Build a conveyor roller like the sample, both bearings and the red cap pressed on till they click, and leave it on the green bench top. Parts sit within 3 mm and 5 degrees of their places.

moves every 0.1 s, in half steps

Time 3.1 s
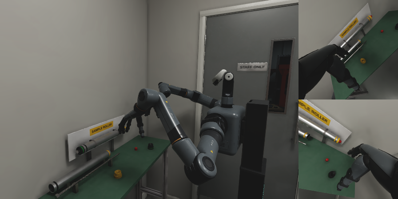C508 R508574564500600499422500563096t517487622i529606624m506607625r482607621e603539596 L479570449500600501578500437096t517513622i529394623m506393625r482393621e544582388

hold
B501500503
B504500512
B507500524
L497502499 B510500537
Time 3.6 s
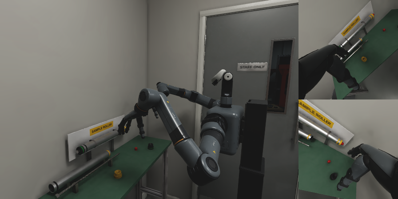C508 R503574560500600499419500559096t517487622i529606624m506607625r482607621e598539596 L479569444500600501581500441096t517513622i529394623m506393625r482393621e546582387

R497502497 L497502497 B513501547
R497500497 B517501557
L501500496 B519501563
R497500499 B520501568
B522502573
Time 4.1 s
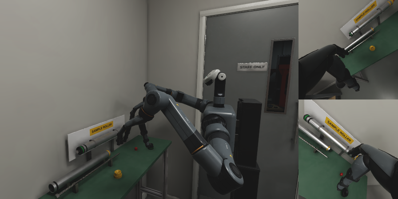C508 R480574534500600499408501539096t517487622i529606624m506607625r482607621e566539592 L483569415500600501592500461096t517513622i529394623m506393625r482393621e561582376

B523502577
B523502577
R501500497 B522502574
B521502572
B520502566
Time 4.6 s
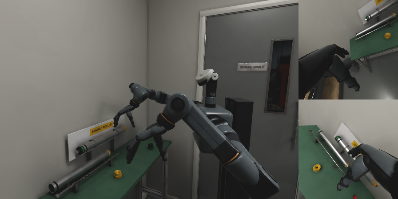C508 R460574496501600500401501511096t517487622i529606623m506607625r482607621e526539576 L498570383500600501599500489096t517513622i529394623m506393625r482393621e584582368

B518501560
B516501551
B513501542
R501498504 B510501533
R501498504 L501498502 B506501521
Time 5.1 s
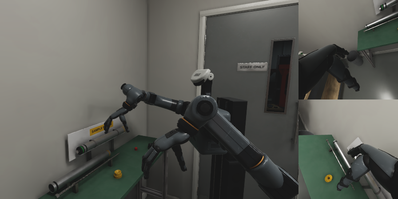C508 R454574472501600500400501494096t517487622i529606623m506607625r482607621e504539560 L510570367500600501600500506096t517513622i529394623m506393625r482393621e599582367

L499498504 B502501509
R502500506
hold
hold
hold
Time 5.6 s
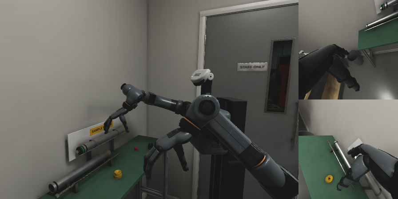C508 R454574472500600500400500493096t517487622i529606623m506607625r482607621e502539559 L511569367500600501600500507096t517513622i529394623m506393625r482393621e600582367

hold
hold
hold
hold
hold
B500500500
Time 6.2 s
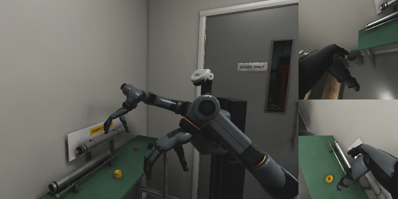C508 R454574471501600500400500493096t517487622i529606623m506607625r482607621e502539559 L511569367500600501600500507096t517513622i529394623m506393625r482393621e600582367

Rt511507502i501505498m500502500
Rt543532500i501512494m500510498r499506498
Rt560563484i503526484m500522494r499514495
Rt547586464i504533475m500534486r497527485
Rt504589452i503525480m500532483r497529480
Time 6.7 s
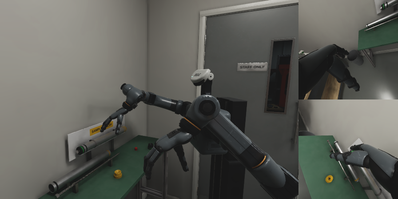C508 R454574471500600500400500493061t582557601i532634607m506636616r480627612e502539559 L511569367500600501600500507096t517513622i529394623m506393625r482393621e600582367

Rt481561464i501512488m500519488
Rt483526485i501505494m500510491r499507494
Rt490507498i500499500m500502497
Rt499499501i498479510m500487508r501491507
Rt501497502i496456510m500460514r503472513
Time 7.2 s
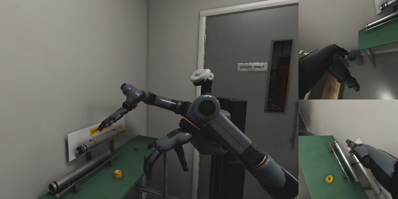C508 R454574471500600500400500493024t563600576i532635606m506646607r479638603e502539559 L511569367500600501600500507096t517513622i529394623m506393625r482393621e600582367

Rt501497503i495449501m500448509r504453509
Rt502497502i497464491m500452497r504450498
Rt502499501r503468493
Rt502498501
Rm500496498r500496497
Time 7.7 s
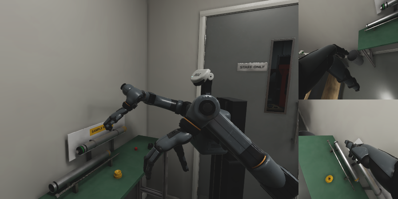C508 R454574471500600500400500493000t566596579i527581604m506586612r484581607e502539559 L511569367500600501600500507096t517513622i529394623m506393625r482393621e600582367

R499500498 Lt500499500i500501500m500502500r500502500
R491502478499504504500m500499499 L492502509501502502500t500493502i499507501m500507500r501507500
R480504450499508509500 L483506518502506506500t500489502i499511501m500512500r501512500
R468506420499510511500 L472512524501508510500t500486501i499514501m500512500r501512500
R460508399498514515500 L465514530502510514500t500487500i499513500m500512500r501512500
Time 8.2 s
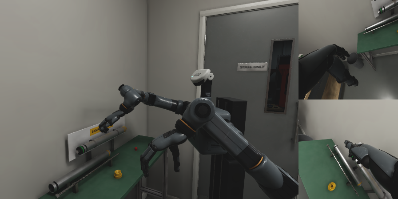C508 R448575459494600499400494500000t567595579i527581604m506585611r484579605e501538548 L506571371494600501600506502077t517500624i528407625m506405625r483406621e599583367

R455514390498518520500 L459516538505512515500t500490500i499510500m500511500r501511500
R451522396498520521500 L453518544503514518500t500496500i500504500m500505500r500505500
R444544423498524526500 L440522555504518520500t500498500m500501500r500504500
R436570457496528533500 L426526565505520523500t500493500i500503500m500500499
R440586502496528533500 L424524566505520523500t499500500i500501500m500501500r500501500
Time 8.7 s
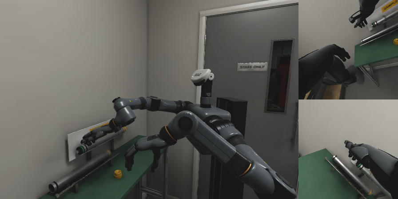C508 R433588439472596502406472522000t567595579i527581604m506585611r484579605e505542516 L489577386477597508596524487061t517491624i527415625m506413624r484414621e596587367

R450592541496524528500 L431522560505518522500t500496500i500503500m500502500r500501500
R463592568497520524500 L445518551503514518500t500501500i500499500m500502501
R474586584498518520500e478540549 L455514544503512516500
R479582586497516516500e478538551 L456514539503512516500i500499500m500501500
R477584581498514513500e487524533 L450518541503514516500
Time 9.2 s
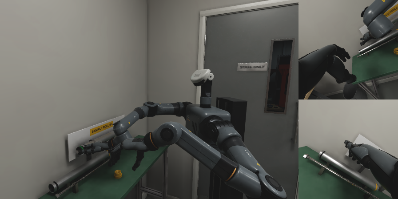C508 R423611459455589506419456539000t567595579i527581604m506585611r484579605e501553523 L474582399464592515589538476059t517491624i527415625m506415625r484415621e589590367

R476584562499510511500e493526513 L438522551503516518500
R475576541500506506500e499534498 L428524556505518522500e477508499
R478560524 L436522551504516520500e458518507
R485540511 L455516537502512514500
R493520504 L476508522503506510500
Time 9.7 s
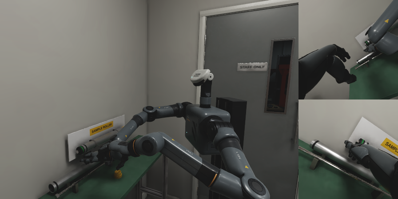C508 R418628467452587508422453542000t567595579i527581604m506585611r484579605e501561524 L458587412454585523578552465060t517491624i527415625m506415625r484415621e578593369

hold
hold
hold
R502514499
R503532497
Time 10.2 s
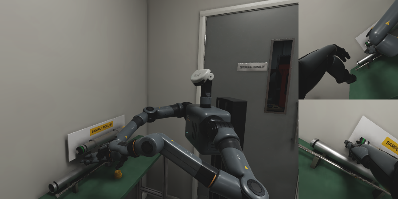C508 R418630467452587508422453542000t567595579i527581604m506585611r484579605e501562524 L458587412452585524578553466060t517491624i527415625m506415625r484415621e578594369

R503546497
R502554499
R502556499
R500550500 L500500500
R501534502e510516478
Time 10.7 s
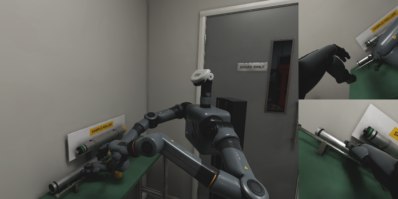C508 R418644467452587508422453542000t567595579i527581604m506585611r484579605e504571519 L457587412452585524578553466060t517491624i527415625m506415625r484415621e578594369

R501522502e508504485
R500508500
hold
hold
R498498501i499492497m500492496r501492496
Ri499487493m500486493r501486493
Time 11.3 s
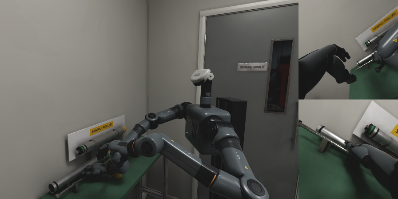C508 R418646467452587508422453542000t567595579i527580604m506583610r484578605e505571517 L457587412452585524578553466060t517491624i527415625m506415625r484415621e578594369

R498500501i499487493m500486492r501487492
R496500501i500499500m500487491r501488491
R498498501i500504503m500489490r501490490
Rm500490490r501491490
R499498503m500492489r500492490
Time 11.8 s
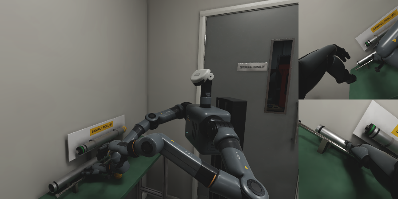C508 R418646467452587508422453542000t567595579i527574602m506562595r486558590e505572516 L458587412452585524578553466060t517491624i527415625m506415625r484415621e578594369

R497500503m500493489r500499500
Ri500496498m500499499r500499499
R500498500t498501500i500495497m500499498r500499498
R498498501i500494497m500498497r500498497
R497498503i500494496m500498496r500498496
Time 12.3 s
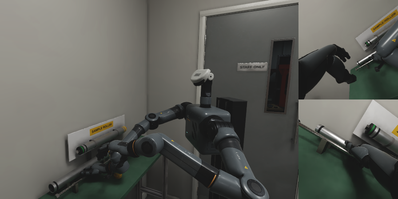C508 R417646468452587508422453542000t566596580i526570599m506557587r486555585e505572516 L458587412452585524578553466060t517491624i527415625m506415625r484415621e578594369

Rt498501499i499493495m500497495r500497496
R498496501i500493495m500498495r500498496
R498488501t498501499i500495495m500498495r500498496
R501478502t496501499i500496496m500498495r500498496
R501464502t496502499i500496496m500498495r500498496
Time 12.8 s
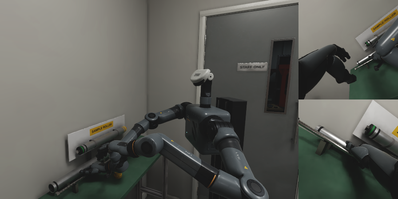C508 R416645468452587508422453542000t562597578i526561593m506552580r486551579e505571517 L457587412452585524578553466060t517491624i527415625m506415625r484415621e578594369

R506456498t495502499i500496496m500499495r500498496
R524444490i500496496m500499495r500499496
R543434482i500497496m500499495r500499496 L501500502
R559422481499500496500i500497496m500499496r500499496 L497508509
R570416490496502493500t499500500i500497496m500499496r500499496 L488520523499502503500
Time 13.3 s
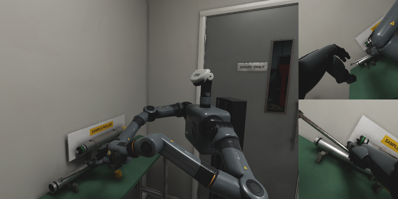C508 R424629465452587507422454542000t558599577i525556587m506550573r486549574e501558523 L457588413452585524578553466060t517491624i527415625m506415625r484415621e577594369

R563412520489502487500i500497496m500500496r500499496 L472540544499502504500
R547414550484502482500i500497496m500500496r500499496 L458556566501502504500
R531420564483504480500i500498496m500500496r500499496 L453558584501502504500
R520432565483504480500i500498496m500500496 L454556592501502504500
R514438558484504482500i500498496m500500496r500500497 L457550595501502504500
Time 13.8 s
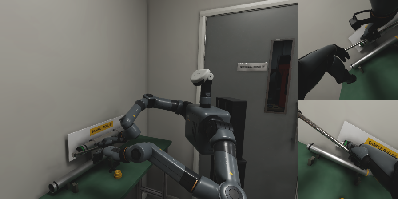C508 R436608476464593495418471550000t557599577i525552581m506549568r486547568e500540546 L446602432451583525575555464060t517491624i527415625m506415625r484415621e565605378

R512444553486504481500i500498496m500500496r500500497 L459544597501502504500
R509450548486504483500i500498496m500500496r500500497 L460540601
R506456546487504485500i500499496m500501496r500500497 L462536604501502504500
R507460542487504485500i500499496m500501496r500500497 L464532606
R506460540487502485500i500499496m500501496r500500497 L463532604499500504500
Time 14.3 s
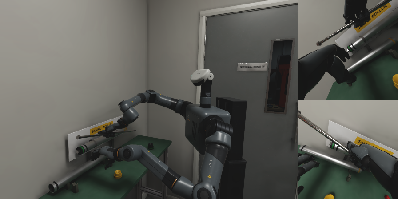C508 R439596488477596483417490556000t557599577i525549575m506549563r486547564e505535564 L435613460450582527573557463060t517491624i527415625m506415625r484415621e551617398

R508458546484504482500t502499500i500499496m500501496r500500497 L459536588
R508456552481504479500i500499496m500501496r500500497 L455540571501502502500
R506462546483504480500i500499496m500501496r500501497 L460534546
R504472532487504485500t503499501i500500496m500501496r500501497 L471526522
R503482516t503499501i500500496m500501496r500501497 L487514504
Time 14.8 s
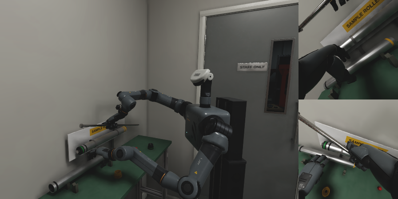C508 R441586500491594468420512558000t558599577i525547569m506548561r486547561e511534577 L424623477449582527572558462060t517491624i527415625m506415625r484415621e542619413

Rt504498501i500500496m500501496 L497504497
Rt506497501i500500496m500501496r500501497
R502496499502500499500t507497501i500500496m500501496r500501497
Ri500500496m500501496r500501497
R500498500i500500496r500501497
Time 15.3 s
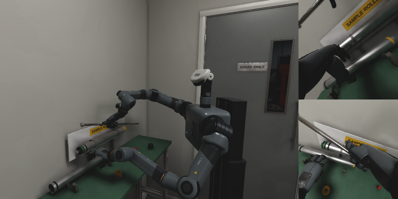C508 R441585500492594467420513558000t565596579i525546564m506546558r486546558e511534578 L424623477449581527572558463060t517491624i527415625m506415625r484415621e542619414

Ri500501496m500501496r500501497 L489506506
Ri500501496r500501497 L465518515500498500500
Rm500502496r500501497 L443530524
Ri500501496m500502496r500501497 L430538532
Rr500501497 L436536531500498500500
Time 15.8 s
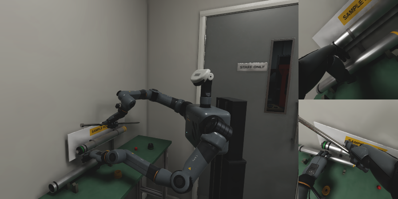C508 R441586500492594468420513558000t567595579i525546560m506545555r486544555e511534578 L413630482449582527573558463060t517491624i527415625m506415625r484415621e534616422

Ri500501497r500501497 L453530523
Ri500501497r500501497 L467526517
Rr500501497 L476524512
Ri500502498r500501497 L485518507
Rr500501497 L494508502
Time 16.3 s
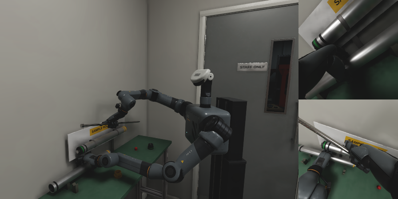C508 R441586500492594468420513558000t567595579i525546557m506545554r486543553e511534578 L404638487449582527573558464060t517491624i527415625m506415625r484415621e527611431

hold
Rr500501497 L502498499
hold
hold
Rr500502497 L500500500500502500500t500498500i500503500m500503500r500503500
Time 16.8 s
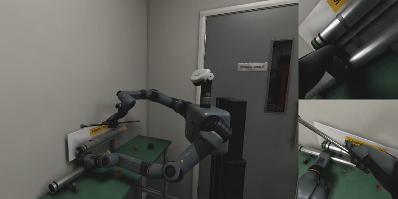C508 R441586500492594467420513558000t567596579i525546557m506545554r486543551e511534578 L403638487449582527573558464060t517491624i527415625m506415625r484415621e527611431

L498502501t500493500i499508500m500508500r501508500
L497502499t500489500i499512500m500512500r501512500
Rr500502497 L498502501t500489500i499512500m500512500r501512500
L497504503t500490500i499512500m500512500r501512500
L497504503t500490500i499513500m500512500r501509500
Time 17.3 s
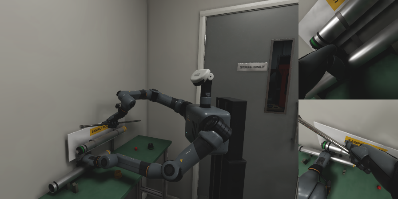C508 R441586500492594467420513558000t566596579i525546557m506544553r486542549e511534578 L402639487449582527573558463035t517481624i526429625m506429625r485428621e526610432

Rr500502497 L497504503t501494498i500503499m500501499r500502499
L496504501t502477493i499510496m500502497r500505498
L496504501t504462485i499517493m500504496r500507498
L497502503t504461484i498520493m500508497r500506499
Lt504465485i498522492m500511497r500506499
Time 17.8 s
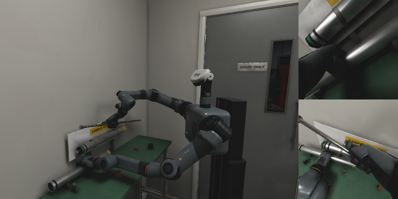C508 R441586500492594468420513558000t566596579i525546557m506544553r486542548e511534578 L401641488449582527573558463017t516469621i525435623m506436622r486433621e525609433

Lt505469486r500507498
L502494499i498522492m500507498
L502494499r500507498
hold
hold
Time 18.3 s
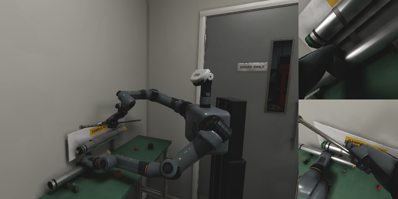C508 R441586500492594467420513558000t566596579i525546557m506544553r486542548e511534578 L401641488449582527573558463014t516468620i525436623m506439622r486435620e525609433

L502494499
L504490499
hold
hold
hold
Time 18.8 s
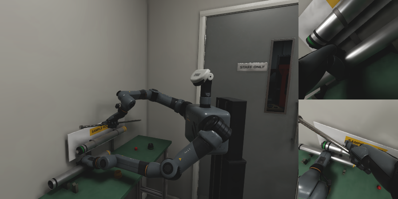C508 R441586500492594467420513558000t566596579i525546557m506544553r486542548e511534578 L401640488449582527573558463014t516468620i525436623m506439622r486435620e525609433

L503496501
Lt501496503i499509500m500514494r501510500
Lt502488501i499517493m500516491r501516493
Lt502486500i499516493m500514491
Lt502479498i499512495m500510493r501509495
Lt501480498
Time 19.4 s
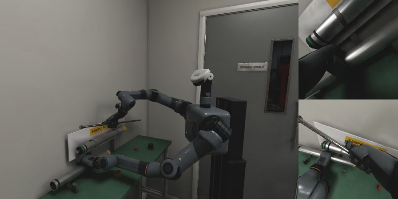C508 R441586500492594467420513558000t566596579i525546557m506544553r486542548e511534578 L401640488449582527573558463017t516478625i525442620m506446619r487444617e525609433

Lt501482499i499509498
Lt501484499i499511496r500505498
hold
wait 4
L501502497
L501504497
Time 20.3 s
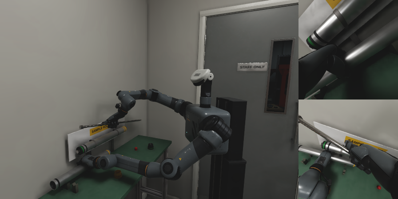C508 R441586500492594467420513558000t566596579i525546557m506544553r486542548e511534578 L401640488449581528573558463020t516479626i525440621m506445619r486443618e525609433

hold
hold
L512484492
L529464485
L546452479504500507500
L561452474507500517500t500483499r500506498
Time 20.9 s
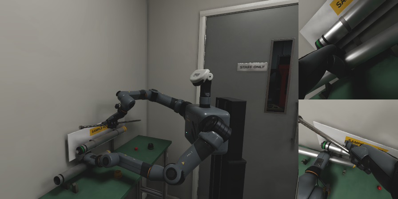C508 R440586500492594467420514558000t566596579i525546557m506544553r486542548e511534578 L405636485449581527573558464021t516480626i525440621m506446619r487445617e530614427

L563462474513502527500t499485499i499513495m500506496r500506497
L555462476517502534500t500485499r501508496
L547456470519502534500m500505497
L546444465519502534500t501484500
L546436458517502534500t500485500
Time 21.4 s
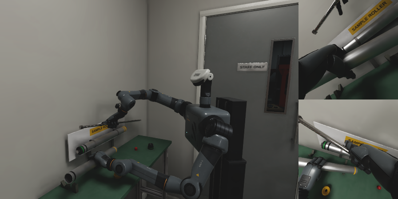C508 R441586500492594467420514558000t566596579i525546557m506544553r486542548e511534578 L420623476427557538552582475025t516485627i525440621m506446618r487448616e549626421

L547434456517500533500
L545434456516500531500
L540438460516502531500
L532450469512502526500
L523464478509500516500
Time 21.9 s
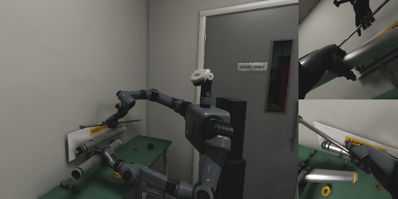C508 R441586500492594467420513558000t566596579i525546557m506544553r486542548e511534578 L430607464415530544527595487028t516488627i525440621m506447618r487449616e560629416

L512478490505500509500
hold
L503496501
hold
hold
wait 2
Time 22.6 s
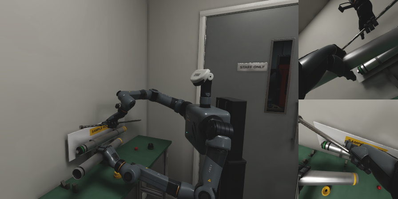C508 R441586500492594467420513558000t566596579i525546557m506544553r486542548e511534578 L431604463414525544523597489028t516488627i525440621m506447618r487449615e561629416

L503494503
hold
hold
hold
Lt497503498i499516492m500514489r501514490
Lt496505497
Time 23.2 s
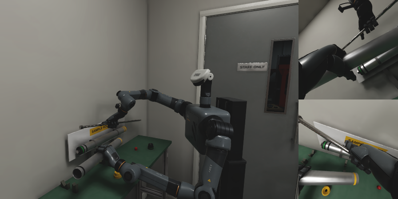C508 R441586500492594467420513558000t566596579i525546557m506544553r486542548e511534578 L431604463414525544523597489028t516489627i525442620m506448617r487451614e561629416

Li499513494m500512491r501512492
Lt498499498m500505496
Lt500497498i500504497m500504496r500504497
Lt503494498i500504497m500504496r500506494
Lt504491499m500504497r501508491
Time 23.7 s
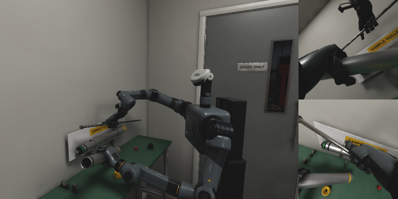C508 R441586500492594467420513558000t566596579i525546557m506544553r486542548e511534578 L431604463414525544523597489023t512496623i524455614m506458610r488463606e561629416

Lt503493499i500504497m500505496r500507492
Lt501491498i499507495m500506494r500506493
Lt500490497i499509493m500507492r500505494
Lt499490496i499509492m500507492r500504494
Lt499491496i499509492m500506492r500504494
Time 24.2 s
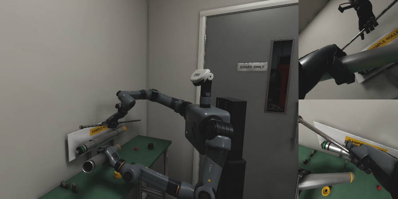C508 R441586500492594467420513558000t566596579i525546557m506544553r486542548e511534578 L431604463414525544523597489006t517484620i523459611m506463605r489471597e561629416

Lt500495502i500506493m500503493r500499496
Lt502486503i499509491m500508487r500506488
Li499512488m500509486r500508486
Lr500507487
Lt500487500i499512488m500509486r500507486
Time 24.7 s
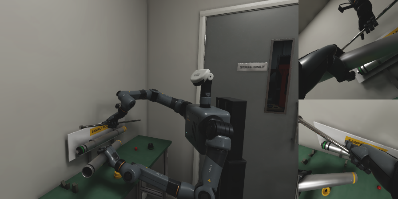C508 R441586500492594467420513558000t566596579i525546557m506544553r486542548e511534578 L431604463414525544523597489000t520480622i523461608m506467600r489473591e561629416

L504496499499500498500i499511488m500508486r500506486
hold
Lr500506486
hold
hold
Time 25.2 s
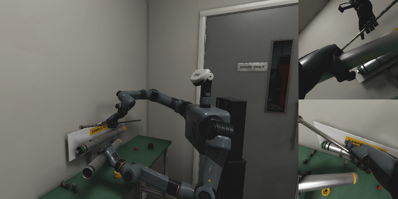C508 R441586500492594467420513558000t566596579i525546557m506544553r486542548e511534578 L432604463414525544523597489000t521481623i523462606m506470597r489474589e561629416

Lt498491501i500506492m500501493r500501493
Lt498490501
hold
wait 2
Lr500502492
Lt499489500i500507492
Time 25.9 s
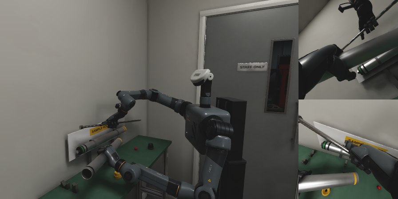C508 R441586500492594467420513558000t566596579i525546557m506544553r486542548e511534578 L432604463414525544523597489001t520482624i523460605m506468597r489472589e561629416

hold
hold
R513504507499498496500 L504490501487500500500
R521512512497496490500 L506480500475500501500
R528518516496496487500 L510470499466498504500
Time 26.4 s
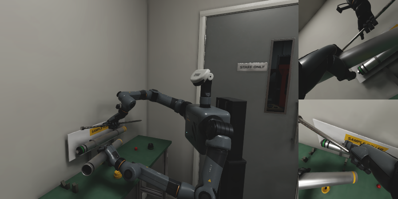C508 R443588501496594466420517557000t566596579i525546557m506544553r486542548e512535580 L432602463414528542522596480001t520482624i523460605m506468597r488472589e560628413

R533524519493496485500 L510468499458498505500
R532530523493496483500 L511466503453500504500
R531530524493496483500 L511466507453500504500
R527532525493496483500 L512466511454500506500
R525534526493496483500 L512466513453500504500
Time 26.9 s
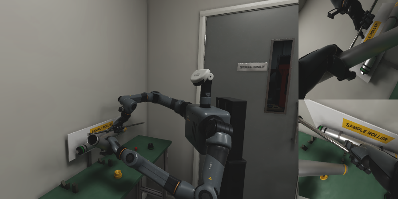C508 R451596507511591459421533552000t566596579i525546557m506544553r486542548e516540588 L434594464411537526517580442001t521482624i523460605m506468597r488472589e555618397

R522534524492496482500 L513466515453498504500
R522534524490496482500 L516466516453498504500
R520536523491498484500 L516468518455498504500
R518538524493498483500 L516468518455498504500
R517538522492496482500 L519468519453498504500
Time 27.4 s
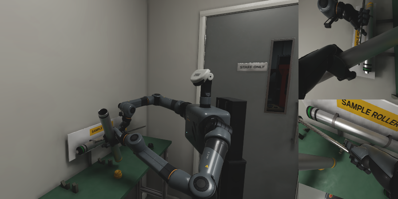C508 R457607513526583452427550546000t566596579i525546557m506544553r486542548e519546594 L437586469409540507514548414001t521481625i523460605m506468596r488472589e545597383

R515540520490496482500 L519468519453498504500
R513542521490496482500 L519468521454496502500
R510544520491496480500 L522472523456494501500
R509552520489496478500 L521484521459496502500
R507560521488496476500 L518498517465496501500
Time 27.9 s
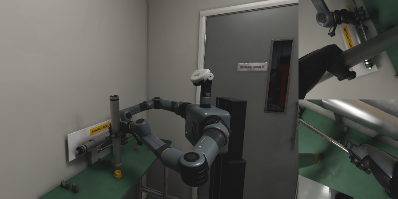C508 R461620518544571445436568537000t566596579i525546557m506544553r486542548e520554596 L442580474407534487516508402001t521481625i523460605m506468596r488472589e534575380

R503554518490496480500 L512512511481498500500
R502542512491496484500 L506520506
R502522506 L502516499
hold
R502496499503500501500
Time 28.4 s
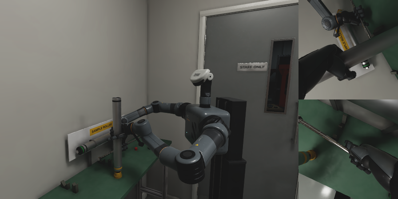C508 R461630521553560441445578530000t566596579i525546557m506544553r486542548e519561595 L443583475407532484517500401000t521481625i523459605m506468596r488472589e533575381

R503496501
L503498501499500498500
L501502504497500499500
L500506508497500499500
L500510508497500499500
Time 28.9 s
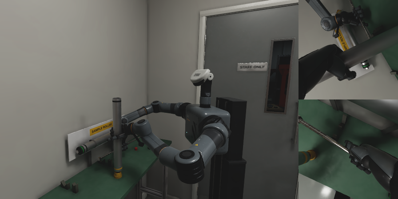C508 R461630521554561441445578530000t566596579i525546557m506544553r486542548e519561595 L443584476407532483517499401000t521481625i523459605m506468596r488472589e532576382

L501512504
L503514501
L504512499
L504512499
L503510501
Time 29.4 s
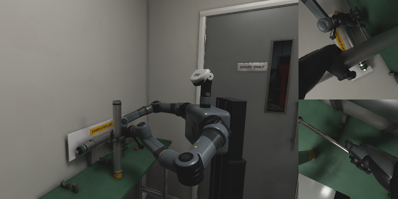C508 R462630521553561441445578530000t566596579i525546557m506544553r486542548e519561595 L443589477407532483517498402000t521481625i523459605m506468596r488472589e532578383

L503504501
hold
hold
L504506499
L504514499
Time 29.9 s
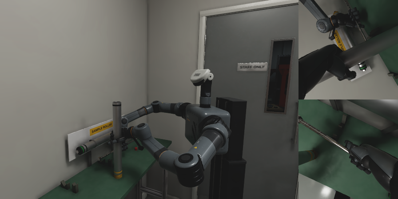C508 R461630521553561441445578530000t566596579i525546557m506544553r486542548e519561595 L443590477407532483517498401000t521481625i523459605m506468596r488472589e532579383

L502516499
L503514501
L502520499
L501524497499500498500
L499526498
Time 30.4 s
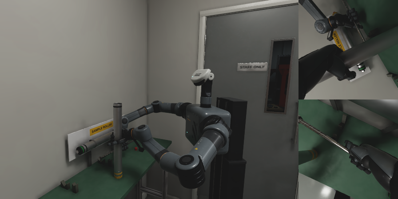C508 R462629521553561441444578530000t566596579i525546557m506544553r486542548e519561595 L443592477407531483517498401000t520481625i523459605m506468596r488472589e533581383

hold
hold
hold
L501512497
L501498497
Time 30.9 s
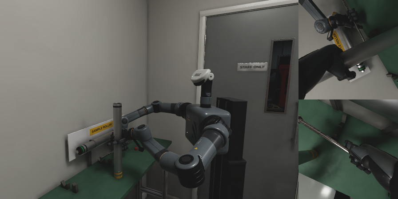C508 R462630521553561441444578530000t566596579i525546557m506544553r486542548e519561595 L443592477407532483517497401000t520481625i523459605m506468596r488472589e532580383

L499484498
L502466499
L504450501
L506450500
L504462501
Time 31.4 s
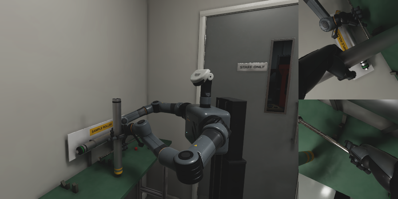C508 R462630521554561441445578530000t566596579i525546557m506544553r486542548e519561595 L443585477407532483517498401000t521480625i523459605m506468596r488471589e531576383

L502478499
L502488499
hold
hold
B496500495
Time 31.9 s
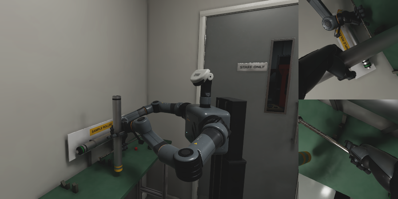C508 R461630521553561441445578530000t566596579i525546557m506544553r486542548e519561595 L443581477407532483517498401000t521480625i523459605m506468596r488471589e531574382

L502496499 B484500482
B472501467
R513490507 L515490508 B468501461
B476501470
L508492500
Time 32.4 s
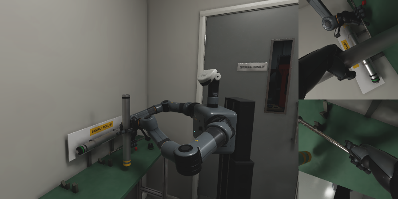C508 R479629536547561436448578535000t566596579i525546557m506544553r486542548e543561603 L456580495405531493507497400000t521480625i523459605m506468596r488471589e532574391

R489504491
R482508489
hold
hold
hold
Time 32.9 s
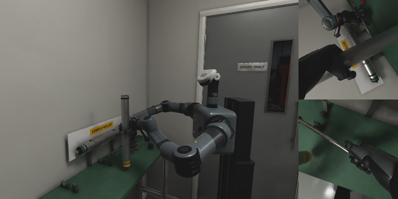C508 R477630534548561436448578535000t566596579i525546557m506544553r486542548e542561603 L454581492406532492507498400000t521480625i523459605m506468596r488471589e533574390

hold
hold
hold
hold
R512492511 L514494506494500508500
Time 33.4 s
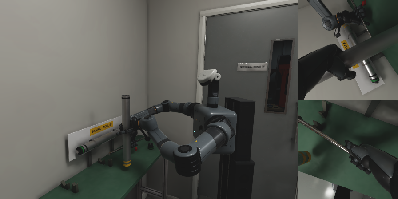C508 R477630534547561436448578535000t566596579i525546557m506544553r486542548e543561603 L454582493406532493507498400000t521480625i523459605m506468596r488471589e533574390

R515490520502502499500 L520496510486500517500
R517490528501504496500 L523500514479500526500
R519488534499504496500 L526500515474500531500
R522488535499504496500 L526502515475500533500
R524488536501502496500 L528500516475500535500
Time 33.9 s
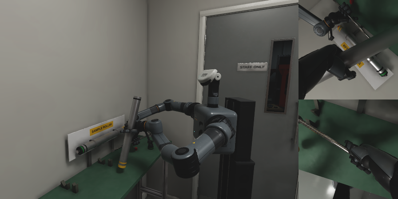C508 R482627542547558434452580536000t566596579i525546557m506544553r486542548e549559608 L460581496401505489510481402000t521480625i523459604m506468596r488471589e532578393

R524488536500502494500 L528500514473500536500
R524488536500504494500 L526502515473500536500
R524488536501504496500 L524506517473500536500
R524488536501504496500 L526508521473500536500
R524488536500504494500 L526510523473500536500e490510520
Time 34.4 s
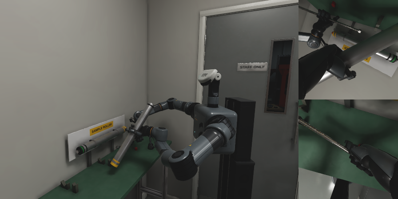C508 R488625552548555432457583537000t566596579i525546557m506544553r486542548e556557612 L467581501406468492520462410000t521480625i523460604m506468595r488471589e530583397

R522490537500506494500 L525512526473502534500e488504521
R522490537500506494500 L522512524473502534500e490504520
R523490535500504494500 L522512524473502536500e490506520
R523490535501504496500 L525512526473502536500e488502521
R523490535501506496500 L525510528473502536500
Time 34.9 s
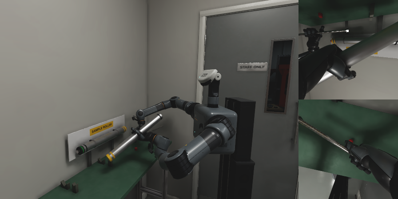C508 R495623562547551429464585538000t566596579i525546557m506544553r486542548e563554615 L474585509422437506534450421000t521479625i523460604m506469595r488471589e527585403

R523490535500506494500 L524506530473502536500
R523490533498506494500 L523502533473502536500
R523492533500506494500 L523498533473502536500
R522492531500504494500 L523496535473502536500
R522490531500504494500 L524494536473504536500
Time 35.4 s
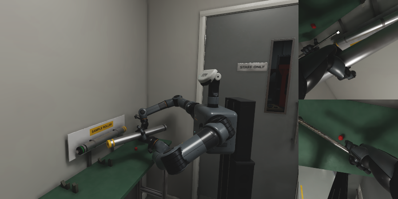C508 R501621571546547425471588538000t566596579i525546557m506544553r486542548e570551617 L481585519448418525552447433000t521479625i523460603m506469595r488471589e524585410

R520490531500506494500 L522492537473504536500e483480524
R522492529500506494500 L523490541472502536500e481478527
R522494529500506494500 L524488543473502536500e482480531
R521494527500506492500 L525486547474504538500e484478528
R521492527500508492500 L525482547472504538500e484474528
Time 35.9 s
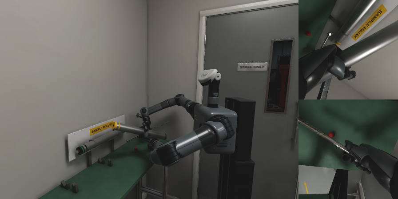C508 R506619579545543421480590538000t566596579i525546557m506544553r486542548e575549618 L489583532480414546568453443000t521479625i523460603m506469595r488471589e519580417

R520494525500508494500 L526480549474502538500e483472533
R520492525500506494500 L527476552474502538500
R520492523500506492500 L529472558474502538500
R517492522500508492500 L527470561474502538500
R516490518500508492500 L527466565474502538500
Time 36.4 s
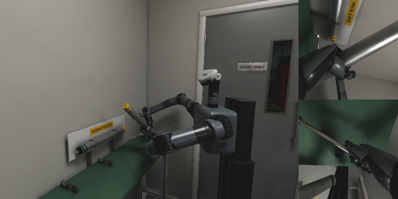C508 R511618585542538417489592537000t566596579i525546557m506544553r486542548e579547618 L497578548510425565581468451000t521479625i523460603m506469595r488471589e515573427

R516490518500506492500 L528464569475502539500
R518490517500506492500 L531466572475502539500e489452552
R517488515500508492500 L530468576475502539500e492452555
R514486512501510491500 L532472582475502539500e496458560
R514486510501510489500 L531478587477500539500e500464567
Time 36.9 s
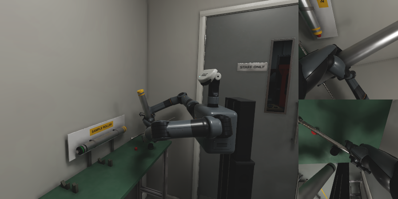C508 R515615590538533414500593536000t566596579i525546557m506544553r486542548e581545618 L506571569536450579588490454000t521479625i523460603m506469595r488471589e513562441

R514492506498510488500 L530490581477500534500e502470566
R516504505498512486500 L526502569482500529500e506478559
R515518500498512486500 L515518539489500518500e506494540
R509524495498512488500 L504524511
R505516494 L499516496
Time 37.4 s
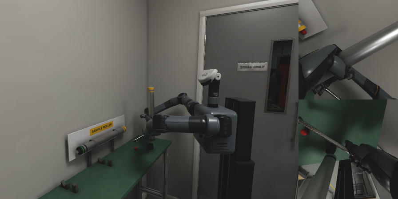C508 R518618591532525409515594531000t566596579i525546557m506544553r486542548e582546618 L512574585545468583589504454000t521479625i523460603m506469595r488471589e514559454

R503504497501502497500 L500502494498498501500
hold
hold
hold
L500498500498500501500
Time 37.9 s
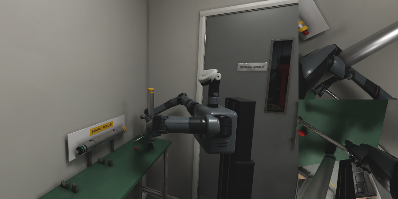C508 R518619591531525408517594531000t566596579i525546557m506544553r486542548e581547618 L512575584544469584589504455000t521479625i523460603m506469595r488471589e514559454

R499496496
R501496496
L503496497
hold
R502496499
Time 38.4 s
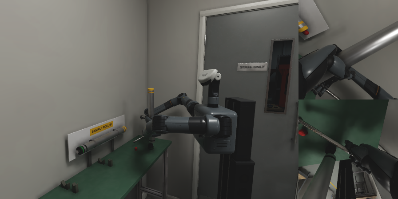C508 R518619590531525408517594531000t566596579i525546557m506544553r486542548e581547618 L512575584544469584589504454000t521479625i523460603m506469595r488471589e514559454

hold
L501502502497500503500
L497514505494500508500
L498516507492500509500
hold
L502498499
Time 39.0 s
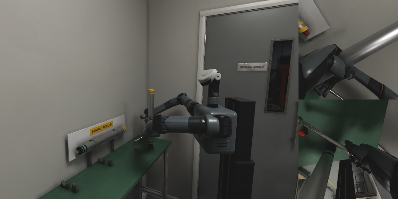C508 R518619590531525408517594531000t566596579i525546557m506544553r486542548e581547618 L511578586545473585589506454000t521479625i523460603m506469595r488471589e515559456

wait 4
L501498497
hold
hold
hold
L501500497
L502502499500500500500
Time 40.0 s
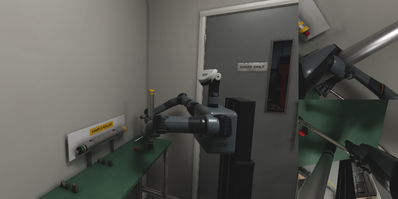C508 R518619590531525408517594531000t566596579i525546557m506544553r486542548e581547618 L511578585545473585589506454000t521479625i523460603m506469595r488471589e515560455

L502506499
L502508499
L501510497
L501510497
L501510497498500501500
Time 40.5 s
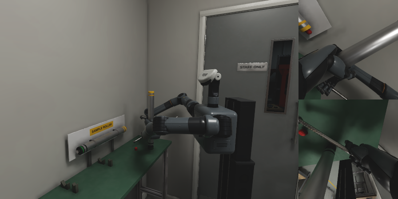C508 R518619590531525408517594531000t566596579i525546557m506544553r486542548e581547618 L511582585545473585589506454000t520479625i523460603m506469595r488471589e515562456

L504510499
L502504499
hold
hold
hold
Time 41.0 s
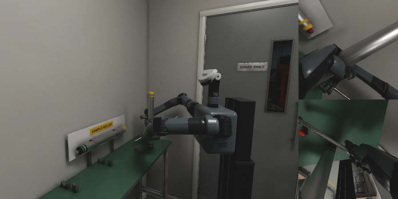C508 R518619590531525408517594531000t566596579i525546557m506544553r486542548e581547618 L511584586545473585589505454000t520479625i523460603m506469595r488471589e515563457

L503506497
L503514497
L502516499
L502518499
L501524497
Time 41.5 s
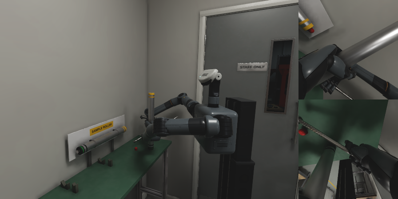C508 R519618590531525408517594531000t566596579i525546557m506544553r486542548e581547618 L511585585545473585589506455000t521479625i523460603m506469595r488471589e515564457

L499528498
L497528499
hold
hold
hold
L499514498
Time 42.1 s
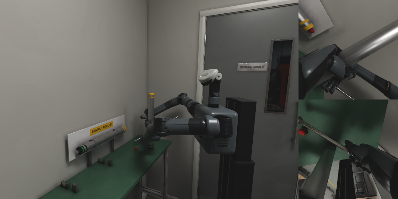C508 R519618590531525408517594531000t566596579i525546557m506544553r486542548e581547618 L511586585546474585589507454000t522479625i523460603m506469595r488471589e515564457

L499500498
L500484500
L500468500e497486499
L501452497e497472497
L505450496
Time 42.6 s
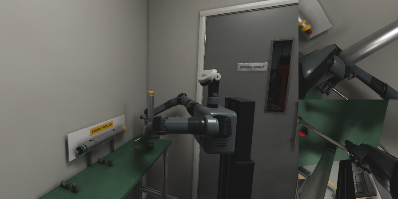C508 R518619591531525408517594531000t566596579i525546557m506544553r486542548e581547618 L511581586545473585589505454000t521479625i523461603m506469594r488471589e515561456

L503460497
L501476497
hold
L502494499
hold
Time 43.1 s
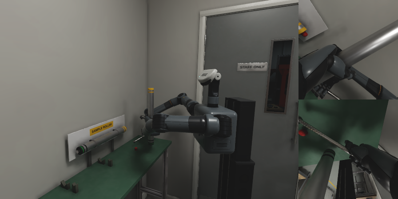C508 R518619590531525408517594531000t566596579i525546557m506544553r486542548e581547618 L511575585545473585589505454000t521479625i523461603m506469594r488471589e515558455

hold
L501496497
R499496498502502499500 L500496494
R487484493501510496500 L493486477501496502500
R473472488495520491500 L489476457503492501500
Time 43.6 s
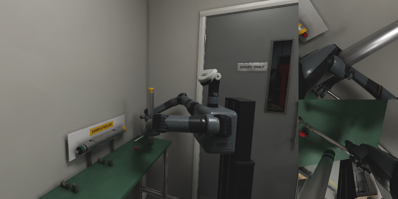C508 R517618590529524407519594530000t566596579i525546557m506544553r486542548e581547618 L510574584544472585589506455000t521479625i523461603m506469594r488471589e514558453

R460460479491530486500 L482466436504490501500
R452452473488536481500e493502498 L478460423507488502500e494484433
R447450473487538479500 L477458421507486502500e499482431
R449454472487538479500e485506498 L480460424505488503500e502484432
R452456469485538480500 L483462432505490503500e504484434
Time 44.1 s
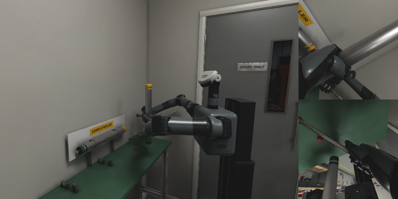C508 R502606583500509400542590508000t567596579i525546557m506544553r486542548e577550618 L503565565534468588594508467000t521479625i523461603m506469594r488472589e513555434

R453458464485538480500 L483462434504490501500e508480445
R456466459485536478500 L488470437503490501500e510482446
R453464458483536478500 L488466441503492501500e513480448
R455464456482536476500 L489468445503492501500e514482452
R455466451484536476500 L490470449503492501500e515482455
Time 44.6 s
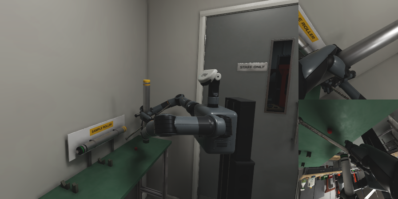C508 R488595573466497406558578476000t567596579i525546557m506544553r486542548e575549618 L498557548526464590597510476000t521479625i523461603m506469594r488472589e516550419

R455466449484534476500 L491470451500494500500e518482457
R453468445483534474500 L492474454500494500500e518482459
R454470441483534474500 L493474458500494500500e518484463
R454474439483534474500 L492476461498494501500e519480467
R455476437485532471500 L493478464
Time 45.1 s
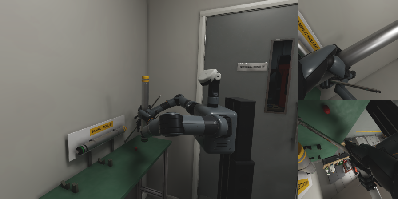C508 R473587559437494423561557445000t567596579i525546557m506544553r486542548e573550617 L495550536520463591598510483000t521479625i523461603m506469594r488471589e520546408

R456480432484532469500 L496480468498496501500
R453484429484532469500 L497480471496496501500
R452488427485532471500 L498482473496496499500
R453496423486532469500 L499482477496498499500
R455504422486532469500e455512483 L500484479496498499500
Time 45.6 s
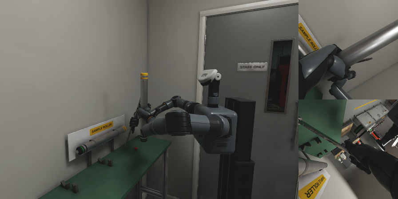C508 R459585542418502442555532423000t567596579i525546557m506544553r486542548e565553616 L493547529516465592599509486000t521479625i523461603m506469594r488472589e525542400

R457508423487530471500e455514483 L501484483494498500500
R461510428489526472500e452518480 L500486485494498500500
R471512446491520478500e460514481 L501488489494498500500
R482516464495514485500e472512484 L504492492
R491524480497508490500e483516493 L505490494492500500500
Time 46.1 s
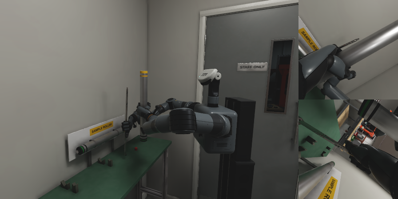C508 R447589524409519462540509409000t567596579i525546557m506544553r486542548e554558611 L492544524515468594599507487000t521479625i523461603m506469594r488472589e529539396

R497528490e488520495 L505488496489500499500
R501526497e495518497 L506490498491500499500
R504524499e497514499 L506492498492502500500
R504514499e497506499
R504502499501500497500e500500500
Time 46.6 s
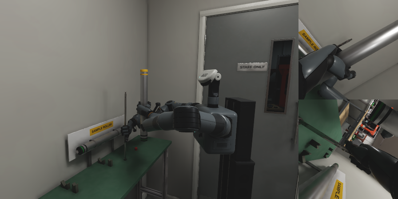C508 R447596523409520463539507408000t567595579i525546557m506544553r486542548e552563610 L493542524515474595599506486000t521479625i523461603m506469594r488471589e531537394

Re500496500
Re500496500
Re496490499
R504498499499500498500
L504496499
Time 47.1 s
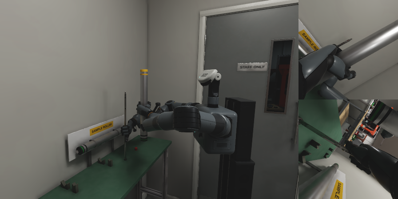C508 R447596523409521463539508408000t567595579i525546557m506544553r486542548e552563610 L493542524516474595599506486000t521479625i523461603m506469594r488471589e531537394

hold
hold
hold
hold
L505496503
R504496499
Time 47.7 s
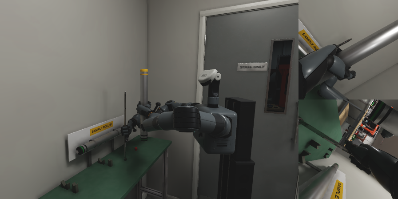C508 R447596523409521463539507408000t567595579i525546557m506544553r486542548e552563610 L493542524516474595599506486000t521479625i523461603m506469594r488471589e531537394

hold
L502496499497498499500
hold
L497482499498500501500
L491458499
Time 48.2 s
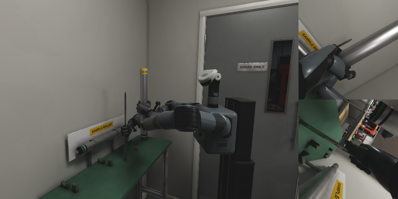C508 R447596523409521463539507408000t567595579i525546557m506544553r486542548e552563610 L492540524515474595599506486000t521479625i523461603m506469594r488471589e532536394

L484428501e513470500
L478404503e515462502
L473390502e516462503
L473386502497500503500e513466507
L477384505e506470513
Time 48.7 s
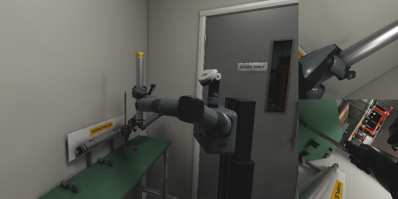C508 R447596523409521463539507408000t567595579i525546557m506544553r486542548e552563610 L485513525516474595599507486000t521479625i523461603m506469594r488471589e535528395

L480384509e500474519
L485386511
L486384515498500501500
L488384516
L488384516496500501500
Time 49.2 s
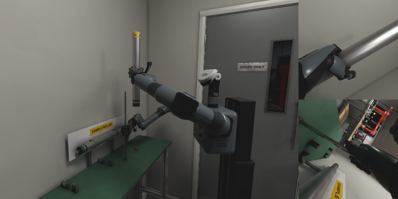C508 R447596523409521463539507408000t567595579i525546557m506544553r486542548e552563610 L480482529516475595599507485000t521479625i523461603m506469594r488471589e530526403

L485386519
L477392526
L461412535
L438444543
R503498501 L430474543
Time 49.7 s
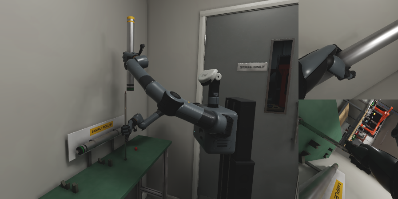C508 R447596523409521463539507408000t567595579i525546557m506544553r486542548e552563610 L468460537517476595598507484000t521479625i523461603m506469594r488471589e521527424

L441490533
L468494518
L493494504
hold
hold
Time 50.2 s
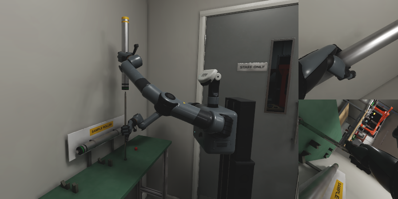C508 R447596523409521463539507408000t567595579i525546557m506544553r486542548e552563610 L461460541517475595599507484000t521479625i523461603m506469594r488472589e518529436

hold
hold
L504504499
L506510494
L506510494
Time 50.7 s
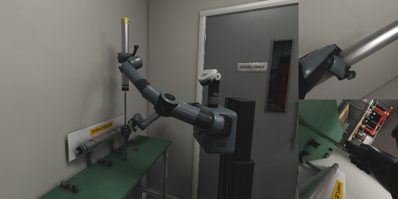C508 R447596524409521463539507408000t567595579i525546557m506544553r486542548e552563610 L461462540517475595599507485000t521479625i523461603m506469594r488471589e518530434

L505506496
L504508499
L503510501
L504510499
L506508498
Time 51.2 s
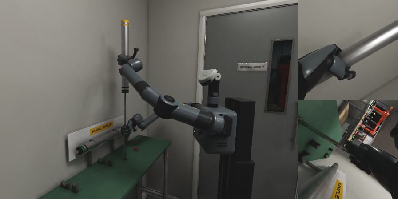C508 R447596524409521463539507408000t567595579i525546557m506544553r486542548e552562610 L461465540516475595599507485000t521479625i523461603m506469594r488472589e517532432

L506504498
hold
hold
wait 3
L506494498
L508494498
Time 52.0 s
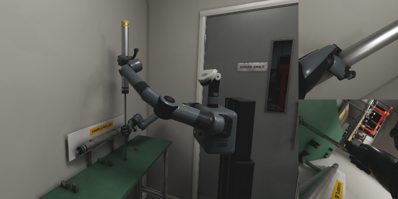C508 R447596523409521463539507408000t567595579i525546557m506544553r486542548e552563610 L461466540517475595599507485000t521479625i523461603m506469594r488472589e517533432

hold
hold
L504496499
R504498499500500500500i500501497m500502497r500501498 L504498499
Ri500499509m500498510r500497510 L504506499
Ri500508532m500505535r501502534 L504514499
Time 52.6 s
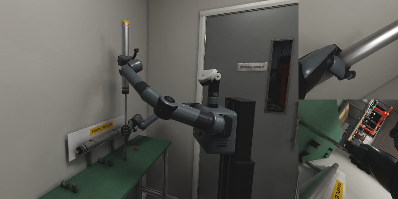C508 R447596523409520463539507408000t567595579i525545557m506543552r486541548e553563610 L461467540517475595599507485000t521479625i523461603m506469594r488472589e517533431

Ri501529546m500532556r499526554 L506526498
Ri503541539m500541547r498535546 L506534498
Rt500500501i502529517m500537525r498532526 L502544499
R500500500i501515504m500518506r499517508 L500548500
Rm500507502r499510503 L500550500
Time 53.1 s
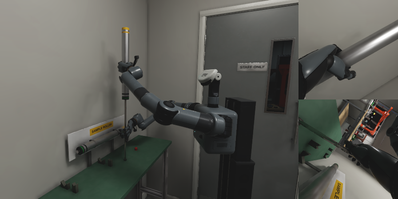C508 R447596523409521463539507408000t567595579i527579604m506580610r485571604e552562610 L461476540516475595599507485000t521479625i523461603m506469594r488471588e516539427

Rt501499500m500503501 L504546499498502501500
Rt497501499 L504542499
R504498501 L504538499
R512498505t499500500 L504530501
R524500509t502499500 L503526501
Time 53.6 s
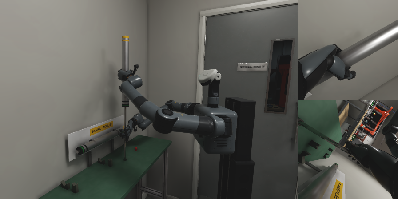C508 R448596524409521463539507408000t565596579i527581605m506584611r484579606e553562610 L461490540517475595599507484000t521479625i523461603m506469594r488472588e515546423

R545500517 L504522501
R565498526 L504520501
R577498532 L504516501
R582498533 L504514501
R576500529e569468518 L504510499
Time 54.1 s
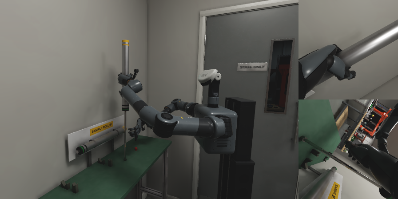C508 R465596531409521464539507408000t567595579i527581605m506584611r484579606e570559617 L461496540517475595599507484000t521479625i523461603m506469594r488472588e515551422

R564500524 L502508499
R547500517 L501506497
R528500510 L502504499
R514498504
R504498501
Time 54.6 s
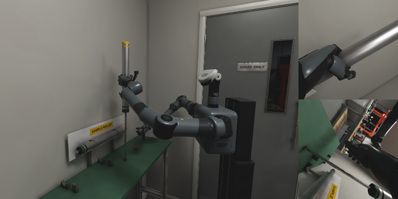C508 R476596535409521463539507408000t567595579i527581605m506584611r484579606e580552619 L461498540517475595599507484000t521479625i523461603m506469594r488472588e515552422

L502498499
hold
hold
hold
L502496499
L500496500
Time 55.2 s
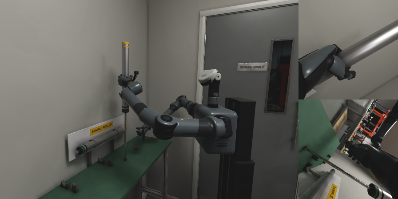C508 R476596535409521463539507408000t567595579i527581605m506584611r484579606e580552619 L461498540517475595599507484000t521479625i523461603m506469594r488472588e515552422

hold
hold
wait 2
Rt507491506i500502506m500501501
Rt511463525i500510516m500506506r500503504
Rt495432540i501520518m500514510r499513511
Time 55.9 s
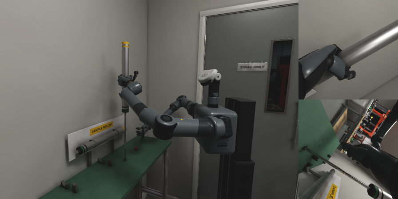C508 R476596535409521463539507408000t577576593i528589616m506588615r484581608e580552619 L461498540517475595599507484000t521479625i523461603m506469594r488472588e515553422

Rt458411539i502521512m500519512r498522514
Rt446425522i501512504m500513507r498520510
Rt456453505m500507503r499515504
Rt480478497i500501500m500504501
Rt488491498r500504500
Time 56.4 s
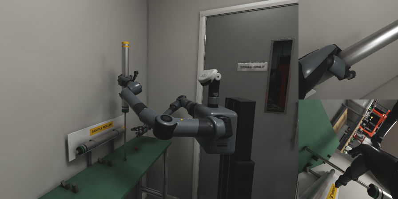C508 R476596535409521463539507408096t523489623i529606624m506606625r482606621e580552619 L461498540517475595598507484000t521479625i523461603m506469594r488472588e515553422

hold
R501502502500502500500t495502500i500497501m500497500r500496500 L502500499
R497512511500510494500t498508502i499492502m500491500r501490500 L502524499498498501500
R492526521500518485500t499514502i499489501m500488500r501487500 L502552499497496499500
R489538533497526478500t500513501i499488500m500488500r501488500 L499576498497494499500
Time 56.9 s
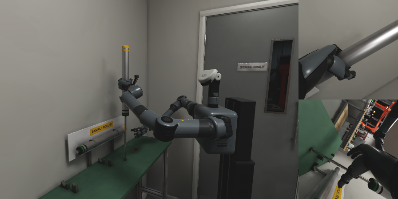C508 R474601539408527472530504405085t517496624i528596625m506598625r483596621e581553619 L461506540515475596599507487000t521479625i523461603m506469594r488472588e515554420

R489542539497532471500i499490499m500488500r501488500 L497588499498494501500
R494540540496534468500i499489500m500488500r501489500 L497592499498494501500e503530482
R496534539494532466500i499495500m500495500r500495500 L499590498498494501500
R497528539493530464500t500502498i499495500m500495500r500496500 L501582497498494501500
R496520535493528464500t500507499i500497500m500497500 L500578500498494501500
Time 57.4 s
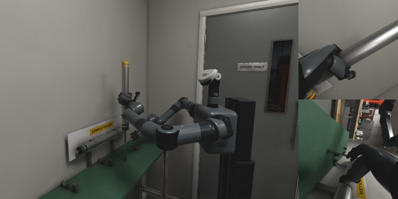C508 R473611549415552494503494400066t517504624i527585625m506586625r484585621e584556620 L460529539509475596599507492000t521479625i523461603m506469594r488472588e517562415

R498516534491526463500t500509501i499493500m500495500 L500574500498494501500
R499512532490526461500t499501500i500499500m500499500e492478496 L500574500498494501500
R499506530490524461500t500503500i500499500m500499500 L500570500498494501500
R502506527490522461500t500500499i500502500m500501500 L500566500
R502502527489520459500 L499562498498496501500
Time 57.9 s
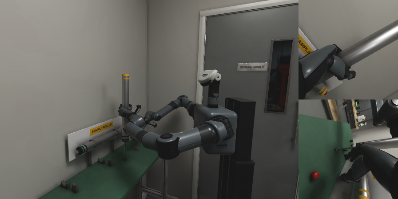C508 R473616559443582506474489404055t517511624i527582625m506583625r484583621e582552619 L459551539503475597600507498000t521479625i523461603m506469594r488472588e518571414

R503500524489520459500i500501500 L499562498498494501500
R503496522489518459500 L500560500
R503496522491518457500 L500558500497496499500
R502494520491516457500 L499556498499496498500
R504494520491516457500 L499554498499496498500
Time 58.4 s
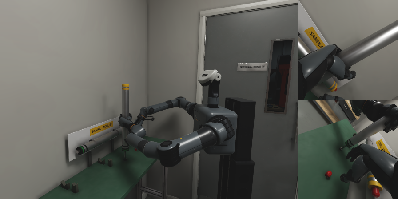C508 R475616565476597504456493410056t517510623i527582625m506583625r484583621e576555619 L459567539499475597600507502000t521479625i523461603m506469594r488471588e519580415

R505500517492514463500 L500550500497496499500
R504510513493510471500 L500546500
R502530508497506482500 L499542498498498501500
R501544504500504492500 L500536500
R501548502 L502532499
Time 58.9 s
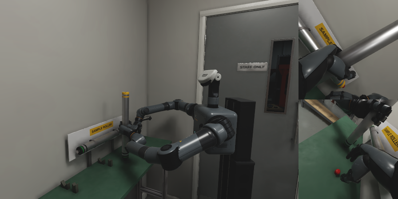C508 R476623568500600500448500415056t517510623i527582625m506583625r484583621e570560618 L458581539497475597600507505000t521479625i523461603m506469594r488472588e521585417

R501540502500500500500 L502522499499500498500
R502522499 L502512499
hold
R502500499
hold
hold
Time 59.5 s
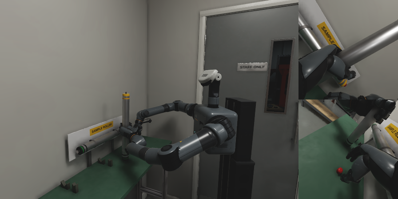C508 R477627568500600499448500415056t517510623i527582625m506583625r484583621e570563617 L458583538497475597600507505000t521479625i523461603m506469594r488471588e521585417

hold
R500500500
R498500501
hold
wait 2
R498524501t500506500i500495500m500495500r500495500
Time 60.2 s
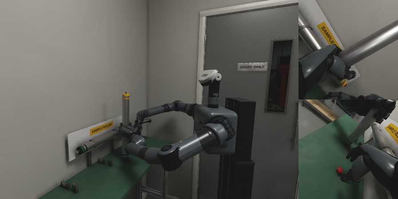C508 R476627568500600499448500415056t517510623i527582625m506583625r484583621e569563617 L458583539497476597600507505000t521479625i523461603m506469594r488471589e521585417

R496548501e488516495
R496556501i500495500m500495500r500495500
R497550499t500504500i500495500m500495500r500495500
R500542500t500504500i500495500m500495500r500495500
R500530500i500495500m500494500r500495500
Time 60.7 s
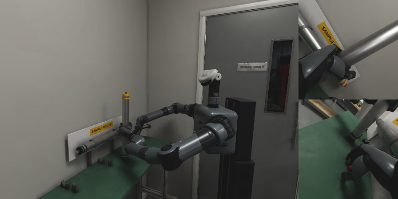C508 R476640568500600499448500415042t517517623i526575625m506576625r485576621e567568616 L458583539497476597600507505000t521479625i523461603m506469594r488471589e521585417

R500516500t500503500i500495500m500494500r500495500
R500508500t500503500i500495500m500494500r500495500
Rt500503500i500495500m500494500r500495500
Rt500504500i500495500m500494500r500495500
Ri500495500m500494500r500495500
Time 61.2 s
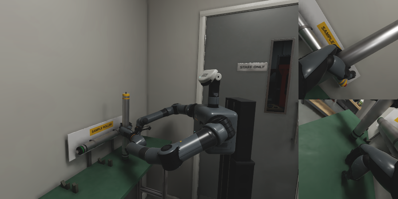C508 R476643568500600499448500415029t517522623i525568625m506567625r486568621e567570616 L458583539497476597600507505000t521479625i523461603m506469594r488471589e521585417

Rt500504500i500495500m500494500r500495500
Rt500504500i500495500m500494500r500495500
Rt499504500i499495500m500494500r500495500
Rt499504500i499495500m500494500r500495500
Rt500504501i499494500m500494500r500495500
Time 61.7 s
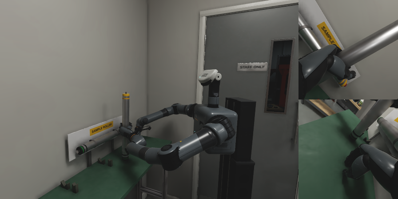C508 R476643568500600499448500415016t517527623i525560625m506557625r486561621e567570616 L458583539497476597600507505000t521479625i523461603m506469594r488471589e521585417

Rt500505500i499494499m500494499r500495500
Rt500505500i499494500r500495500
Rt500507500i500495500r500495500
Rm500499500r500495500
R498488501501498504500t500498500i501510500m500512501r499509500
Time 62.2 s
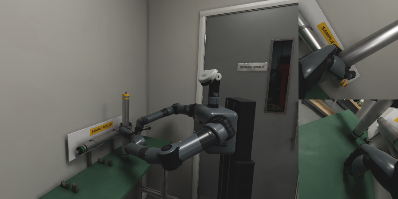C508 R476643568500600500448500415002t517534624i524552625m506552624r487553621e567570616 L458583539497476597600507505000t521479625i523461603m506469594r488471589e521585417

R496468501506498511500t500489499i502516500m500514500r499512500
R494458500509496514500t500484500i502519501m500519500r498518500
R492464500509496514500t500482500i502520500m500519500r499516500
R487474500506498513500t500485500i502517499m500518500r498518500
R484480501506498511500t500490500i501511499
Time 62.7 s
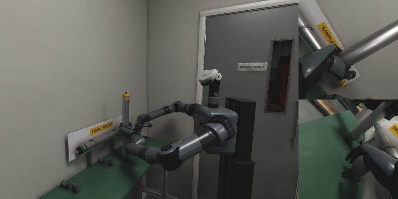C508 R473634569488599506450499413045t517516624i526578625m506577625r485575621e569565617 L458583538497476597600507505000t521479625i523461603m506469594r488471589e521585417

R479486500507496510500
R477488501507496510500
R475490501506496513500
R475490501506498513500
R479492500506498511500
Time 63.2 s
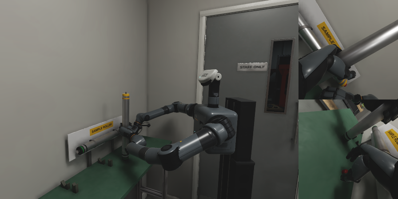C508 R466631569478597512453500412056t517511624i527582625m506583624r484583621e568566617 L458583539497476597600507505000t521479625i523461603m506469594r488471589e521585417

R481492500505498509500
R485494498504498507500
hold
hold
hold
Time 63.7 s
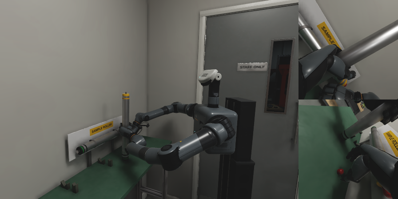C508 R463629569473595514454500411056t517511624i527582625m506583624r484583621e567566616 L458583539497476597600507505000t521479625i523461603m506469594r488471589e521585417

R492514507501500502500t500507500i500495500m500495500r500495500
R483528514
R479536513i500495500m500495500r500495500
R480536509t500504500i500495500m500495500r500495500
R485532507t500501500i500499500m500499500
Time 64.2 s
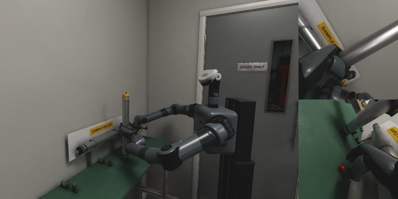C508 R460636572472595514454500411045t517517624i526578625m506578624r485578621e564571615 L458583539497476597600507505000t521479625i523461603m506469594r488471589e521585417

R491528505t501506499i500497500m500499500
R495522504t500500499i500499500
R495514504t500504500i500497500m500498500
Rt500499500i500499500
Rt500502500i500499500m500499500
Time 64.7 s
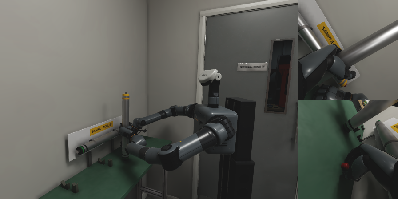C508 R458642573472595514454500411037t517521623i526574625m506575624r485575621e562574613 L458583539497476597600507505000t521479625i523461603m506469594r488471589e521585417

Rt500499500m500499500
hold
Rt500501500i500497500m500497500r500497500
R502502499t500504500i500495500m500495500r500495500
Rr500495500
R502502499t500504500i500495500m500495500r500495500
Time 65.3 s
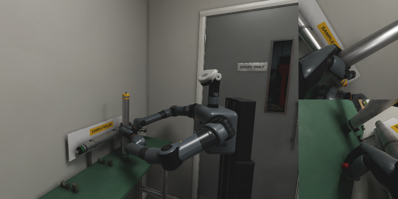C508 R458642573472595514454500411030t517524623i526569625m506570624r485570621e562574614 L458583539497476597600507505000t521479625i523461603m506469594r488471589e521585417

Rt500503500i500495500m500495500r500495500
Rt500503500i500495500m500495500r500495500
Rt500503500i500495500m500495500r500495500
Rt500504500i500495500m500495500r500495500
Ri500495500m500495500r500495500
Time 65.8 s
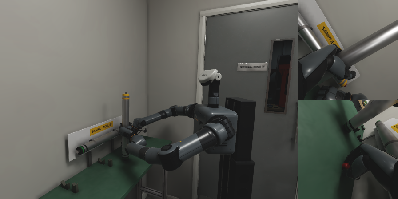C508 R458642573472595514454500411019t517527624i525563625m506562625r486562621e562574614 L458583539497476597600507505000t521479625i523461603m506469594r488471589e521585417

Rt500499500i500500499m500495500r500495500
Ri500501500m500495500r500495500
Rt500502500i500498500m500500499r500495500
Rt501508499i500495500
Rt501511498i499493498m500500499
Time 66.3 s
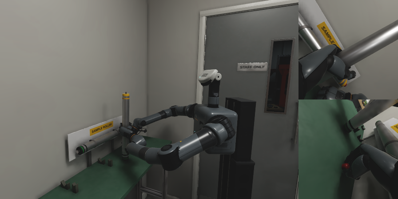C508 R458642573472595514454500411018t517527624i525562625m506561624r487556621e562574614 L458583539497476597600507505000t521479625i523461603m506469594r488471589e521585417

Rt501508498i500495498
R502496499t501508498i500494498m500498500
R511478494e506478506
R522456489
R536438480m500497499
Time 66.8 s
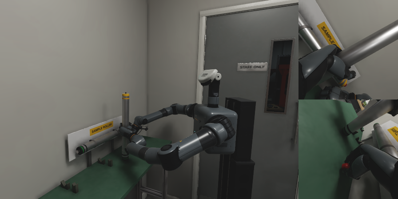C508 R461635571472595514454500411017t516528623i525562625m506561625r487555621e564570615 L458583539497476597600507505000t521479625i523461603m506469594r488471589e521585417

R549432474
R543444478
R533462483t501509498i499493498
R516482491t501510498
hold
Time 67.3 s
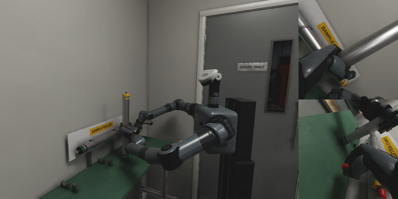C508 R470624566472595514454500411016t516528623i525562625m506560625r487555621e572560618 L458583538497476597600507505000t521479625i523461603m506469594r488471589e521585417

hold
hold
R498468501500502500500
R496434501500506500500
R494406500500508500500
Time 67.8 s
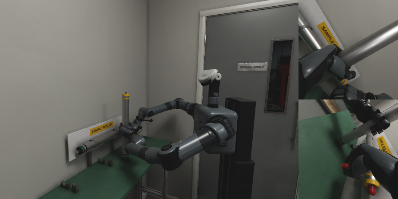C508 R469615567472595515452500413016t516528624i525562625m506560625r487555621e572558618 L458583539497476597600507505000t521479625i523461603m506469594r488471589e521585417

R493390498498510501500
R493382498498512501500
R493382498498512501500
R495380497500512500500
R496380493500512500500t503510498i499492498e487476493
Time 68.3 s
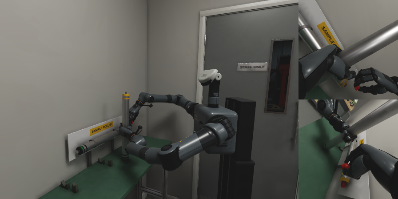C508 R467582566473595517442498418016t516529624i525562625m506560625r487555621e572550617 L458583539497476597600507505000t521479625i523461603m506469594r488471589e521585417

R496382489498512501500e478478490
R497380484498512501500e471482488
R496382480498512501500
R495384478500512500500t501507498i500494498m500498499
R496384474500514500500
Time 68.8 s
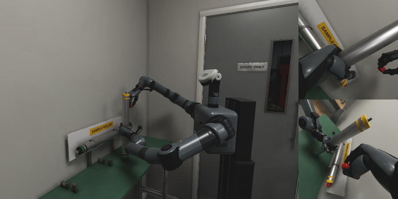C508 R466549561475595519433497426017t517528624i525562625m506560624r487555621e562545613 L458583539497476597600507505000t521479625i523461603m506469594r488471589e521585417

R495384470499514503500
R495386464499512503500
R495388458500512500500
R493398445500512500500e443448440
R490414428501512502500
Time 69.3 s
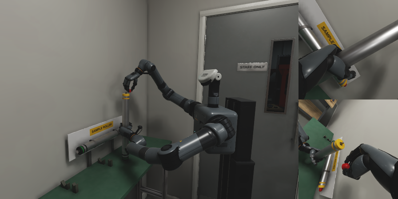C508 R465519549477595521425496434017t517528624i525562625m506560624r487555621e545535600 L458583539497476597600507505000t521479625i523461603m506469594r488471589e521585417

R486446410t501509498
R481478401501502502500t501510498i499493498m500498499
R483496419t501511497
R489502445
R496502474t502509498
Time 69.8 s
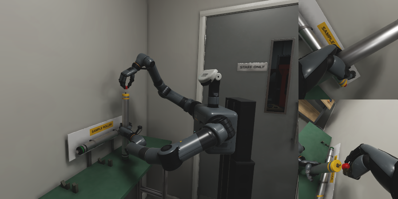C508 R461515528477595522423496436016t516529623i525562625m506560624r487555621e535528585 L458583538497476597600507505000t521479625i523461603m506469594r488471589e521585417

Rt502507499i500494498
hold
hold
hold
R499510496497500499500
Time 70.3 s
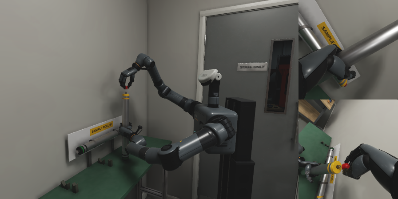C508 R461515528476595521423495436017t517528624i525562625m506560624r487555621e534528585 L458583538497476597600507505000t521479625i523461603m506469594r488471589e521585417

R498518494495500497500
R499518498
R500516500
R500514500
R499514498
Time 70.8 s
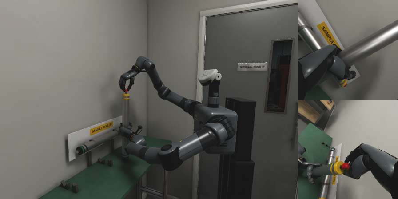C508 R461519527477595520423495436017t517528624i525562625m506560624r487555621e534531587 L458583539497476597600507505000t521479625i523461603m506469594r488471589e521585417

R499512498
R500512500
hold
hold
hold
R500502500t501511497i499493498
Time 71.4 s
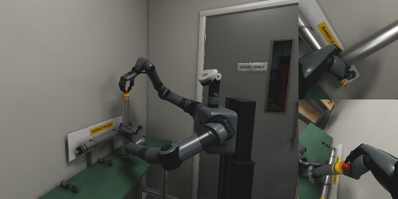C508 R461521527477595520423495436017t517528624i525562625m506560624r487555621e534532588 L458583539497476597600507505000t521479625i523461603m506469594r488471589e521585417

R498506501t502520494i499488496m500495499
R498508501t503530488i499482493m500492497
R500508500t504531488i498481493
R500514500t505533485i498478491m500490495
R498522501t507536483i498476489m500488494e505504509
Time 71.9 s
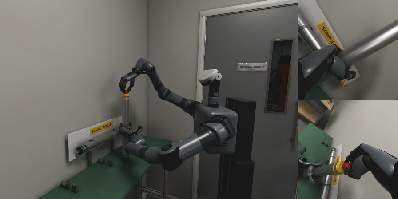C508 R461522527477595519423494436014t515531623i525561625m506561624r487555621e535533588 L458583538497476597600507505000t521479625i523461603m506469594r488471589e521585417

R496528501t508539480i498474488m500487494
R494530502
R492532502t507540480
R488530502
R489520504
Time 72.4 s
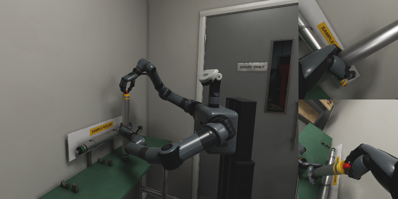C508 R462523527476595519423493436014t514531623i525561625m506561624r487555621e535533589 L459583538498475597600508504000t521479625i523461603m506469594r488471589e521585417

R490508503
R492498502
R496490501
R499488503
hold
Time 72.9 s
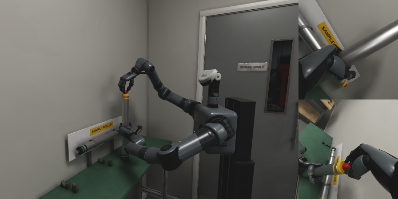C508 R460522527478596520423495436014t514531623i525561625m506561625r487555621e535532588 L458583539497476597600507505000t521479625i523461603m506469594r488471589e521585417

hold
hold
R504492499t506530488i498480492m500489496
R504496499t502511497i499493498m500496499
R504500499t500499500i500501500m500500499r500501500
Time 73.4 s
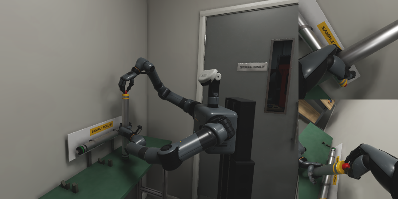C508 R461522527477595520423495436015t514531623i525562625m506562626r487555621e535532588 L458583539497476597600507505000t521479625i523461603m506469594r488471589e521585417

Rt500498500m500501499r500502500
R500494500t500498499i500501499m500502499r500503500
R500484500t500498500i500502500m500503500r500503500
R499474498t501495500i500505500m500506500r499507500
R501468497t502491501i501510500m500510500r499516500
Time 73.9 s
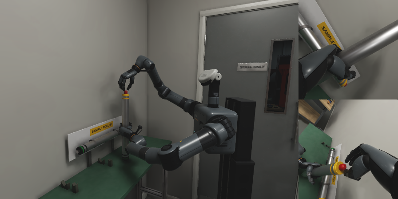C508 R461517527477595519423495436024t514526623i525567625m506566625r486561621e534530586 L458583539497476597600507505000t521479625i523461603m506469594r488471589e521585417

R499478498t502487501i501514500m500514500r498520500
R500492500t502489501i501512500m500512500
Rr499509500
hold
hold
hold
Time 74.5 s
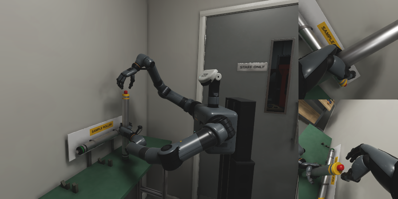C508 R461515527477595520423495436050t517514624i527580625m506580625r484580621e534529585 L458583539497476597600507505000t521479625i523461603m506469594r488471589e521585417

hold
R487488525
R478480549 L503500495496500499500
R477488553500498500500 L517490474482502503500
R483502545 L532480450469504508500
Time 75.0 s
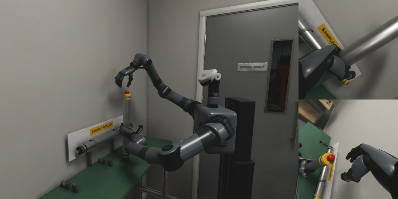C508 R457513536478596519424495436050t517514624i527580625m506580625r484580621e535528585 L460583537498481598600508503000t519479624i523462602m506469594r488471590e522584413

R490512528 L541476437462506512500
R497516516 L543476438458508513500e522428424
R500518515 L539494450456508514500m500501494r500502493
R500520521500500500500 L530516463454510514500t500491500
R496522522e510508518 L523530472454510514500
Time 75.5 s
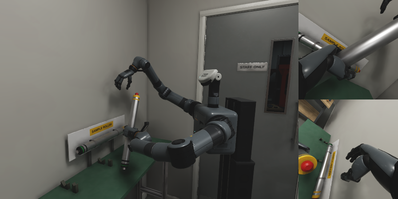C508 R455518542477595519424495435050t517514624i527580625m506580625r484580621e536532589 L470588521505523597598519490000t520480625i523462602m506469594r488471589e528570395

R495524518 L516538476454510514500
R497522518e503506510 L511546482454510514500e506492492
R498520515e507512515 L505554488454510514500e502518499
R499520517 L498562494454510512500e493518513
R498520520 L490566501454508512500e484504522
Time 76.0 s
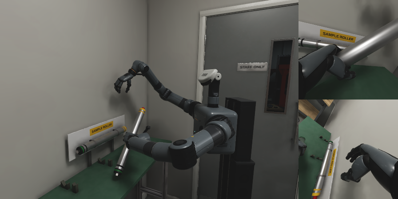C508 R453525547478595520424495435050t517514624i527580625m506580625r484580621e538534594 L472606518509560580593524472000t520480625i523462602m506468594r488471589e529570394

R497522518 L484572509454508512500e473496536
R497520518 L478570515456508514500e466488546
R497520518 L475570520456510512500e464492558
R498518515 L471568522457508511500e464498566
R500514513 L476554518468506510500e472498557
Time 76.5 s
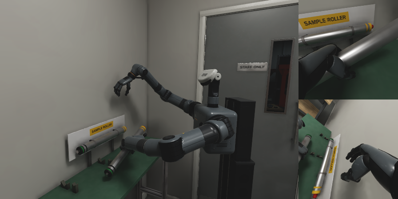C508 R451531552478596519424495435050t517514624i527580625m506580625r484580621e540538597 L465629522506586551587520456000t520480625i523461602m506468594r488471589e521571407

R503510510 L483540514477504507500e480498544
R503504503 L492526507487502504500e489500526
L499522503e496506514
L502520499500500500500e500512506
L502516499504500499500e501514504
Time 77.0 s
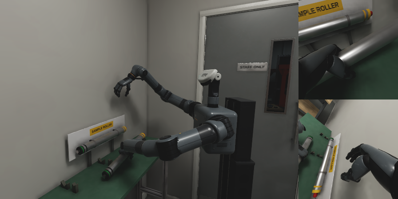C508 R451532553478596519424495435050t517514624i527580625m506580625r484580621e541538598 L463639524505589545586519453000t520480625i523461602m506468594r488471589e518573414

L500506500e501506502
L502496499e500500500
Le498496501
hold
R504498499
hold
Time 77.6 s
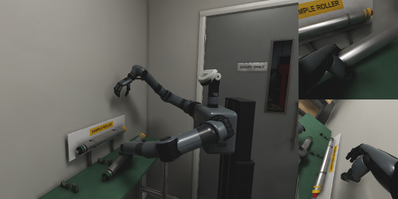C508 R451532553478596519424495435050t517514624i527580625m506580625r484580621e541539598 L463639524505589546586519453000t520480625i523461602m506468594r488471589e519575414

R506498498
L500492500
R506498500
hold
L501492497
hold
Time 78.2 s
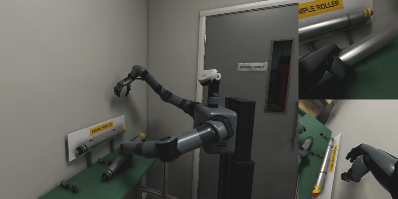C508 R452532553478596519424495435050t517514624i527580625m506580625r484580621e541539598 L463639525505589546586519453000t520480625i523461602m506468594r488471589e518575415

L502498499500500500500t500495500i500503498m500501498r500502497
Lt501500500i500501500m500501500r500501500
Lt500501500i500499500m500499500r500499500
Lt499501500i500499500m500498500r500498500
Lt499501501m500497501r500498501
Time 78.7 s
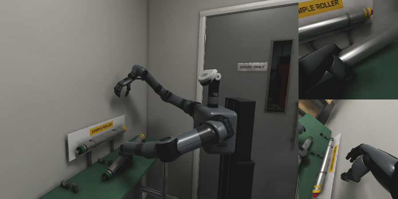C508 R452532553478596519424495435050t517514624i527580625m506580625r484580621e541539598 L463640525505589546586520453004t520483625i524458604m506467596r488469591e518575415

Lt499502500i500497502m500496502r500496502
Lt498510499i502477515m500479516r499479518
Lt497513498i503467517m500463523r497455526
Lt497514498i503460514m500453521r496450522
Lt498506499i503464505m500453510r496452510
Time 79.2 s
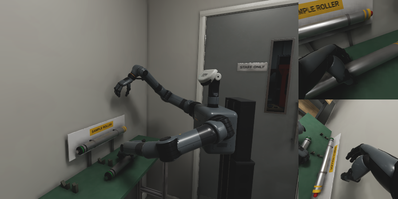C508 R452532553478595519424495435050t517514624i527580625m506580625r484580621e541539598 L463639525505588547586520453060t517499624i527420623m506424622r485423619e518575415

L501498496t500497500i501487503m500477505r499484503
Lt500495500i500503501m500499501r500501501
Lt500495500i499510501m500511500r501510501
Lt500495500
Lt500496500m500504500
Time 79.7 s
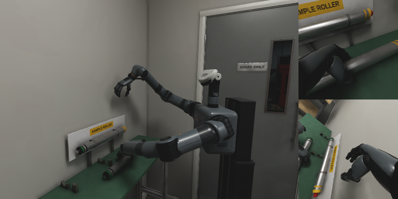C508 R452532553478595519424495435050t517514624i527580625m506580625r484580621e541539598 L463639524505588546586519453060t517493624i527417625m506416624r484417621e518575415

Lt500496500i500501500
Lt500496500
hold
L500498500
hold
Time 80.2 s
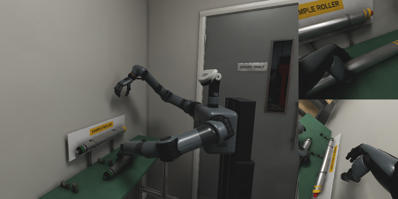C508 R452532553478595519424495435050t517514624i527580625m506580625r484580621e541539598 L463639524505589546586519453055t517489624i527418625m506418624r484418621e518575415

hold
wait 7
L500500500
hold
hold
Lt500506500i501494500m500494500r499494500
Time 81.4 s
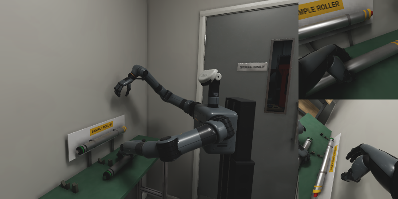C508 R452532553478595519424495435050t517514624i527580625m506580625r484580621e541539598 L463639524505589546586519453054t517488624i527418625m506418624r484418621e518575415

L500498500t500512500i501489500m500489500r499489500
L500492500t500515500i501486500m500486500r499486500
L500484500r499490500
L500464500
L503442497m500498500
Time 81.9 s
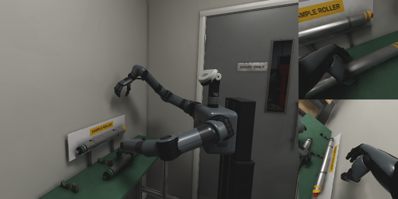C508 R452532553478595519424495435050t517514624i527580625m506580625r484580621e541539598 L463635524505589546586519453084t517504624i528404625m506403624r483403621e518572414

L512426484
L520422464
L529422447
L537428438
L532444448
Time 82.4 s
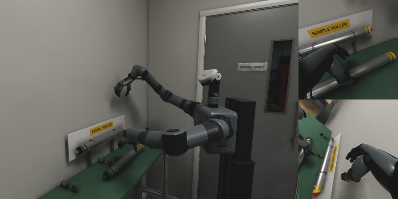C508 R452532553478595519424495435050t517514624i527580625m506580625r484580621e541539598 L469615514505589546586520453085t517504624i528403625m506403624r483403621e523561400

L522464464
L511484482
hold
hold
hold
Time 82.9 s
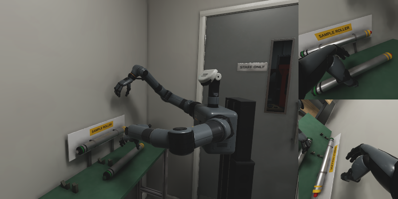C508 R452532553478595519424495435050t517514624i527580625m506580625r484580621e541539598 L471610509505589546586520453085t517504624i528403625m506403624r483403621e527558395

hold
hold
hold
hold
hold
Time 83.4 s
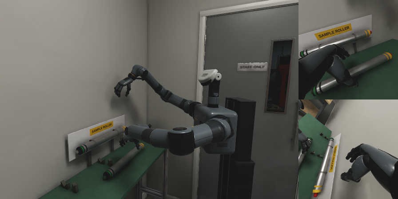C508 R452532553478595519424495435050t517514624i527580625m506580625r484580621e541539598 L471610509505589546586519453085t517504624i528403625m506403624r483403621e527558395

hold
hold
hold
hold
hold
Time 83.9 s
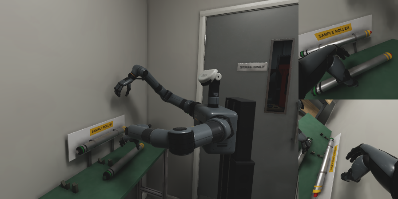C508 R452532553478595519424495435050t517514624i527580625m506580625r484580621e541539598 L472610509505589546586519453085t517504624i528403625m506403624r483403621e527558395

done
